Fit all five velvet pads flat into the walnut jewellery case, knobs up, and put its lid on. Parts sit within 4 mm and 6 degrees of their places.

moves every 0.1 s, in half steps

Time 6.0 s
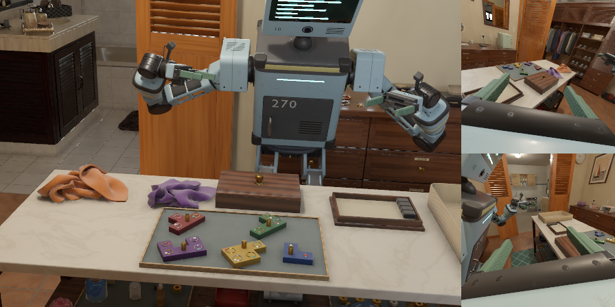C521 R484607706593507463465480409110e433650786 L619617666416507446445501584110e694666744

hold
R500492500e504506492 L500492500e504490502
R499476503498500501500e511506478 L501476502e511468505
R499462503e514498471 L501460502498500501500e513448508
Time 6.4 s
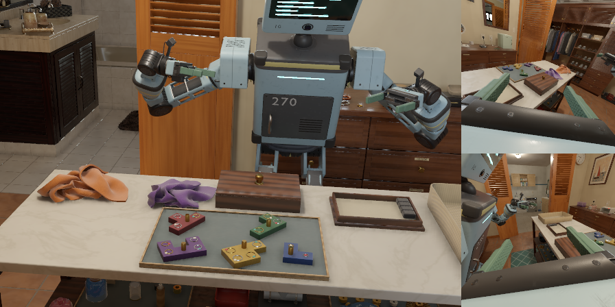C521 R484603706593507463465479409110e434650784 L619613667416507446446501584110e696663744

R499454503e514486471 L500452500e513440508
R500454500500500500500e513480477 L500454500e510440508
R499464498e517480482 L500464500e506446513
R501482497502500499500e517492486 L499484498502500499500e506462513
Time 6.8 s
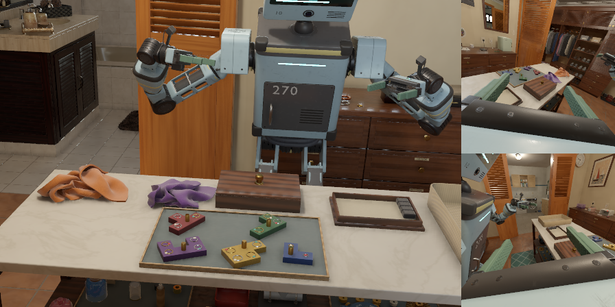C521 R484593706593507463465479409110e437646778 L619604667416506446446502584110e698650746

R501500497e510504490 L501502497e506482508
Re504506495 Le504498502
hold
hold
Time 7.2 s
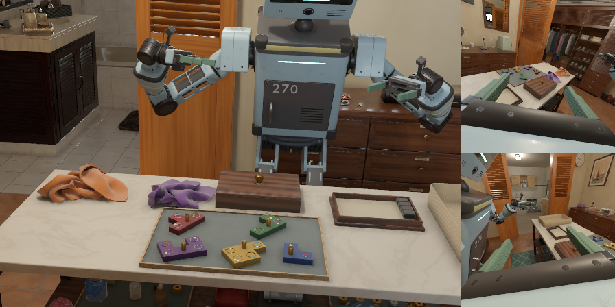C521 R484594706593507463465480408110e439647777 L619605666416507446446501584110e699648748

hold
Le507490503
Le523470509
Le532454515
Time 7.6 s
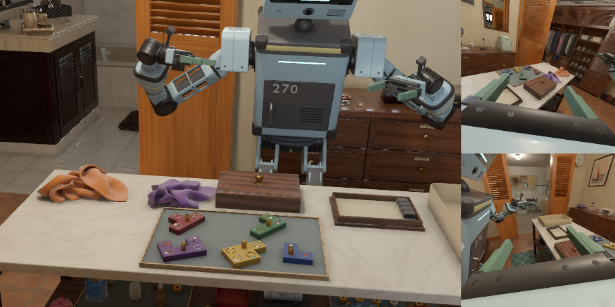C521 R484594706593507463465480408110e438647777 L619605666416507446446501584110e701645749

Le532448515
L500498500e531448513
Le523458509
hold
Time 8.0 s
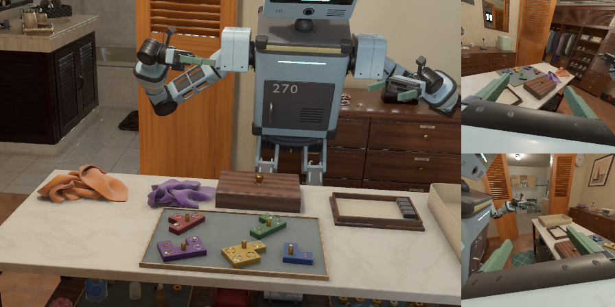C521 R484594706593506463465480409110e438647777 L619605666416507446446501584110e707634751

hold
hold
hold
B502498499
B505494496
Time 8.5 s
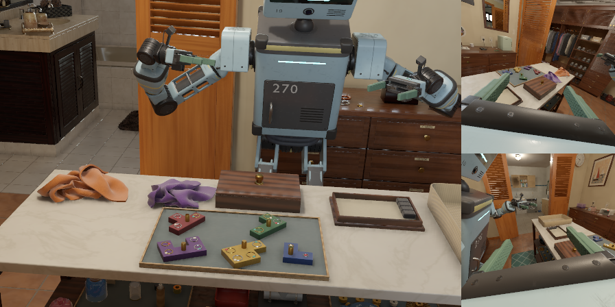C521 R484594706593507463465479409110e438647777 L619605666416507446446501584110e707634751

B508490494
B512486491
B515482489
B518479487
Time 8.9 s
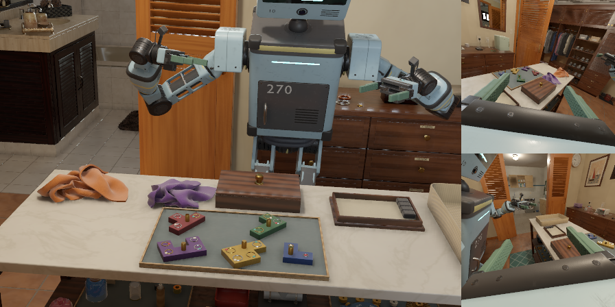C521 R475594704592507461463479410110e432647776 L609605661415507448448501585110e700634743

B520476485
B522473483
B524470482
B527467481
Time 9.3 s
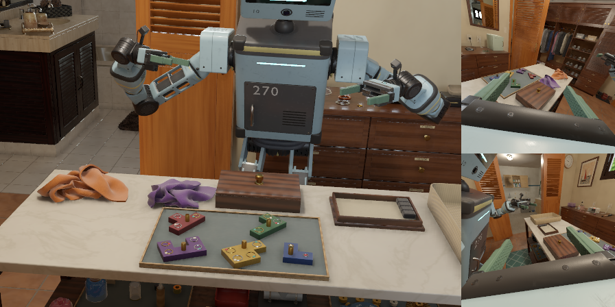C521 R458594700590507456458479412110e419647775 L590605651412507452452501588110e685634728

B528466479
B529464478
L500500500 B530463477
B531462477
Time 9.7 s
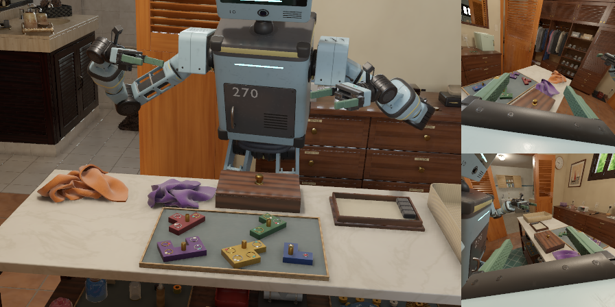C521 R436594697586507450452479415110e401647774 L564605638409507458458501591110e664634710

B531462477
B531462477
B531462477
B530463477
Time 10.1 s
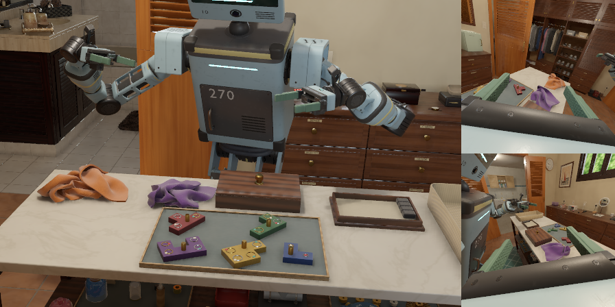C521 R411594695583507444446479418110e382647774 L535605627407507465465501594110e640634691

B529464478
B528466479
B526468481
B524471482
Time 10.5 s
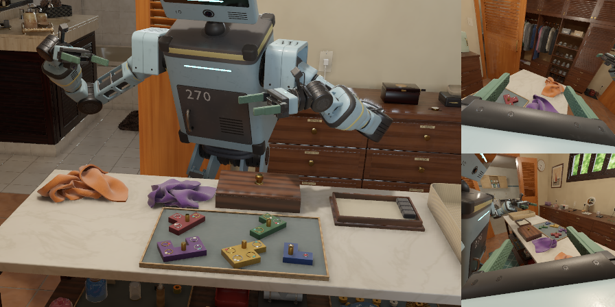C521 R389594695579507439441480422110e366647776 L508605619405507471471501596110e617634676

B522474484
B519477486
B516480488
B514484490
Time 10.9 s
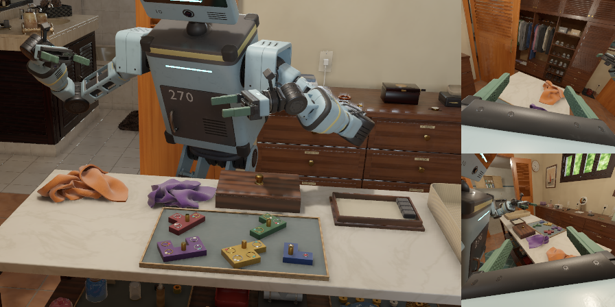C521 R375594695576507436438480424110e354647778 L491605615403507475475501597110e601634667

B511487492
B507491494
B504495497
hold
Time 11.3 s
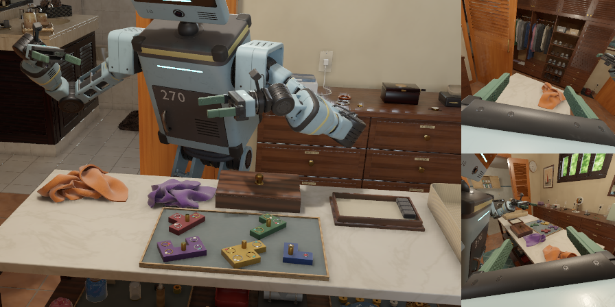C521 R367594696575506434436480426110e349647778 L481605613403507477477501597110e594634663

hold
hold
hold
hold
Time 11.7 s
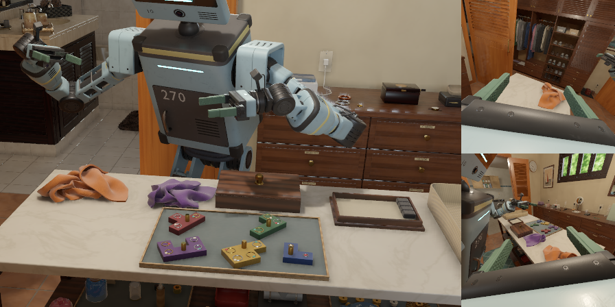C521 R368594696575507434436479426110e349647778 L482605613403507477477501597110e594634663

L496510491501490494500
L494520480503480486460
L494526477505476482460e520428487
L493530476505474482460e499472481
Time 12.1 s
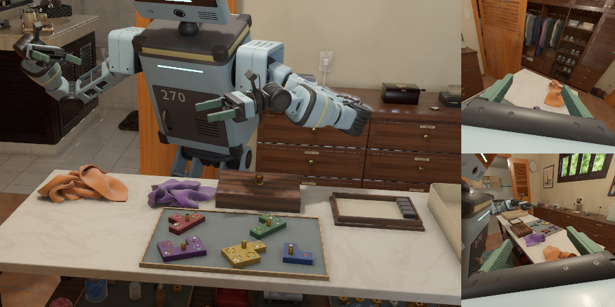C521 R368594696575506434436479426110e349647778 L481609610407516466466501594090e597622661

L494534473507468481460e477522472
L494542463511460478460e452552458
L495546457516454474473e430558443
L494548458518452473500
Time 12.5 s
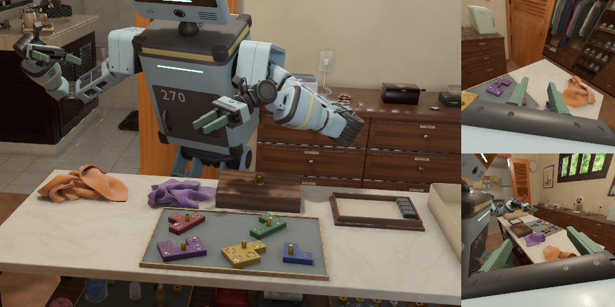C521 R368594696575507434436479426110e349647778 L479618602425534444441502580035e588631652

L494548458520452477500
L495550460524452479500e406526433
L495550465527452479500e405516439
L496548466528452481500e404510447
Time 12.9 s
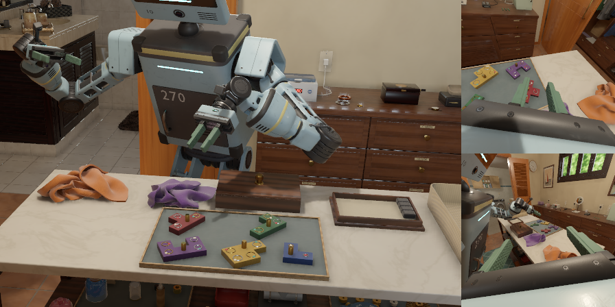C521 R368594696575507434436480426110e349647778 L478628593456555429416503554035e567638639

L494548470529452485500e419488451
L493550471531452489500e434466453
L494548470532450493500e442456457
L494548473533452495500e446458464
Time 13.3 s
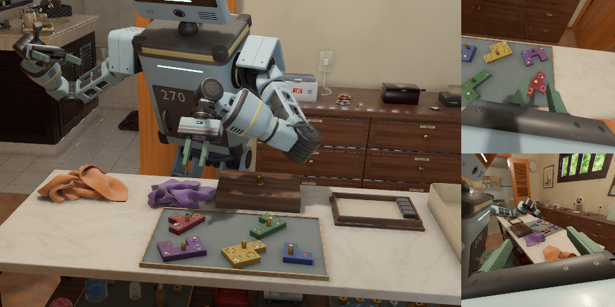C521 R368594696575507434436479426110e349647778 L476637587484572432403502525035e552632628

L492548474532454498500e451462470
L492550474531454503500e455468477
L493554478528456505500e464476483
L492554484521464505500e473482489
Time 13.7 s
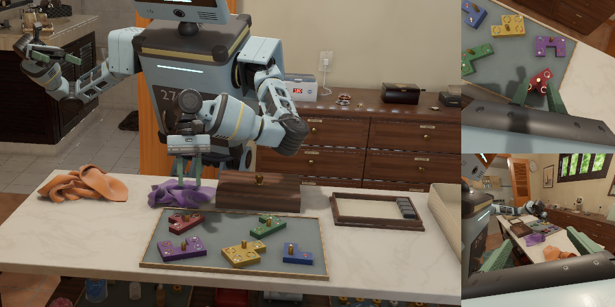C521 R368594696575507434436480426110e349647778 L474650580508587452401501485035e542625623

L491550487516474506500e483484492
L494542492511484505500e495488496
L499532496e500498500
L500516500501498502500
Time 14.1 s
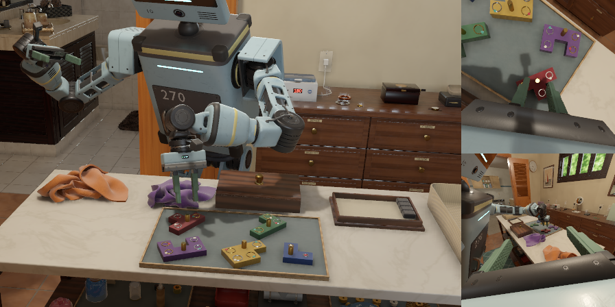C521 R368594696575506434436479426110e349647778 L473660578512591461404500472035e540623622

hold
L500500500
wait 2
L500502500
L501514494500502500500
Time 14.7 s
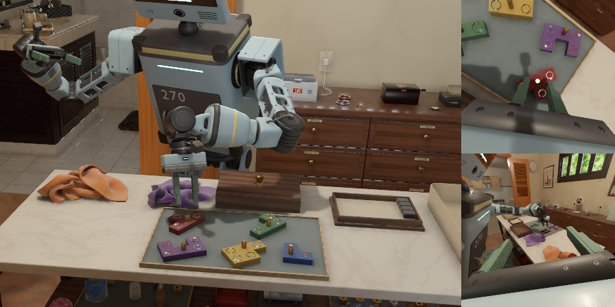C521 R368594696575506434436479426110e349647778 L473660578511591461404500471035e540623622

L500526490
L502534492
L501534494500502500500
L501528497
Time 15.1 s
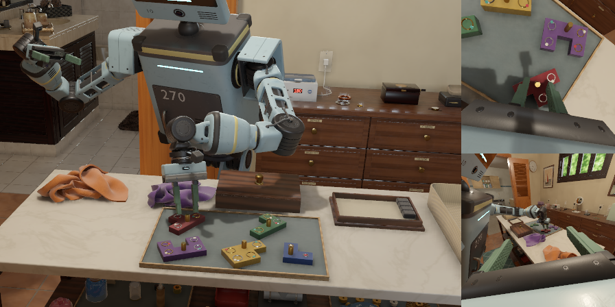C521 R368594696575507434436480426110e349647778 L473667577511591461404500473035e540626623

L502522499
L499512498
hold
hold
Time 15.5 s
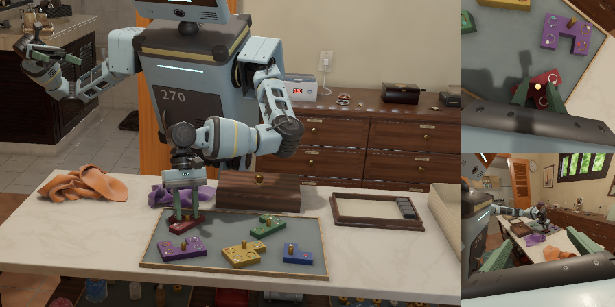C521 R368594696575507434436479426110e349647778 L473670576511592461404500473035e540627624

L500498500500500500466
hold
L500500500
hold
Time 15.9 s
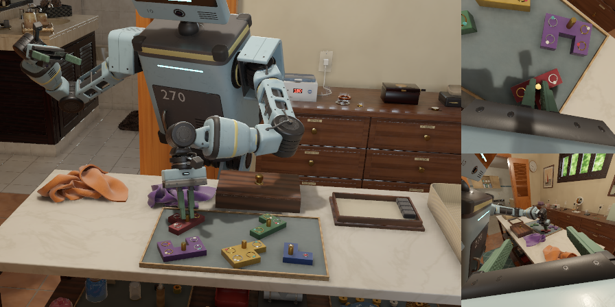C521 R368594696575507434436479426110e349647778 L473670576511592461404500473012e540627624

hold
hold
L501476502
L503446501
L513416494500502500500
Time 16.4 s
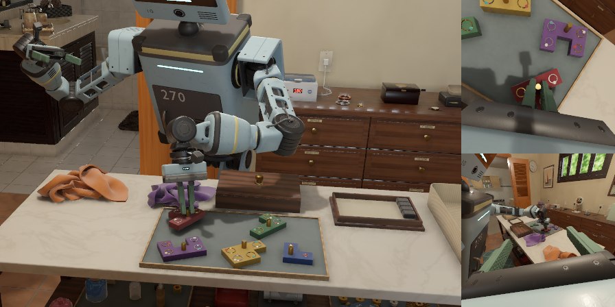C521 R368594696575506434436480426110e349647778 L474664576511591461404500473011e540625623

L532404490500506500500
L569418480500514500500
L602446472500520500500
L618472471500522500500
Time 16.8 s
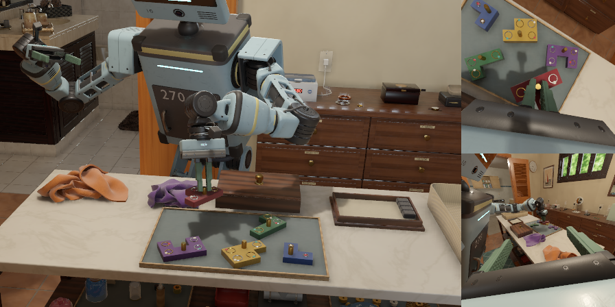C521 R368594696575506434436479426110e349647778 L488647572507591460402500482011e553617624

L625486474500522500500
L625494478500524500500
L625498485500524500500
L628500489498524501500
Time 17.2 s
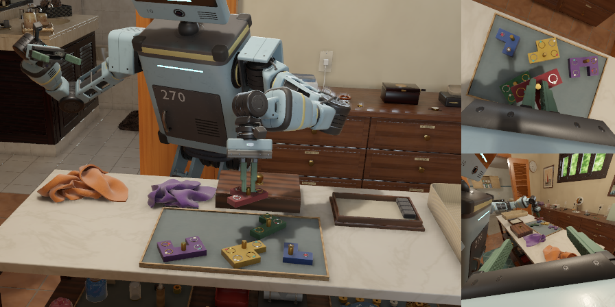C521 R368594696575506434436479426110e349647778 L516646567500592460400500500011e576613634

L626498494498524501500
L628498500500526500500
L627498506499526498500
L626498511499524498500
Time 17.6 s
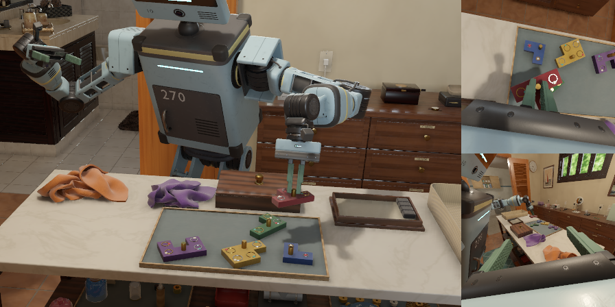C521 R368594696575506434436479426110e349647778 L540646567493592460402500518011e594605650

L625498517500524500500
L624498522500526500500
L624498527499526498500e534458569
L625498534499524498500e526466560
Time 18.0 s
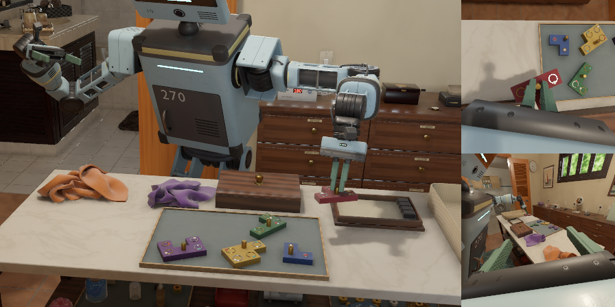C521 R368594696575506434436480426110e349647778 L572646571485591463408500538011e603595666

L622500538500524500500
L620502542500524500500
L617506549499524498500
L610516551499524498500
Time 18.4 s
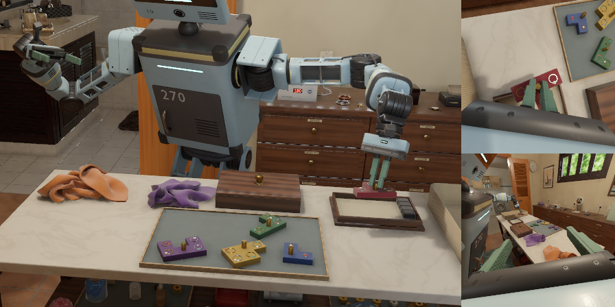C521 R368594696575507434436479426110e349647778 L598646581478591466416500554011e607589677

L599530549502522499500
L576544538502516499500
L550554524499510498500
L525548512499506498500
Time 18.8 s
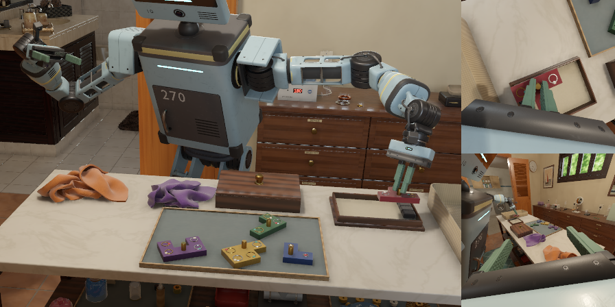C521 R368594696575507434436479426110e349647778 L616655589474591469423500564011e608590679

L509536506
L501520502
hold
hold
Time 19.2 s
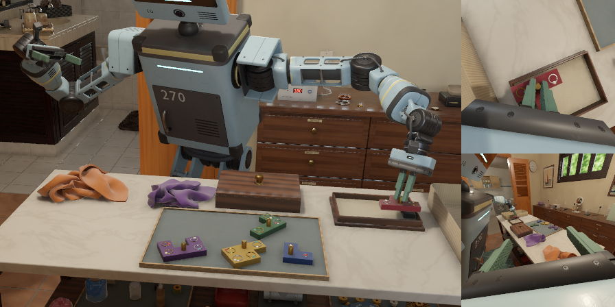C521 R368594696575506434436479426110e349647778 L617660590474591469424500565011e608591678

hold
L500502500
L500506500
L501510497
L501512497
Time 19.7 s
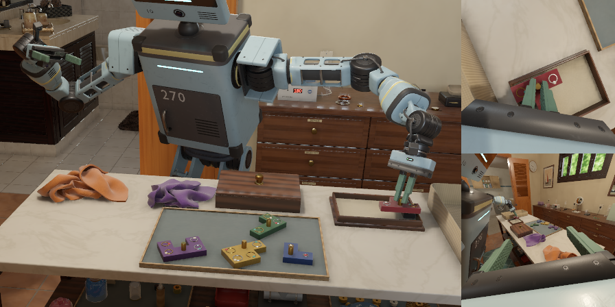C521 R368594696575507434436479426110e349647778 L617662590474591469424500565011e607591677

L501512497503500501500
L501510497
L499510498
L500508500
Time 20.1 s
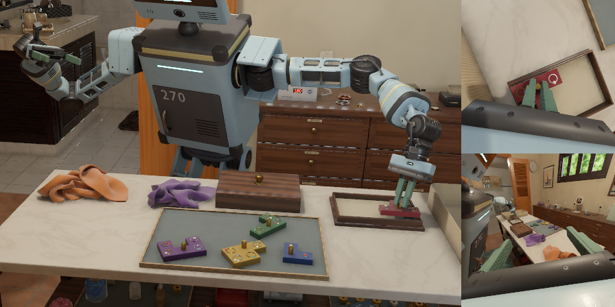C521 R368594696575507434436479426110e349647778 L617665589473592470424499565011e607592676

L500506500
L503508501
L501508502
L500508500
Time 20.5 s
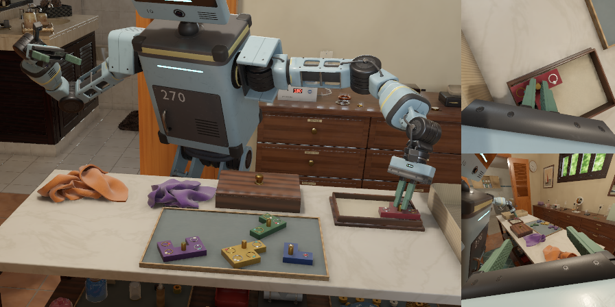C521 R368594696575507434436479426110e349647778 L617666589473592470424499565011e607593675

L500508500
L502510499
L503510498500498500500
L504510499
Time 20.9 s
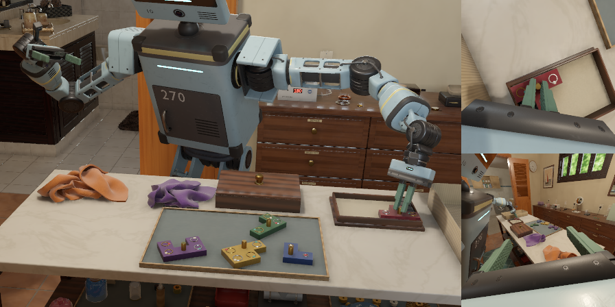C521 R368594696575506434436479426110e349647778 L617668589473592470424499565011e607593674

L504510499
L504510499
L503508501
hold
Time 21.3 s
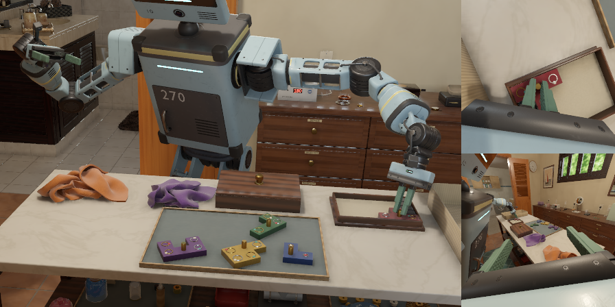C521 R368594696575506434436480426110e349647778 L617670589473592470424499565011e606594674

hold
hold
L503500501500498500510
hold
hold
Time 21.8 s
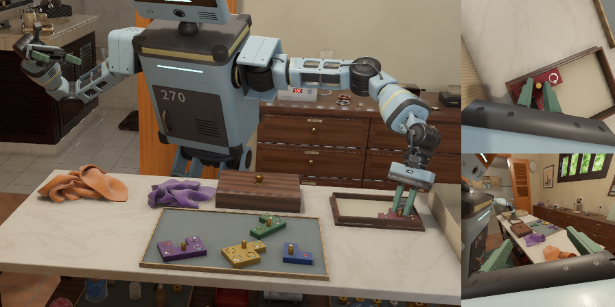C521 R368594696575506434436479426110e349647778 L618670589474592470423499564021e607594674

hold
L500486500
L500462500e505498514
L484440491500492500513
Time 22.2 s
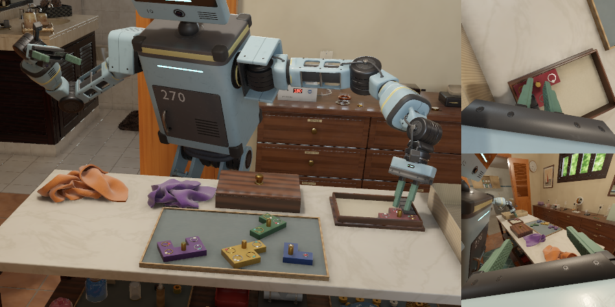C521 R368594696575506434436479426110e349647778 L617664589474592469423499563021e607593675

L459424475500478500500
L434430460498464501500
L419456448498456501500
L413478443499450503500
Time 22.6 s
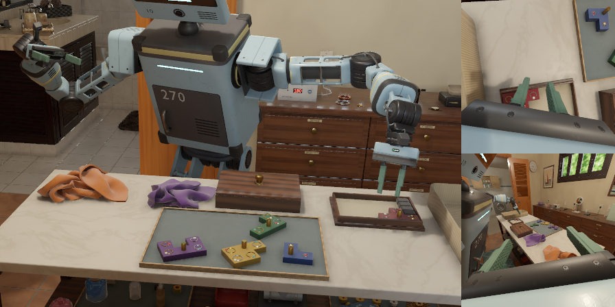C521 R368594696575506434436479426110e349647778 L605652581482591463410500544034e607589677

L410490442498448504500
L409498444497448502500
L407500445498448501500
L406500443498446501500
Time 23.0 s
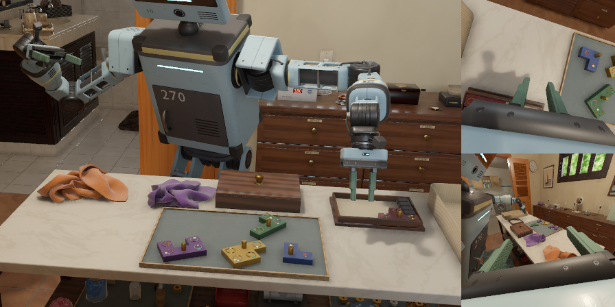C521 R368594696575507434436479426110e349647778 L585651568497591458400500506034e604594667

L405502441497442499500
L401502439497440499500
L398502439497440499500
L399504440499440498500
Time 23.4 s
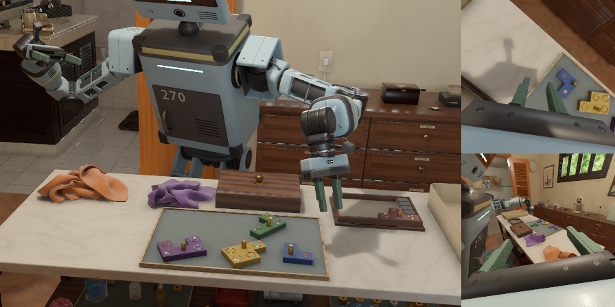C521 R368594696575507434436479426110e349647778 L560651553519589460410500457034e589610646

L400506442499442498500e379538400
L403512445499444498500
L416518455498452497500
L432530464501462497500
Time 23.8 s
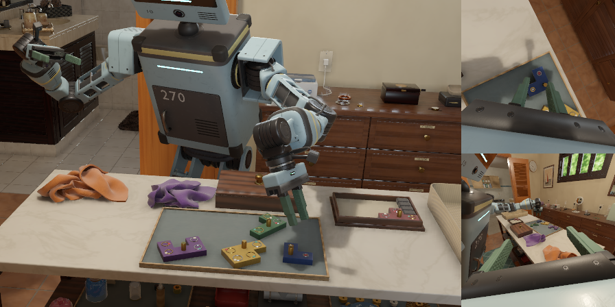C521 R368594696575507434436480426110e349647778 L540654542534589469433500426034e562616627

L457534476501474497500
L478534489499486498500
L494522494
L499510498
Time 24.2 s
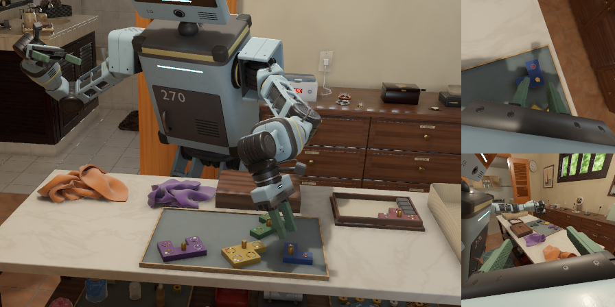C521 R368594696575507434436479426110e349647778 L535660540538588472441500420034e550618623

hold
hold
hold
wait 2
L503500501
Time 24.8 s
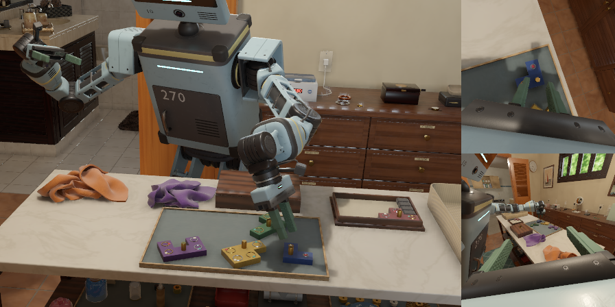C521 R368594696575506434436479426110e349647778 L535660540538588472440500420034e551618623

hold
hold
hold
L507512496500502500500
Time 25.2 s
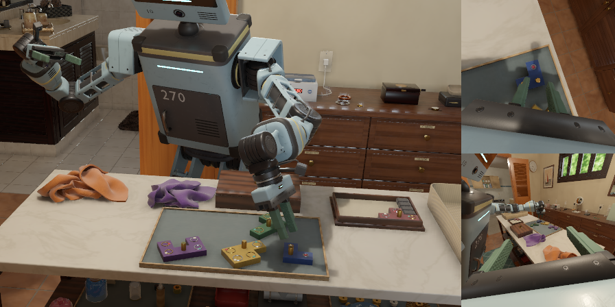C521 R368594696575506434436479426110e349647778 L536660540538588472440500420034e551618623

L512526492500504500500
L512536492
L507536493500502500500
L505528497
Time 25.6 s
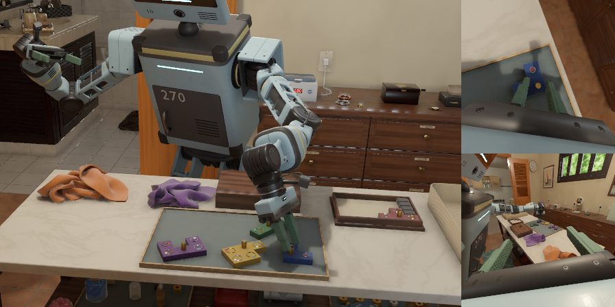C521 R368594696575507434436480426110e349647778 L538668538537588472439501421034e550620624

L502520499
L500512500
hold
hold
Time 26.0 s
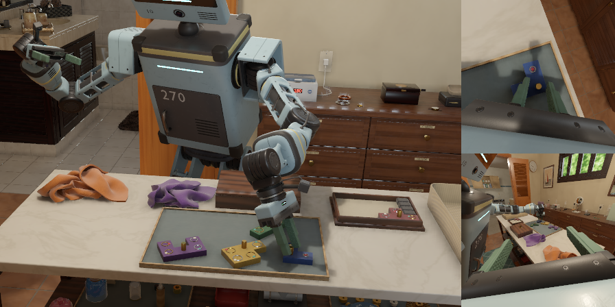C521 R368594696575507434436479426110e349647778 L538670538537588472438500421034e550621624

L500500500500500500466
hold
hold
hold
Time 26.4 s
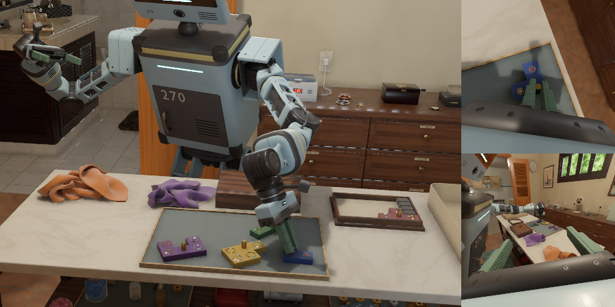C521 R368594696575507434436479426110e349647778 L538670538537588472438500421011e550621624

hold
hold
L500478500
L501452502500502500500
L508424504498504501500
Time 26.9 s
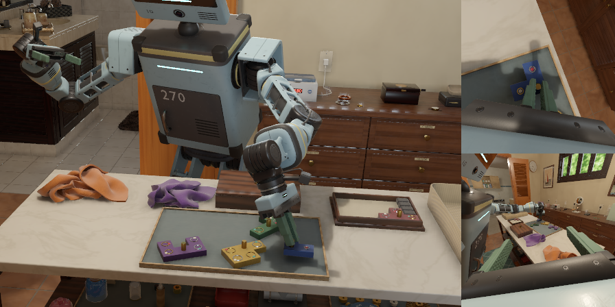C521 R368594696575506434436480426110e349647778 L538663538537588471438500422011e551619624

L518408512500508500500
L543416531500522500500
L568440551500536500500
L584466564500544500500
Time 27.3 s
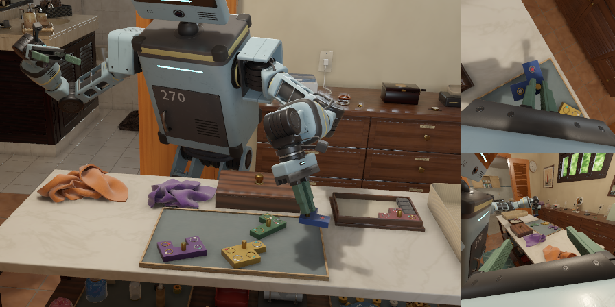C521 R367594696575506434436480426110e349647778 L547647545532588465426500433011e568614630

L588482569500548500500
L587492571500548500500
L584498574501548502500
L582500575501548502500
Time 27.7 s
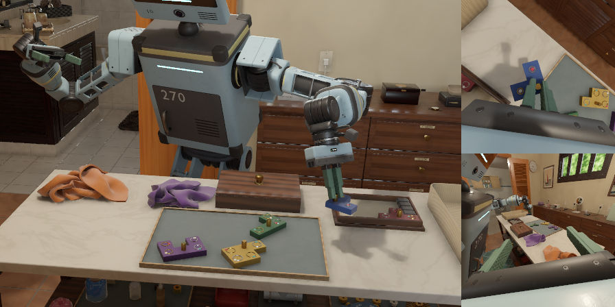C521 R368594696575506434436479426110e349647778 L568645562515588456405500468011e594605651

L582498578500548500500
L580498579500550500500e552410619
L581498580500550500500e535422612
L580498583500548500500e522440604
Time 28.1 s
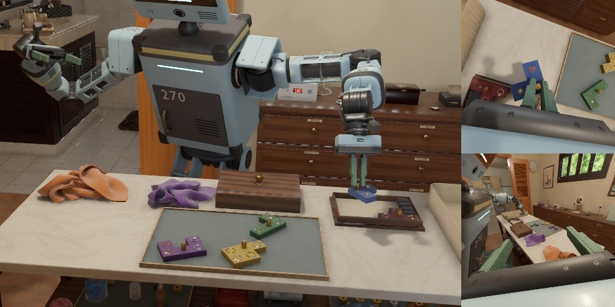C521 R368594696575506434436479426110e349647778 L586645580498588453400501505011e607586677

L579502584500548500500e515460596
L577506585499548498500e510480590
L574512585499546498500e508502576
L567528581500542500500e508520562
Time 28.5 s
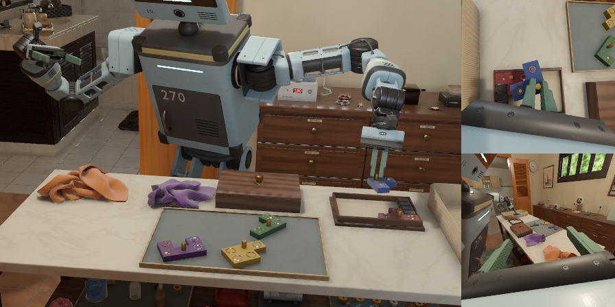C521 R368594696575506434436480426110e349647778 L602647599482588456408500539011e609582697

L556542568500538500500e507528546
L539556546501526497500e505526521
L520560525501514497500
L507548510
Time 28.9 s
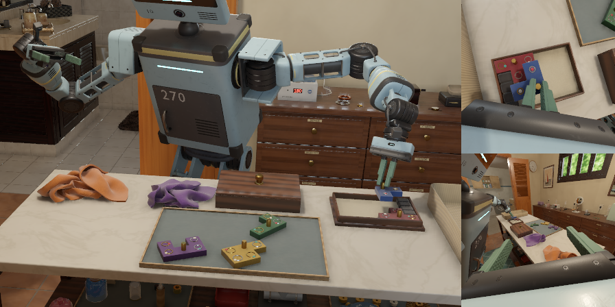C521 R368594696575507434436480426110e349647778 L609658608475588460416500554011e611587703

L502532503500502500500
L501518502
hold
hold
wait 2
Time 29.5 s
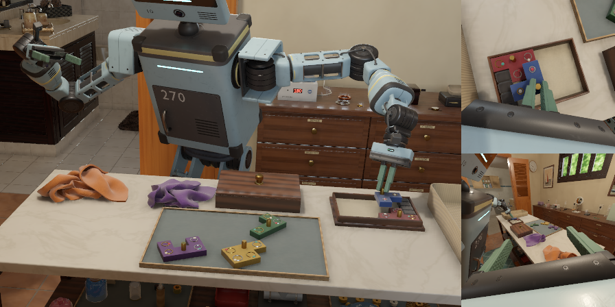C521 R368594696575507434436479426110e349647778 L610662608475588460416500554011e611588702

L500500500
L500504500
L498506501501502497500
L497506499
L497508499
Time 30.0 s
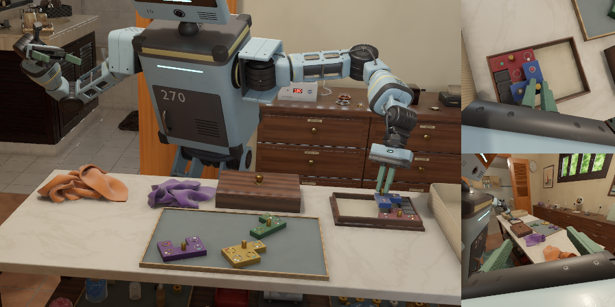C521 R368594696575507434436479426110e349647778 L609663608475589461417501555011e611588702

L500508500
L500508500
L500508500
L500508500
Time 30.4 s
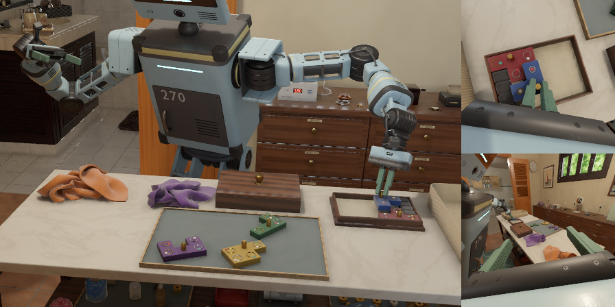C521 R368594696575507434436479426110e349647778 L609665608475589461417501555011e611589701

L500508500
L500508500
L502508499500502500500
L503510498
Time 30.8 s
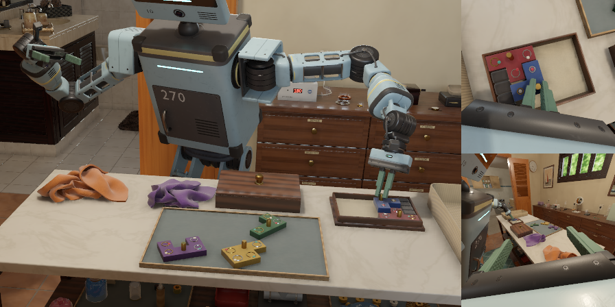C521 R368594696575506434436479426110e349647778 L609667608475589461417501556011e611589700

L503510498
L503510498
L502508499
L502508499
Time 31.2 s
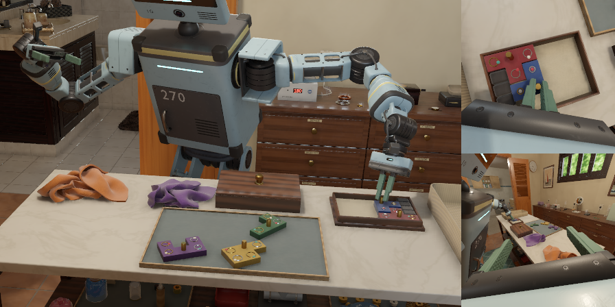C521 R368594696575506434436479426110e349647778 L610669608475588461417501556011e611590699

hold
hold
L503502501500500500510
hold
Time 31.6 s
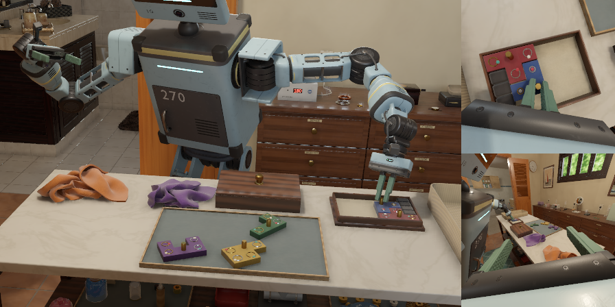C521 R368594696575506434436479426110e349647778 L610670608475588461417501556020e611591699

hold
hold
L497496499
L498476501
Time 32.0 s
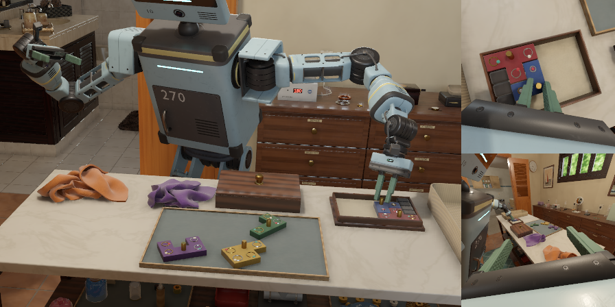C521 R368594696575506434436479426110e349647778 L610670608475588461417501556021e611591699

L496452498500498500513
L480432477500488500500e497476502
L457424454502476499500e495470486
L436442434502466499500e494470463
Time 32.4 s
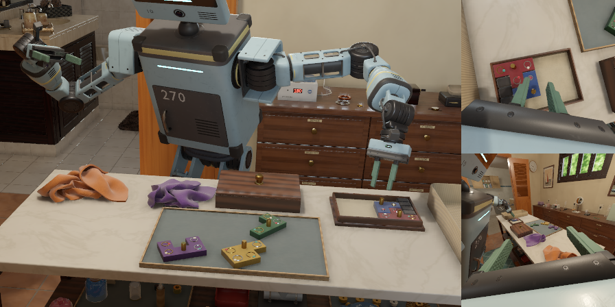C521 R368594696575506434436479426110e349647778 L605656603479589459412501548034e610585699

L424466423503460501500e491476441
L418486422501456502500e489490427
L416496426501456502500e489510423
L413498429501454502500e487532417
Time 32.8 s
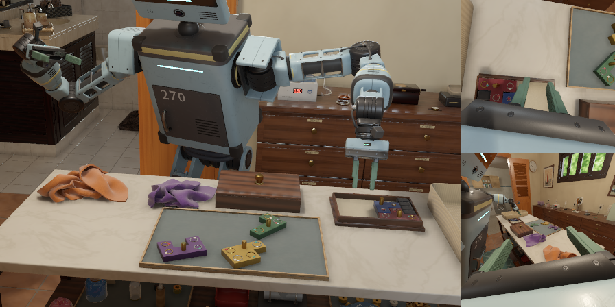C521 R368594696575507434436479426110e349647778 L588652586493589456402501518034e608583684

L409500429501452502500
L404500430501450502500
L404502432503448501500
L401504436503450501500
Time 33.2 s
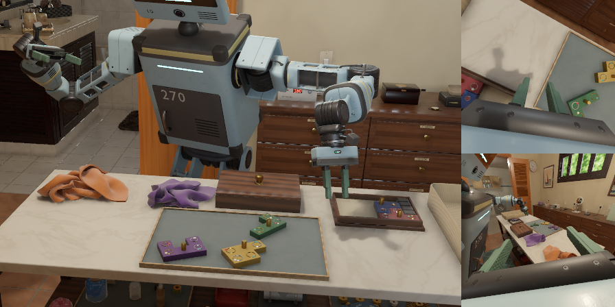C521 R368594696575507434436479426110e349647778 L567652571509590458402501481034e601598661

L399502440501450502500
L395502445501450502500e400566391
L392502448503450501500
L390500451503452501500
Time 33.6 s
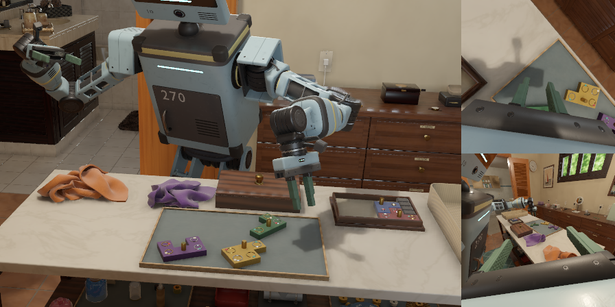C521 R368594696575507434436480426110e349647778 L544652558523591465416500445034e579614637

L389502454501452502500
L392508458501454502500
L396512464501456502500
L407520473500462500500e377486465
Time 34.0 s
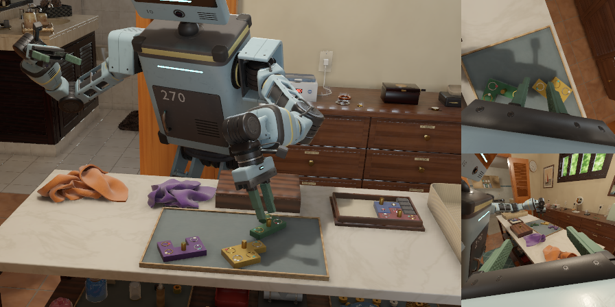C521 R368594696575507434436479426110e349647778 L520653549533591476441500419034e548617622

L426526480500470500500e399482479
L452528486500480500500e428492491
L476532492500490500500
L489522495
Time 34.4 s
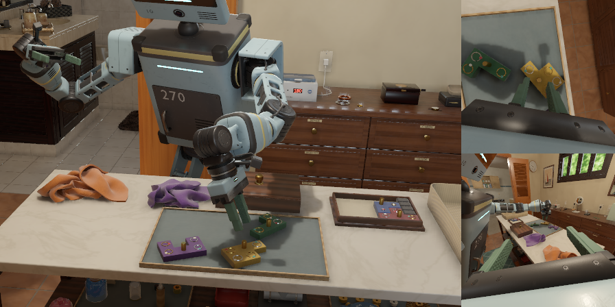C521 R368594696575507434436480426110e349647778 L508659546537591483455501411034e531615619

hold
hold
L508514497498500501500
L512528492
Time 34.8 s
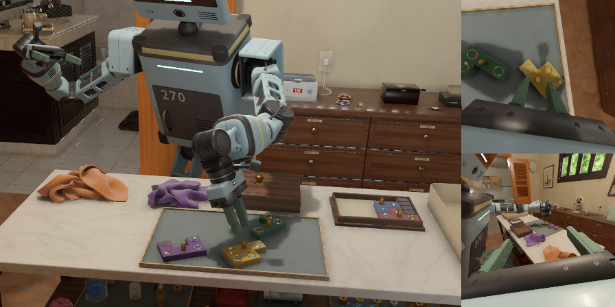C521 R368594696575506434436479426110e349647778 L508660546536591482455500411034e531616620

L512536492
L508536494501498502500
L505530497
L502522499
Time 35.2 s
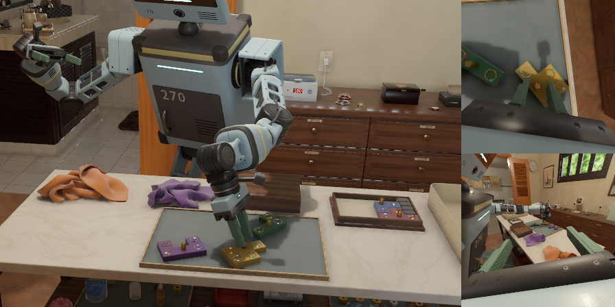C521 R368594696575507434436479426110e349647778 L510668544536592483456500410034e530618620

L500512500
hold
hold
L498500501500500500466
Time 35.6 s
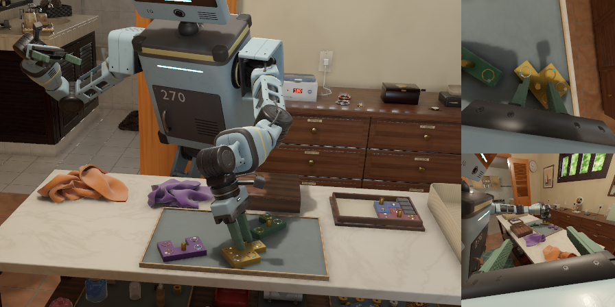C521 R368594696575507434436479426110e349647778 L510670544536592482456500410034e530619620

hold
hold
hold
hold
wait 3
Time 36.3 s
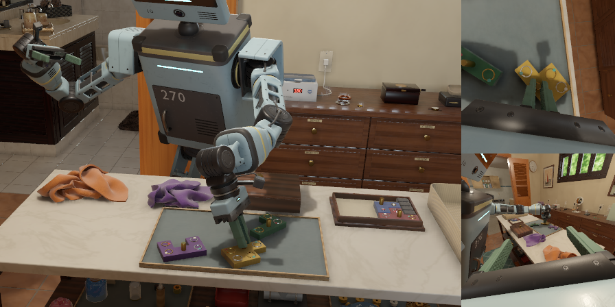C521 R368594696575506434436479426110e349647778 L510670544536592482456500410011e530619620

L500476500
L503446501500502500500
L513414505498510501500
L529402514498518501500
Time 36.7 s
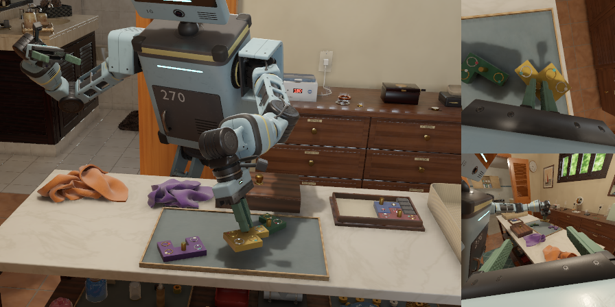C521 R368594696575506434436480426110e349647778 L512656545534592480451499413011e534615620

L550422524500530500500
L567452534502542499500
L578472544500552500500
L588482552500560500500
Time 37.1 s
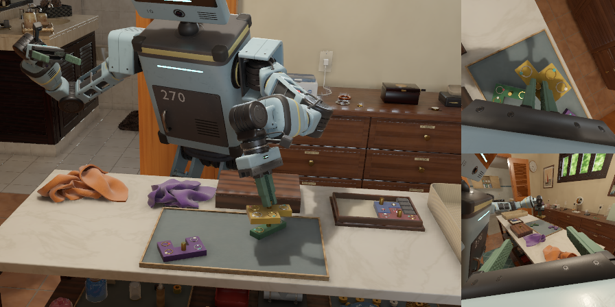C521 R368594696575506434436480426110e349647778 L524647552528591471429499430011e559613625

L594492560500564500500
L593496563500564500500
L591498564500566500500
L590498565500566500500
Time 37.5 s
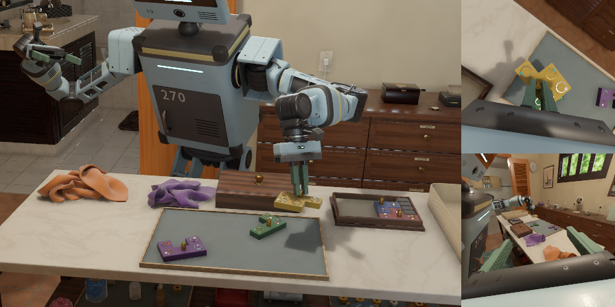C521 R368594696575506434436479426110e349647778 L545646565511591461404500471011e588608644

L588498569500566500500
L587498571500566500500
L585498573500566500500e555424620
L583498572500562500500e537440608
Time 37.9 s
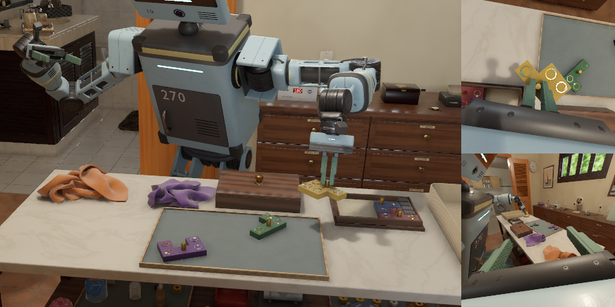C521 R368594696575506434436479426110e349647778 L566646583489592462404500527011e605592670

L578500573498560501500e525456597
L575504572497560499500e517474585
L577508574499558498500e512492571
L575522575501558497500e509500559
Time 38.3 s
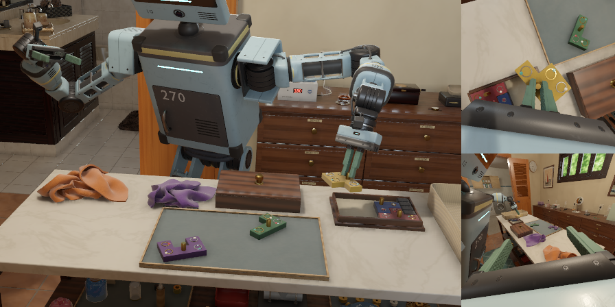C521 R368594696575506434436479426110e349647778 L583647599473591470425500566011e609586690

L568538572499556498500e507508546
L549554554500542500500
L529562531502526499500
L513556513
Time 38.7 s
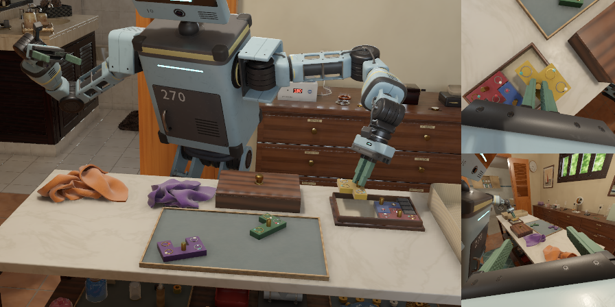C521 R368594696575506434436479426110e349647778 L592659609466592478446500584011e611588696

L505540504
L501520502
hold
hold
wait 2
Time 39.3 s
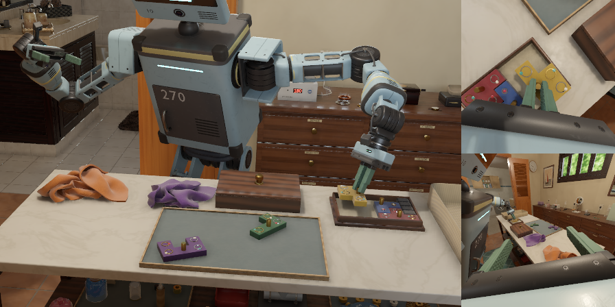C521 R368594696575507434436479426110e349647778 L593663609466592478446500584011e611588695

hold
L500502500
L499504498501500502500
L499506498503500501500
L500506500503500501500
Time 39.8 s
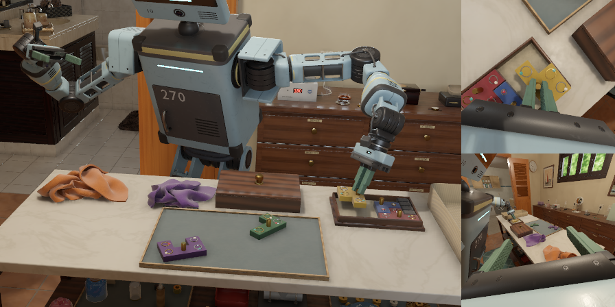C521 R368594696575507434436479426110e349647778 L592664609466592479446499584011e610589694

L501506502
L501506502
L500508500
L500508500
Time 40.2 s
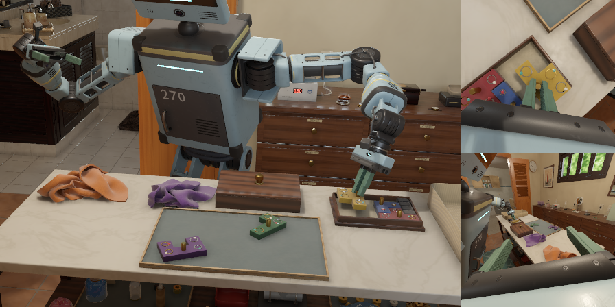C521 R368594696575507434436479426110e349647778 L593666609466592480446498584011e610589693

L500508500
L500508500
L498510501
L499510503
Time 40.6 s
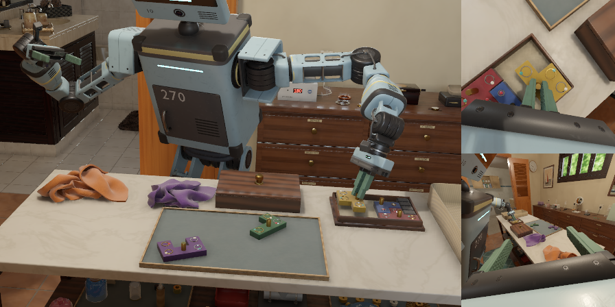C521 R368594696575507434436479426110e349647778 L592668609466592480446498584011e610589693

L498510504
L498510504
L498508501500498500500
L498508501
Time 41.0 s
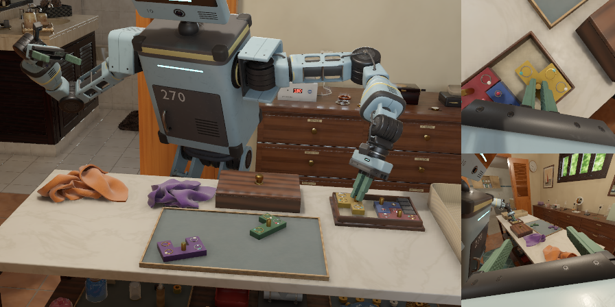C521 R368594696575507434436479426110e349647778 L592670610466592479445499584011e610589693

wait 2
L501500502
hold
L501500502500500500510
hold
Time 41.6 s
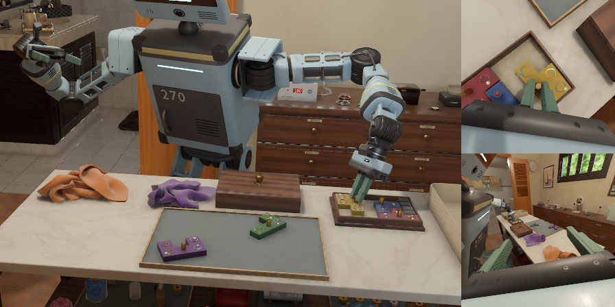C521 R368594696575507434436480426110e349647778 L592670610466592479445498584020e610589693

hold
hold
L499496498
L500476500
L496454498500500500513e501498512
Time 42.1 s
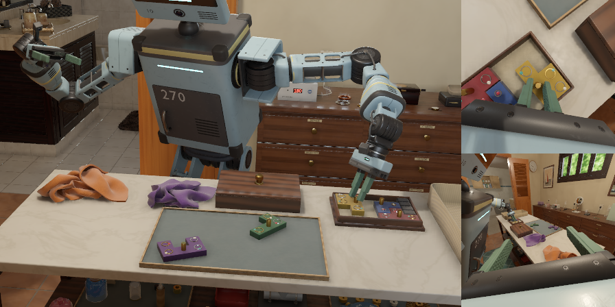C521 R368594696575507434436480426110e349647778 L592668610466592479445498584021e610589693

L479432480500496500500e499496503
L456422460501490502500e497494485
L432440439501484502500e495500457
L415464425499482503500e492510438
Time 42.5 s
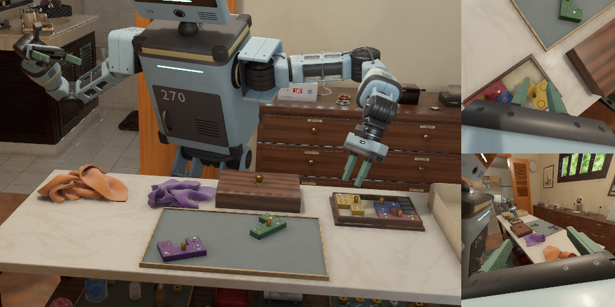C521 R368594696575507434436479426110e349647778 L586655604467592478441498580034e610588690

L406482419497480502500e487516424
L403494421498478501500e483524422
L401498422498478501500e477532416
L399502426498478501500
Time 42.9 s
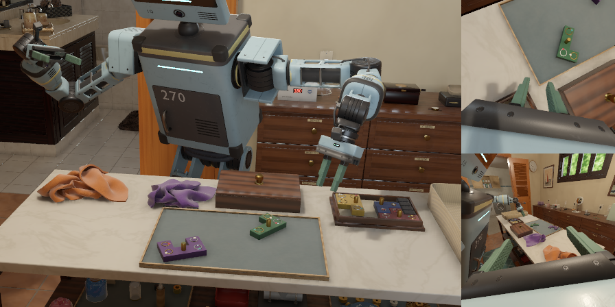C521 R368594696575507434436480426110e349647778 L562651585471591471427499569034e606594672

L397500430497478502500
L396500433497478502500
L396500435498478501500
L394500439498478501500
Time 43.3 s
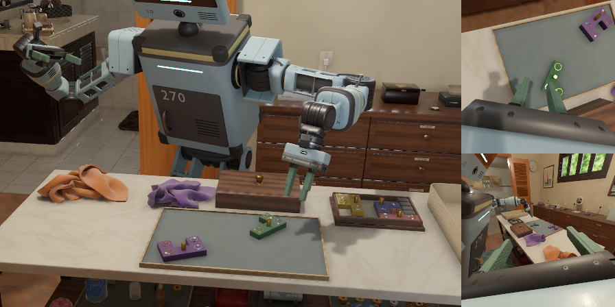C521 R368594696575507434436479426110e349647778 L539651569475590465417499556034e596603653

L391500443497476502500e427530417
L389500447498476501500e421520423
L388498448497478499500
L387502451497478499500
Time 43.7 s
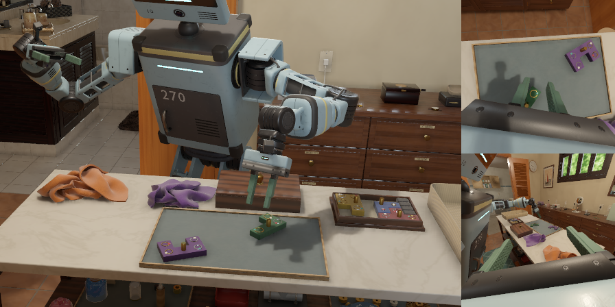C521 R368594696575507434436479426110e349647778 L514651557482590460408499540034e577609635

L388502455498478501500
L387502458498480501500
L389506464497480499500
L398516470497480499500
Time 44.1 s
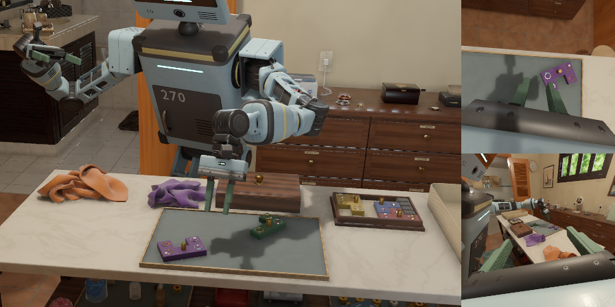C521 R368594696575507434436479426110e349647778 L489652548488589456403499525034e553612623

L416524475497484499500
L437530482497488499500
L463532489
L482530495500498500500
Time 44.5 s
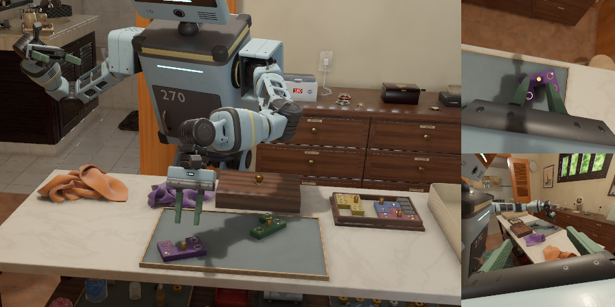C521 R368594696575507434436480426110e349647778 L475657544493588454401500516034e537614620

L494518499
L500506500
hold
hold
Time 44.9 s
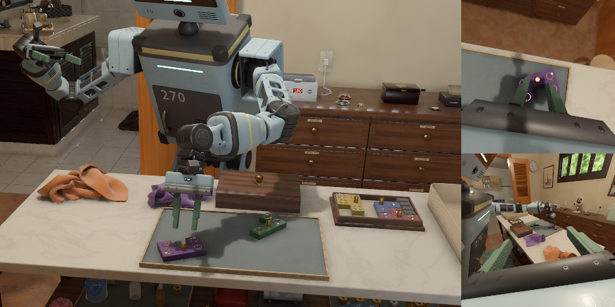C521 R368594696575507434436479426110e349647778 L473660544493589454401500516034e536615620

L499514491
L499526484
L498534487500498500500
L499536488
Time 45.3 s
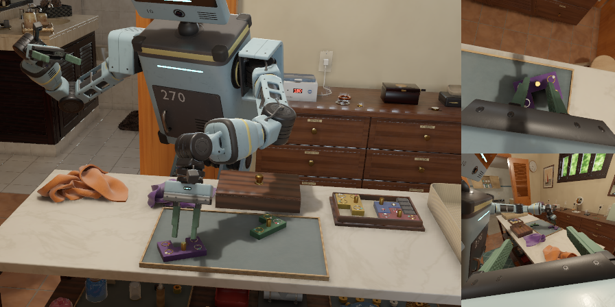C521 R368594696575507434436480426110e349647778 L473666541493589454401500515034e533617620

L500532493
L499522498
L500512500
hold
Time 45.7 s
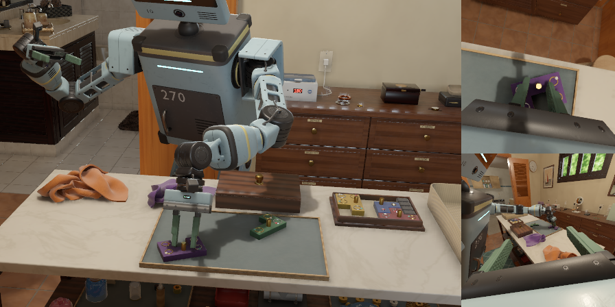C521 R368594696575507434436479426110e349647778 L473670540493588454401500515034e532619620

hold
L501500502500500500466
hold
L500500500
hold
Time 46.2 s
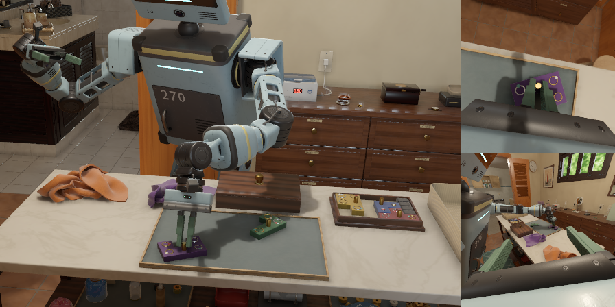C521 R368594696575507434436479426110e349647778 L473670541493588454401500515012e532619620

hold
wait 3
L500476500
L503448501
L511416502500502500500
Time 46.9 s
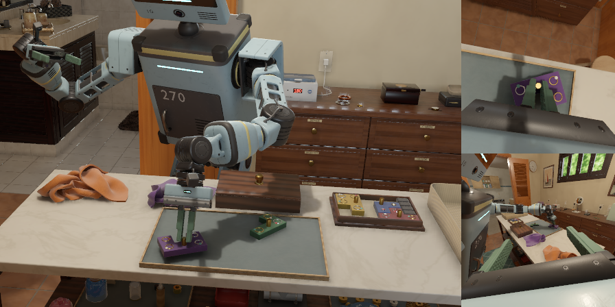C521 R368594696575506434436480426110e349647778 L473664540493588454401500515011e533617620

L529404507500504500500
L565416514501506502500
L599446522500510500500
L618470529500512500500
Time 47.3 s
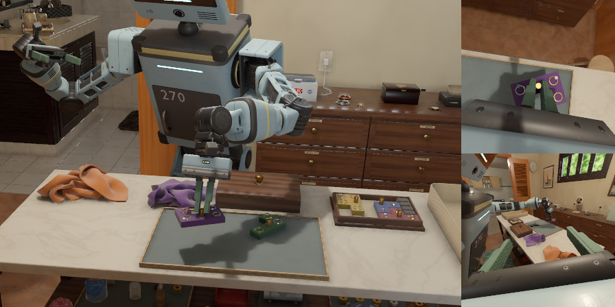C521 R368594696575506434436480426110e349647778 L487647543491588454402500520011e548610621

L622488534500512500500
L621496536500512500500
L619500540500512500500e611486560
L618500543500512500500
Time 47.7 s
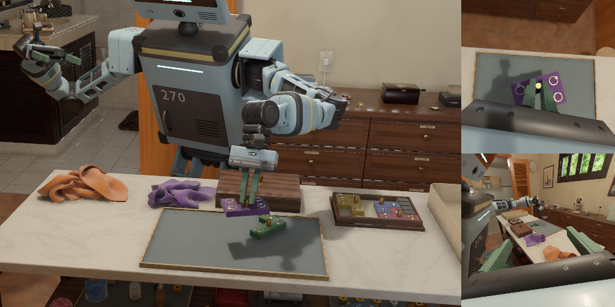C521 R368594696575506434436480426110e349647778 L513645551487588454404500528011e573608632

L620500545502512499500
L617500549502512499500
L615500552500512500500
L614500554500512500500
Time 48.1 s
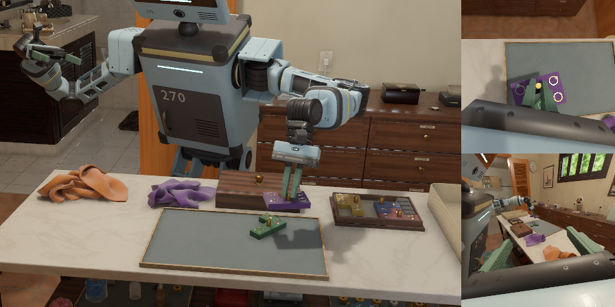C521 R368594696575506434436479426110e349647778 L539646562483588456407500537011e593604649

L612498555500512500500
L612498559500512500500
L609500561500510500500
L607504565500510500500e533464589
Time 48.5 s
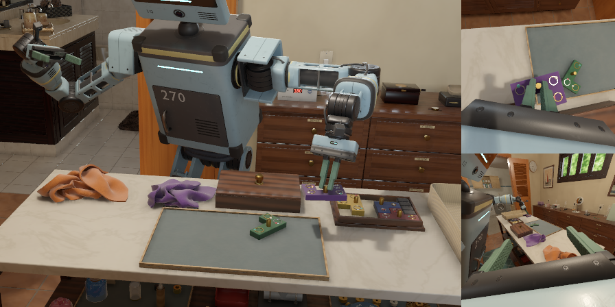C521 R368594696575506434436479426110e349647778 L564646575479588458411500545011e605594670

L605510566500512500500e526472584
L599522564500512500500e518478573
L585538558500510500500e512486560
L560552542502506499500
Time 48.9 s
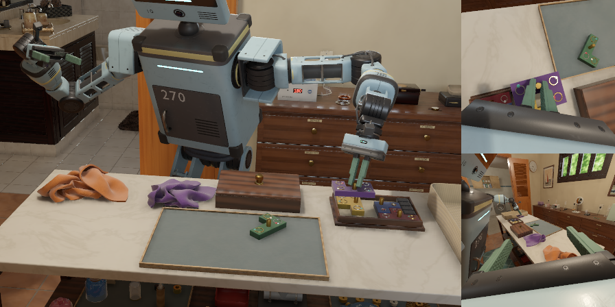C521 R368594696575506434436479426110e349647778 L586651589475588460415500553011e609589686

L536560524501504497500
L516552509
L504538502500500500500
L500520500
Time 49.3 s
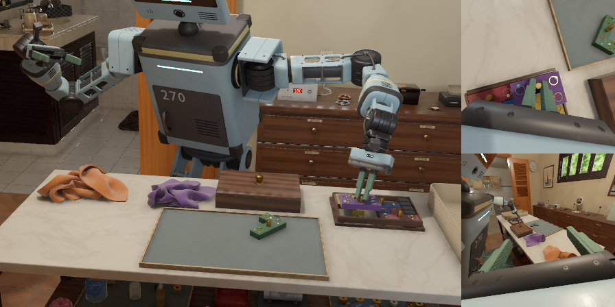C521 R368594696575507434436479426110e349647778 L590662592475588461416500554011e610590687

hold
hold
hold
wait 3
L497498499
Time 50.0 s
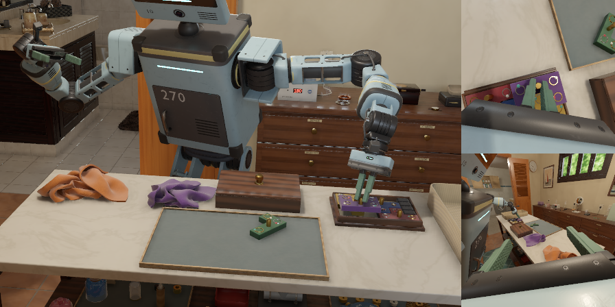C521 R368594696575507434436479426110e349647778 L590662592475588461416500554011e610590687

hold
L500500500
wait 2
L500502500
L500506500
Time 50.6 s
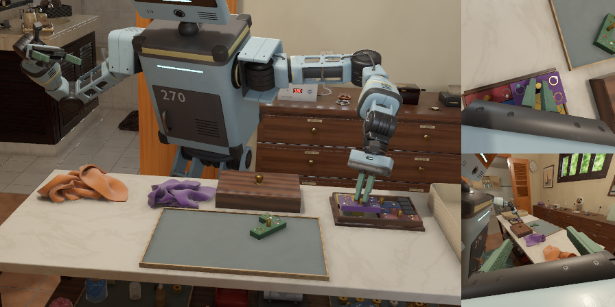C521 R368594696575507434436479426110e349647778 L590663592475588461416500554011e610590687

L502506499
L502506499
L500508500
L500508500
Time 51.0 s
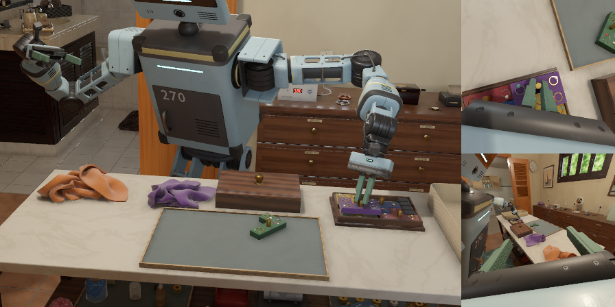C521 R368594696575507434436479426110e349647778 L590664592475588461416500554011e610590686

L500506500
L500506500
L500508500
L500508500
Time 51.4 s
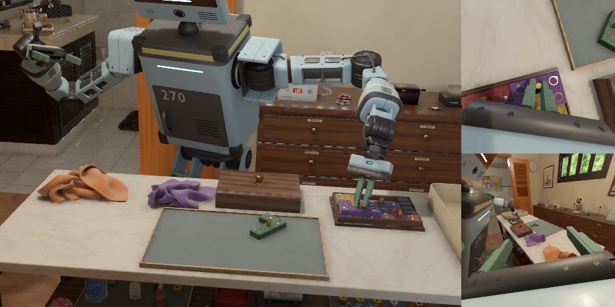C521 R368594696575507434436479426110e349647778 L590666592475588461416500554011e609591686

L500510500500502500500
L500510500
L500510500
L500508500
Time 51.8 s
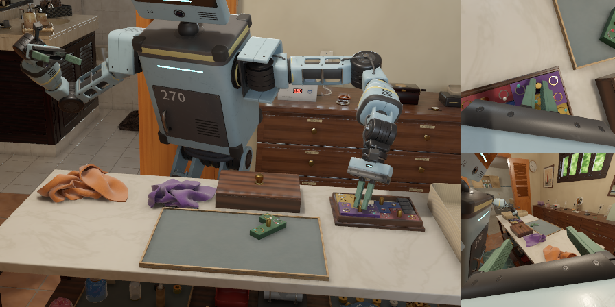C521 R368594696575507434436479426110e349647778 L590668592474588461416500555011e609591685

L500508500
L500508500
L500506500
hold
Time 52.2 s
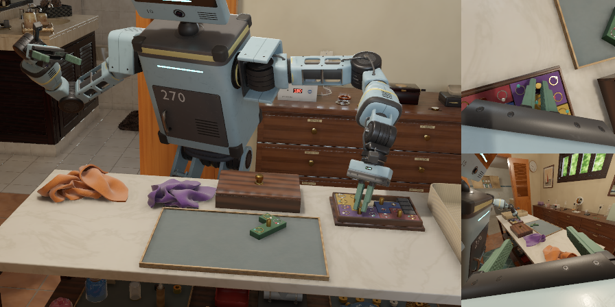C521 R368594696575507434436479426110e349647778 L590670592474588461416500555011e609591684

hold
L500500500500500500510
hold
hold
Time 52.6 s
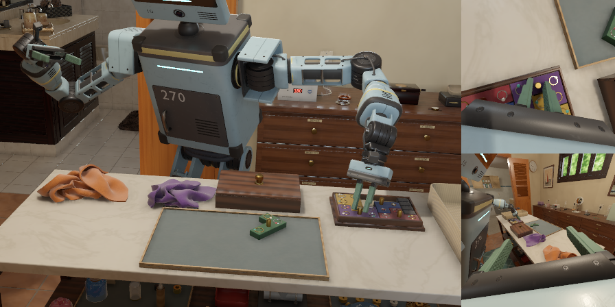C521 R368594696575507434436479426110e349647778 L590670592474588461416499555021e609591684

hold
L500486500
L500462500
L501442502500500500513e503494519
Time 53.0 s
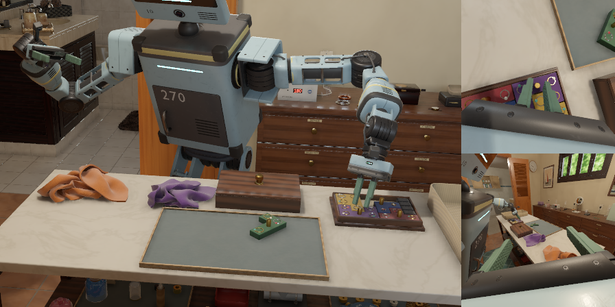C521 R368594696575506434436479426110e349647778 L590664592474588461416500555021e609590685

L499430503e502492518
L498434501e501492516
L498450501e501496509
L502468499
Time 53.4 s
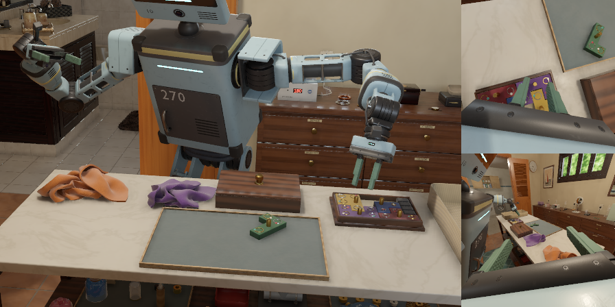C521 R368594696575506434436479426110e349647778 L590651592474588461416500555034e610589689

hold
L499500498
hold
hold
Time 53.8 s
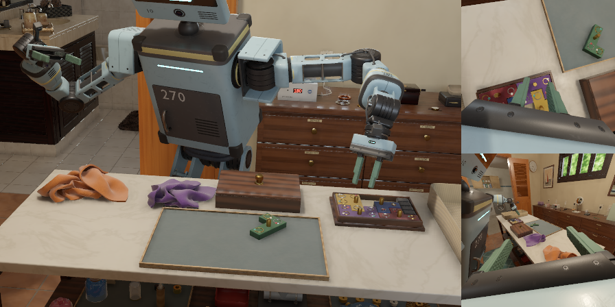C521 R368594696575506434436480426110e349647778 L590651591474588461416500555034e610589689

B498502502
B494508508
B489515515
L507502503500500500500 B484522522
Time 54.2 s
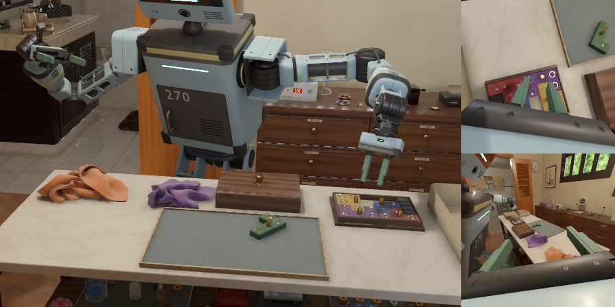C521 R372594694576506436438480424110e353647776 L597651595475588460415500553034e615589693

B479527527
B477530530
B477530531
B478529530
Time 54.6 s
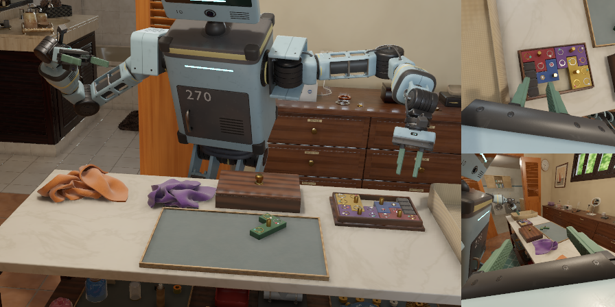C521 R393594689582507443445479419110e366647768 L626651611479588458411500545034e634589710

B481525525
B486519519
B491511512
hold
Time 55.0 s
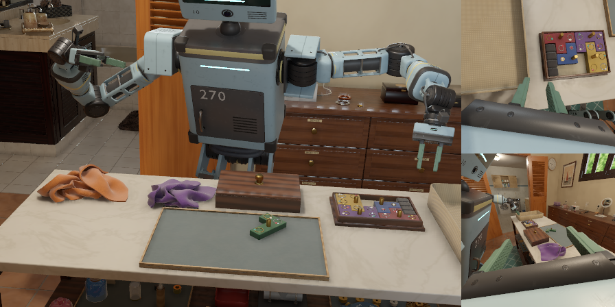C521 R408594686585507448450479416110e375647764 L646651623481588457408500539034e647589722

hold
L496498498
hold
hold
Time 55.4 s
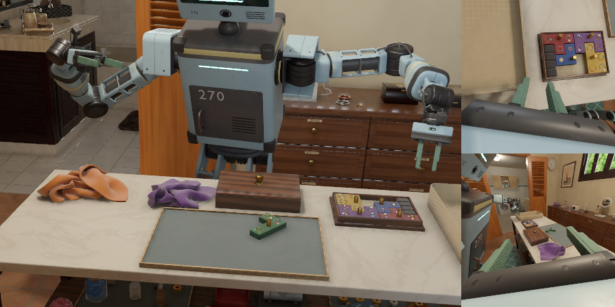C521 R407594686585507448450479416110e375647764 L644651622482588457408500539034e647589722

hold
hold
L495500496
L479500483500506500500
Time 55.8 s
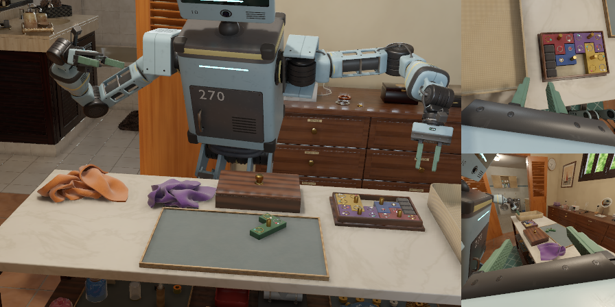C521 R407594686585506448450479416110e375647764 L643651622481588457408500540034e647589722

L458500466500512500500
L432500447502516499500
L411500432502522499500
L399502429502524499500
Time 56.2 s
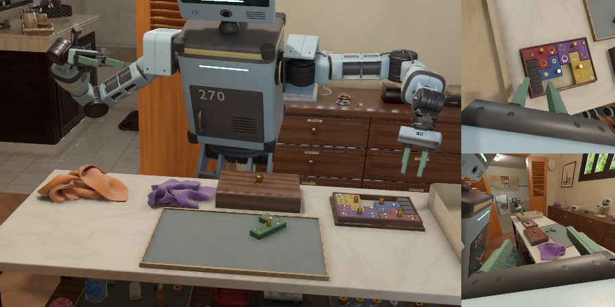C521 R407594686585507448450479416110e375647764 L627651609476589461415500553034e646592710

L394500429502524499500
L392500433502526499500
L388500438502526499500
L388500441502526499500
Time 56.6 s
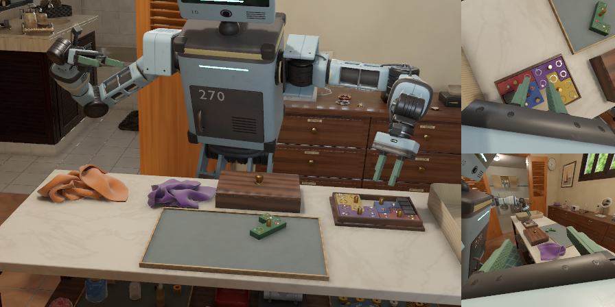C521 R407594686585507448450479416110e375647764 L603651595470590468427500568034e642600690

L384500443502526499500
L382500447500526500500e449522411
L383500451499526498500
L382498457501524497500
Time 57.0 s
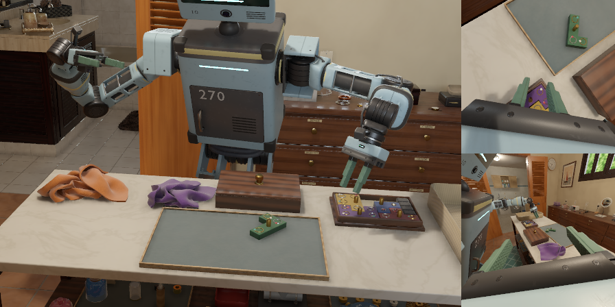C521 R407594686585507448450479416110e375647764 L577651584465590475442500582034e630606670

L379502461502524499500
L379502464500526500500
L377504468499526498500
L380506473501524497500
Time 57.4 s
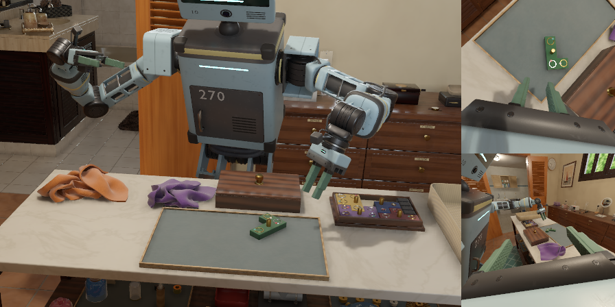C521 R407594686585507448450479416110e375647764 L549651576462591483459500591034e613609653

L388512477501522497500
L408524485500518500500
L430530489500514500500
L459532494499508498500
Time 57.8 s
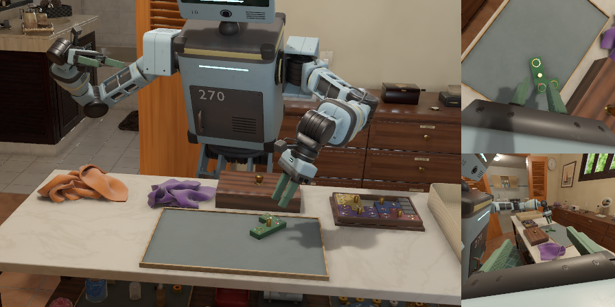C521 R407594686585507448450479416110e375647764 L531657573461591489472500596034e596612644

L481530496499504498500
L494518499
L497506499
L500500500
hold
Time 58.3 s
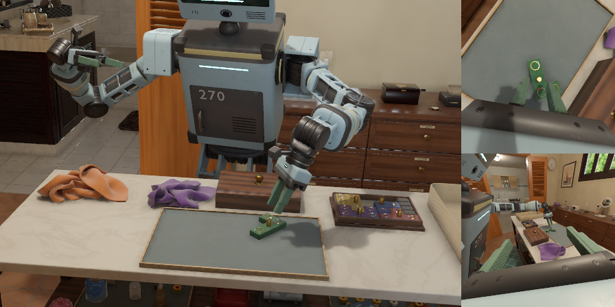C521 R407594686585507448450479416110e375647764 L529660573462592489473500596034e594613643

L500502500
L493514500
L486526500
L486536500
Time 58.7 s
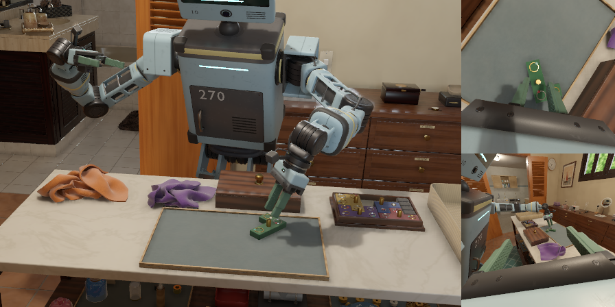C521 R407594686585506448450479416110e375647764 L527664573461592489473500596034e593615643

L487538499
L494534499
L500524500
L500514500
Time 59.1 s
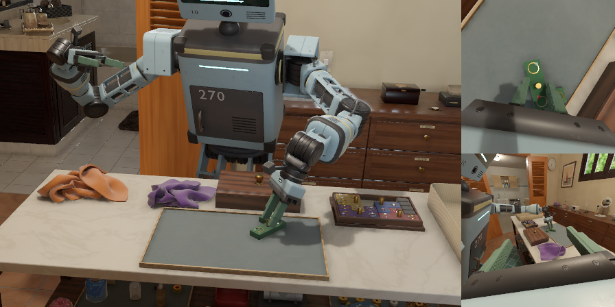C521 R407594686585506448450480416110e375647764 L526670573461592489473500596034e591618643

L500504500
hold
L500500500500500500466
L500500500
hold
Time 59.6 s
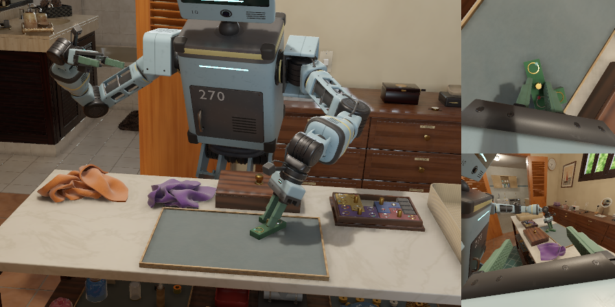C521 R407594686585507448450479416110e375647764 L526671573461592489473500596017e591618643

hold
hold
hold
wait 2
L500476500e505482497
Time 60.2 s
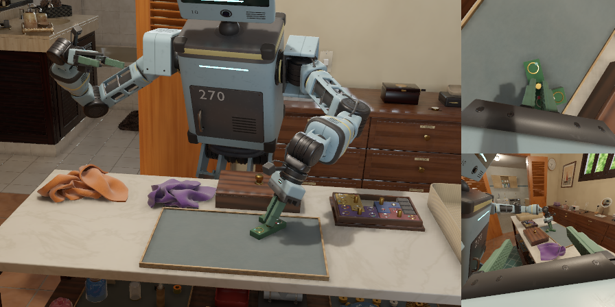C521 R407594686585507448450480416110e375647764 L526670573461592489473500596011e591618643

L501448502500498500500
L508418504500494500500
L520406508501486502500
L546418517501466502500
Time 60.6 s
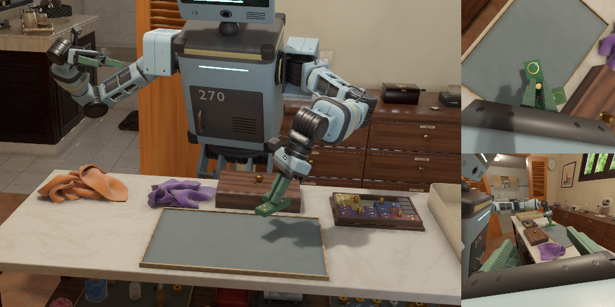C521 R407594686585506448450479416110e375647764 L529652574462591485464500593011e595610643

L570444528500448500500
L580468533500440500500
L580486533503438501500
L578496534503438501500
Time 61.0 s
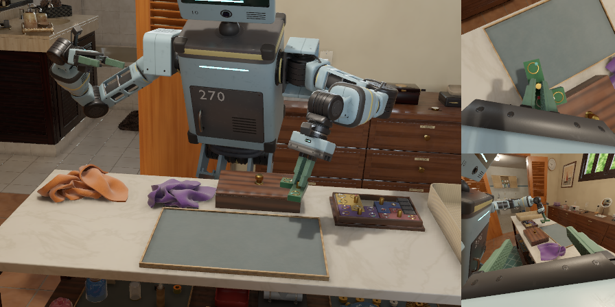C521 R407594686585506448450479416110e375647764 L547646581473591470426500567011e613607652

L580500535500438500500
L583500538500438500500
L582500539503440501500
L582500539503438501500
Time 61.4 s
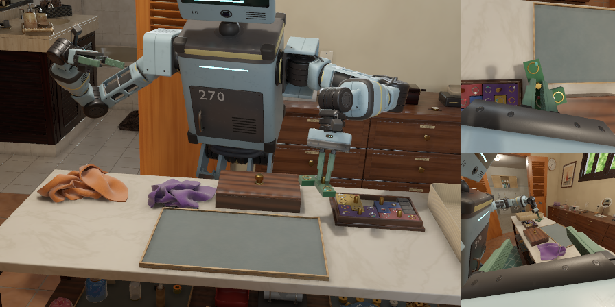C521 R407594686585506448450479416110e375647764 L565646590489591461403500526011e625605663

L580500540500438500500
L580500543500438500500
L581500544502438499500
L581500544503438501500
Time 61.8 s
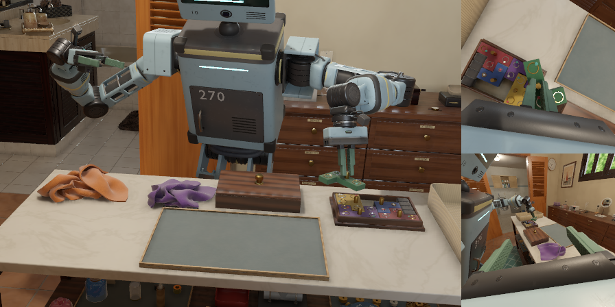C521 R407594686585506448450479416110e375647764 L583646599509591460402500479011e633603673

L579502545501438502500
L579504548500438500500
L579506548502440499500
L575514546502442499500
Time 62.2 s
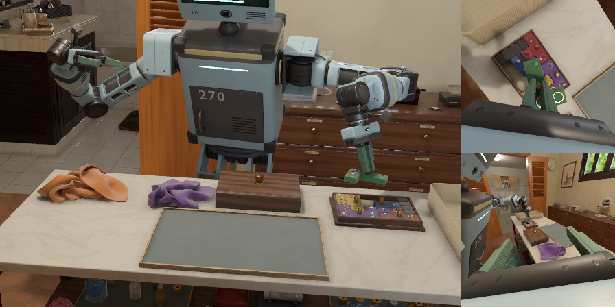C521 R407594686585506448450479416110e375647764 L601647609526591468423500436011e639601683

L566524544500446500500
L554538536500456500500
L540546526502468499500
L523544516502482499500
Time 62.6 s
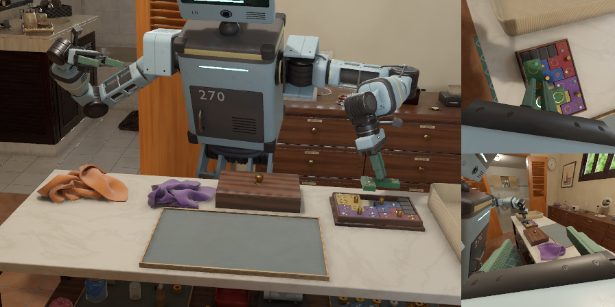C521 R407594686585506448450479416110e375647764 L612656617535591478445500416011e641601689

L509534506500492500500
L501518502
hold
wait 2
L500502500
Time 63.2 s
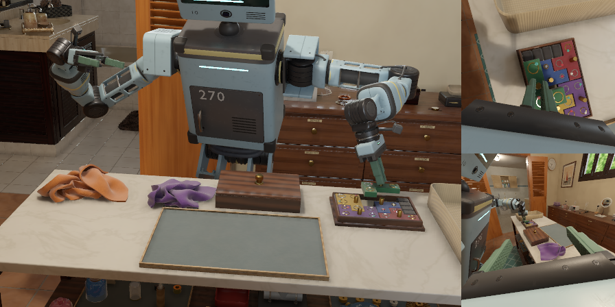C521 R407594686585507448450479416110e375647764 L612659617535591478447500415011e641601689

L500506500
L500510500
L500510500
L502510499
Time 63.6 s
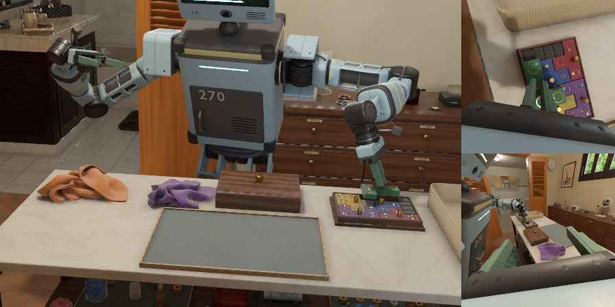C521 R407594686585507448450479416110e375647764 L612661617535591478447500415011e641601689

L502508499
L500508500
L500510500
L500510500
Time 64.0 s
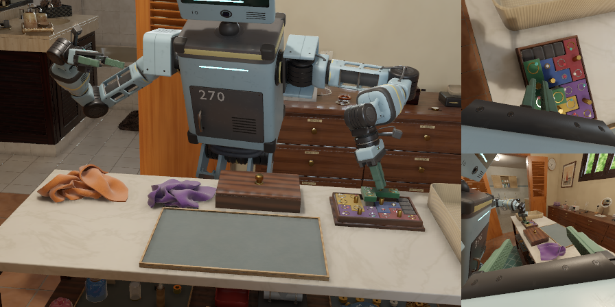C521 R407594686585507448450479416110e375647764 L613663617535591478447500415011e641602689

L500510500
L500510500
L500508500
L500508500
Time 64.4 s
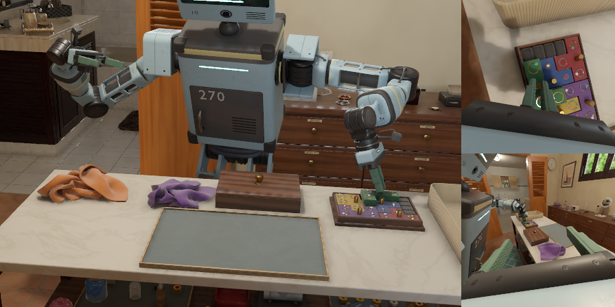C521 R407594686585507448450479416110e375647764 L613665617535591478447500415011e641602688

L500508500
L500508500
L502508499
L502508499
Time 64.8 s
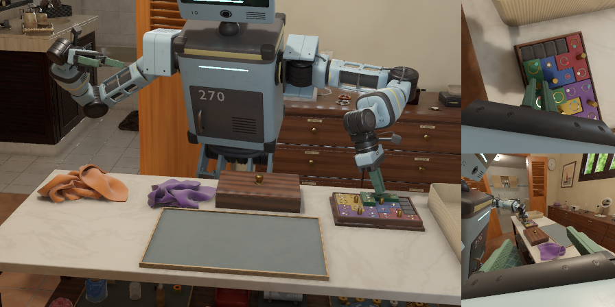C521 R407594686585506448450479416110e375647764 L612667617535591478447500415011e641602688

L503510501
L503512501500500500500
L502510499
L502510499
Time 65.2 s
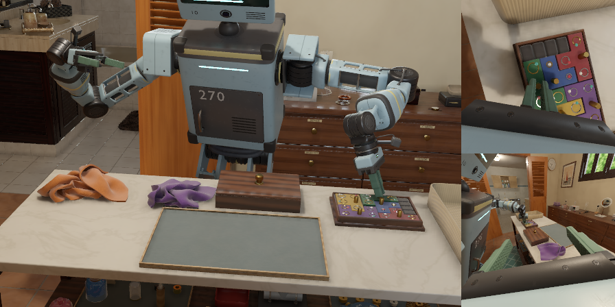C521 R407594686585506448450479416110e375647764 L612669617534591479447500415011e641603688

L503510501
L503508501
hold
hold
L502500499
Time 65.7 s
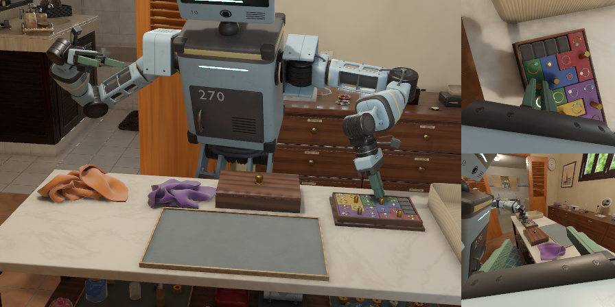C521 R407594686585506448450479416110e375647764 L612670617535591478447500415011e641603687

hold
hold
hold
L500500500
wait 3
L500500500500500500510
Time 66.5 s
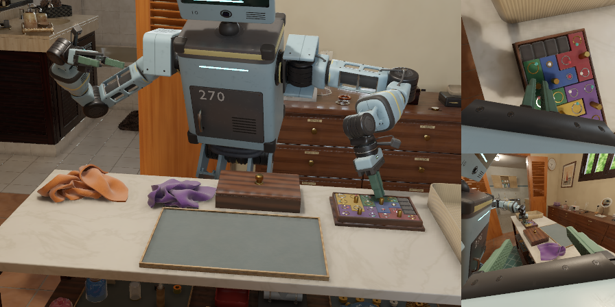C521 R407594686585506448450479416110e375647764 L612670617535591478447500415011e641603687

hold
hold
hold
hold
L500488500
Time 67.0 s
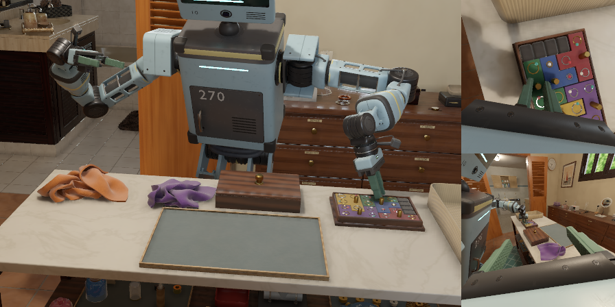C521 R407594686585507448450479416110e375647764 L612670617535591479447500415021e641603687

L500468500500500500529
L481446501501506502500
L451430499501514502500
L417436498501524502500
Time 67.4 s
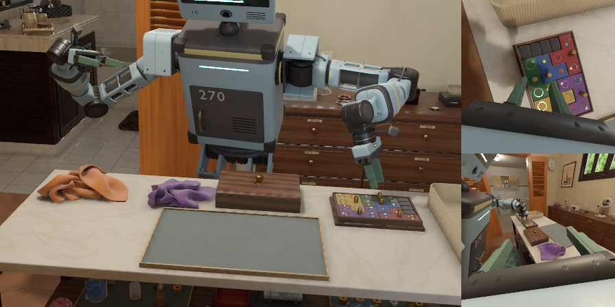C521 R407594686585507448450479416110e375647764 L609661617533592478444500417044e641602687

L391458499501532502500
L377478501503534501500
L375492505504536502500
L374500510502536503500e455518434
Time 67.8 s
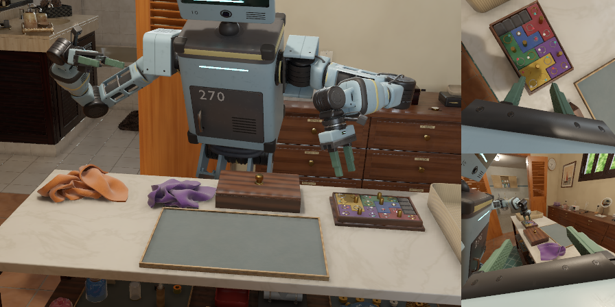C521 R407594686585507448450480416110e375647764 L582653617525592471424500436050e634606674

L374500513502536503500e446516430
L374500518504538502500e438520431
L375502522504538502500e432520432
L379502524503536501500
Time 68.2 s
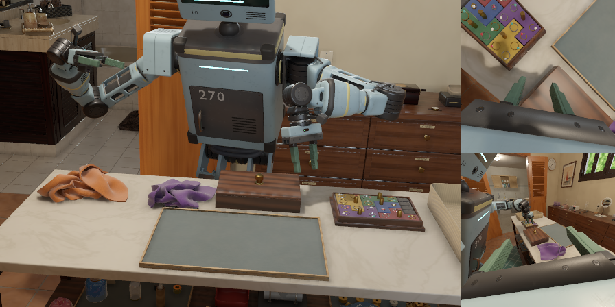C521 R407594686585507448450479416110e374647764 L554653621515593467408500460050e620610659

L385500527503534501500
L399500525501530502500
L415500524502524503500e438502462
L436500519503518501500e454484471
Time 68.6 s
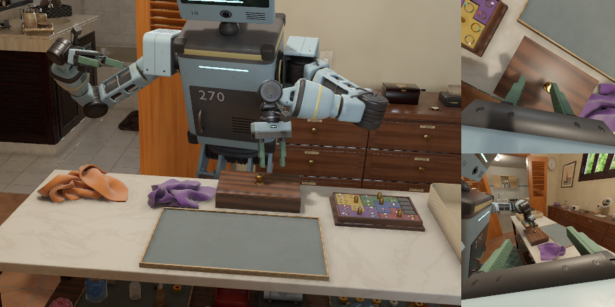C521 R407594686585507448450480416110e374647764 L531653627506594466402500482050e604613648

L454500514501514502500e468482481
L472500509501510502500
hold
L498500501
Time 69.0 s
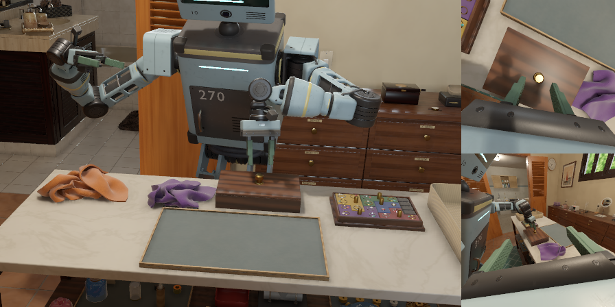C521 R407594686585506448450480416110e375647764 L525653629504594467401500489050e599611645

hold
hold
L499510496
L500524486
L499536484
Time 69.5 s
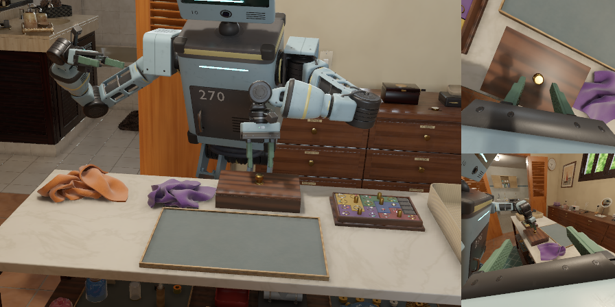C521 R407594686585506448450479416110e375647764 L525655628504594467401500489050e599612645

L499542488498502501500
L498538494
L501530497
L500518500
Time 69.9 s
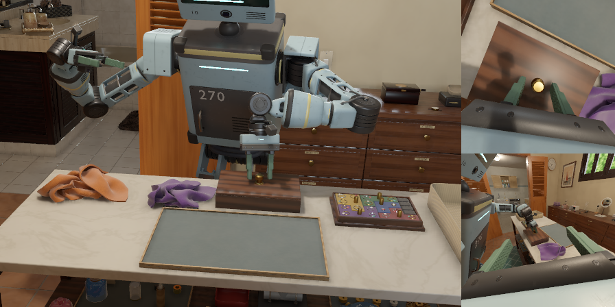C521 R407594686585507448450479416110e375647764 L524663626503594466400500490050e600616646

hold
hold
L500500500500500500460
L500500500500500500460
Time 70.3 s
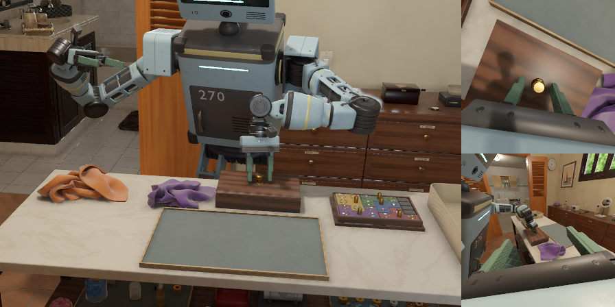C521 R407594686585507448450479416110e375647764 L524664626503594466400499490043e600617646

L500500500500500500460
L500500500500500500471
hold
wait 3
L500478500
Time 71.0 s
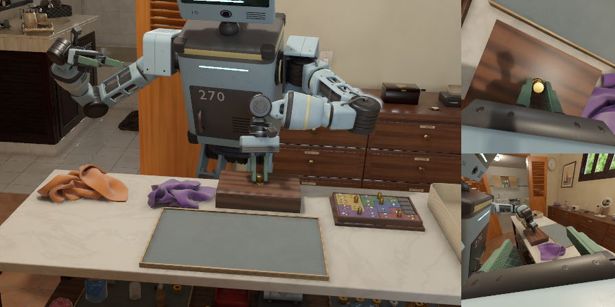C521 R407594686585506448450479416110e375647764 L524664626503594466400499490024e600617646

L500452500
L502420499
L509404499e503448493
L539416490
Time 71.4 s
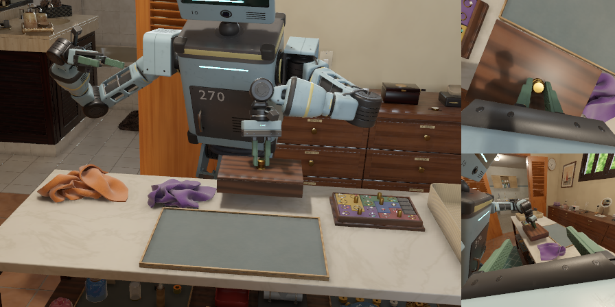C521 R407594686585506448450479416110e375647764 L525649626503594466401500490024e600609645

L570444482
L578472479
L568486483
L549494486
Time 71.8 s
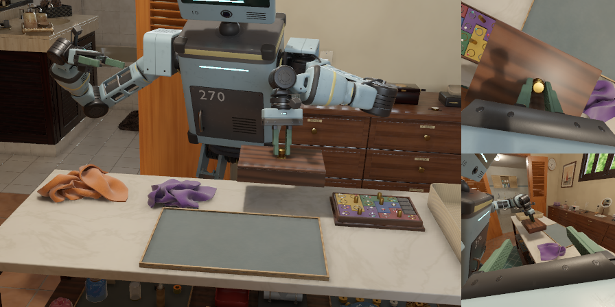C521 R407594686585507448450479416110e375647764 L539641622503594466400500490024e614605653

L532496490
L517498496
hold
L500498500
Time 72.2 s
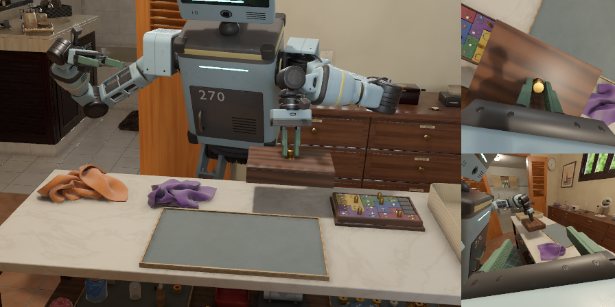C521 R407594686585507448450479416110e375647764 L545641621503594466401500490024e617605656

hold
L503498498
L524498493
L550496488
L580496479
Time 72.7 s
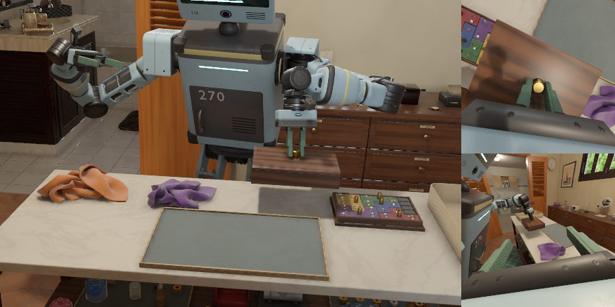C521 R407594686585506448450480416110e375647764 L550641619503594466400500490024e621604659

L605498473
L618498468498498501500
L623496467
L625496466
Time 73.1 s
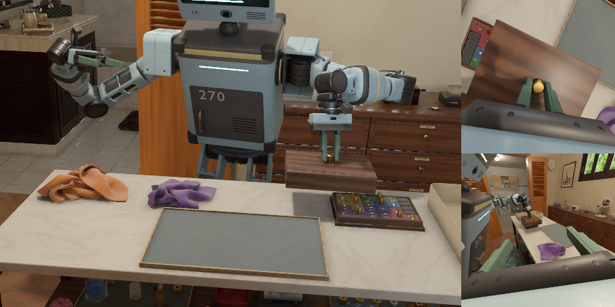C521 R407594686585506448450479416110e375647764 L575641612502594466401499490024e635602676

L623498467499500498500
L617506469
L605516473
L574534481
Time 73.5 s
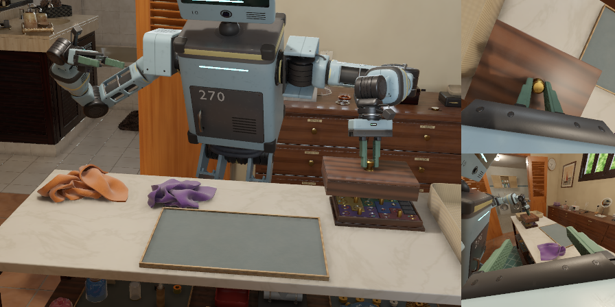C521 R407594686585506448450479416110e375647764 L601643605502594466400499490024e641600688

L544548487
L518546495
L504534499
L498518501
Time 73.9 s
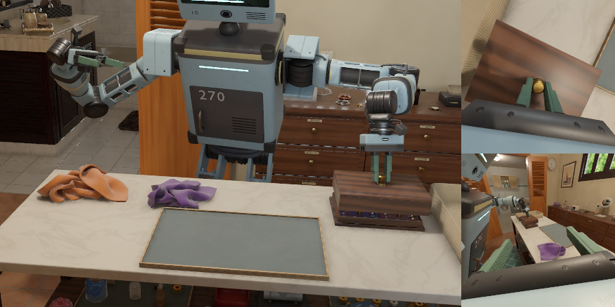C521 R407594686585507448450480416110e375647764 L607653603503594466401499490024e642600690

hold
hold
hold
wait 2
L499502503
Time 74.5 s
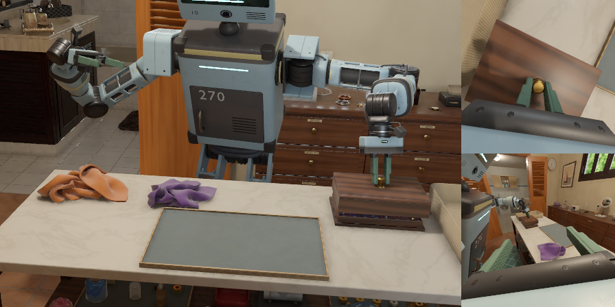C521 R407594686585507448450479416110e375647764 L607654603503594466401499490024e642600690

L499506503
L499508503
L498506501
L498508501
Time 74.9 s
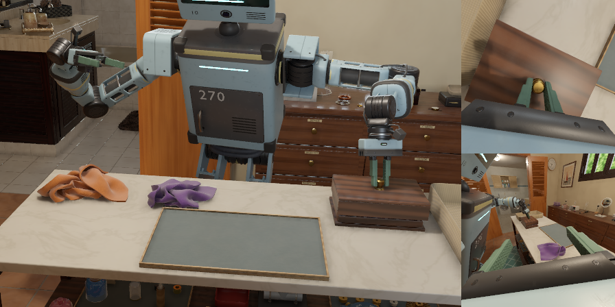C521 R407594686585507448450479416110e375647764 L606656603503594466401499490024e642600690

L498508501
L500508500
L500508500
L500510500
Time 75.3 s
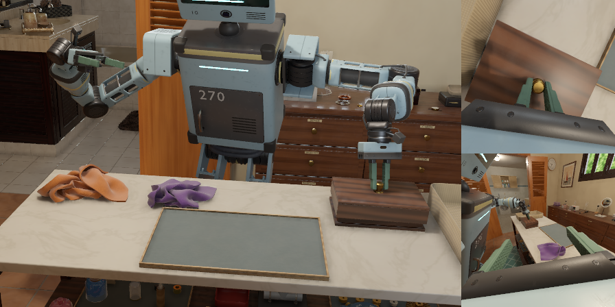C521 R407594686585507448450479416110e375647764 L606659603502594466401499490024e642601690

L501510502499500498500
L501510502
L501510502
L503510501
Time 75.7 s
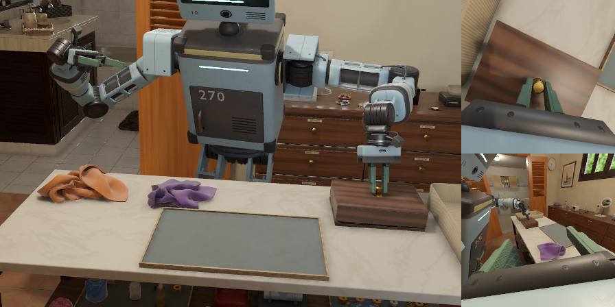C521 R407594686585507448450479416110e375647764 L606661604502594466401499490024e642601690

L502508499
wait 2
L503502501
hold
L500498500500500500500
hold
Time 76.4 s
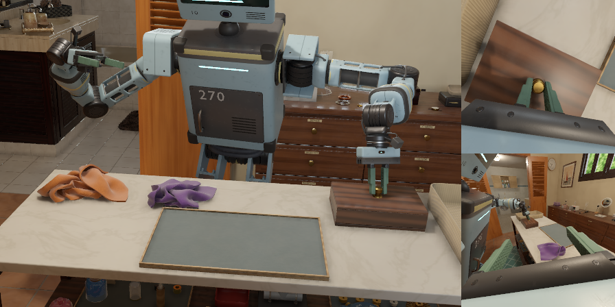C521 R407594686585507448450480416110e375647764 L606662603503594466400500490024e642601689

hold
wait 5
L500498500500500500517
L500500500
hold
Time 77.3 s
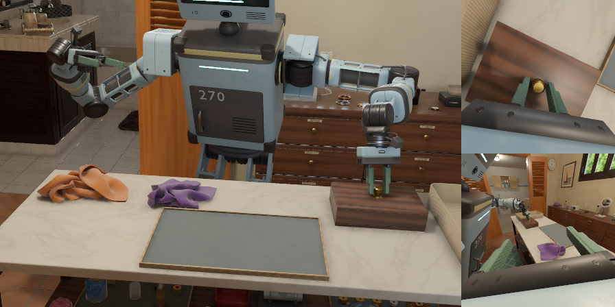C521 R407594686585507448450479416110e375647764 L606662603503594466400500490040e642601689

hold
hold
L500486500
L501466502501500502540
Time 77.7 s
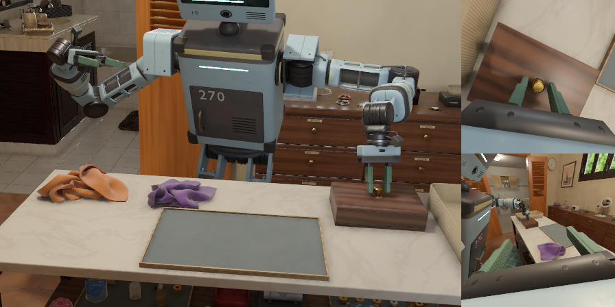C521 R407594686585507448450480416110e375647764 L606660603503594466400500490041e642601689

L498438511501500502540
L492414527500500500540
L482410548500500500540
L472424570500500500535
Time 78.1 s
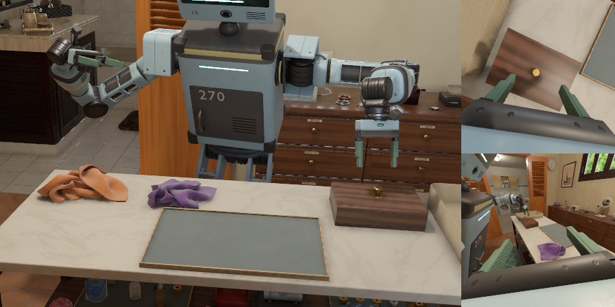C521 R407594686585506448450479416110e375647764 L604644609503594466401499490089e643598694

L469442576
L474460568
L478472553
L484482537
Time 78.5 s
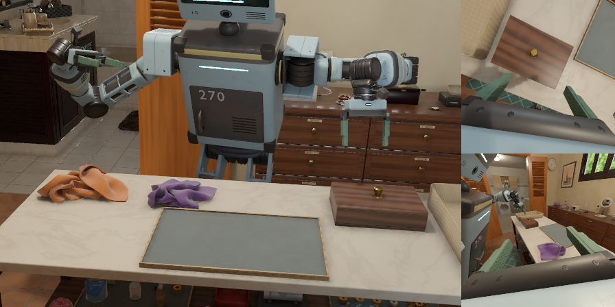C521 R407594686585506448450479416110e375647764 L598633625503594465401500490110e645594702

L493490522
L497496509
hold
hold
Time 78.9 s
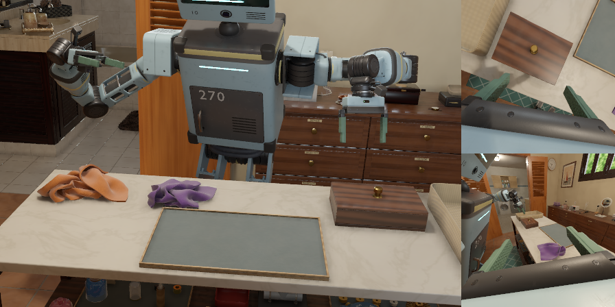C521 R407594686585506448450479416110e375647764 L598633627503594466401499490110e646593704

hold
hold
hold
hold
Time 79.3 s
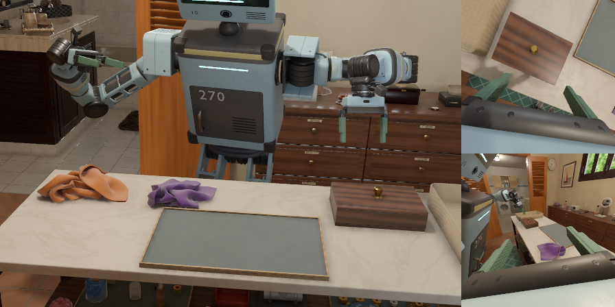C521 R407594686585507448450479416110e375647764 L598633627503594466401499490110e646593704

hold
hold
hold
hold
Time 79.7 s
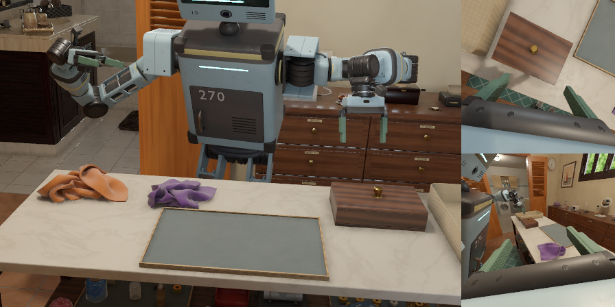C521 R407594686585507448450479416110e375647764 L598633627503594466401499490110e646593704

done
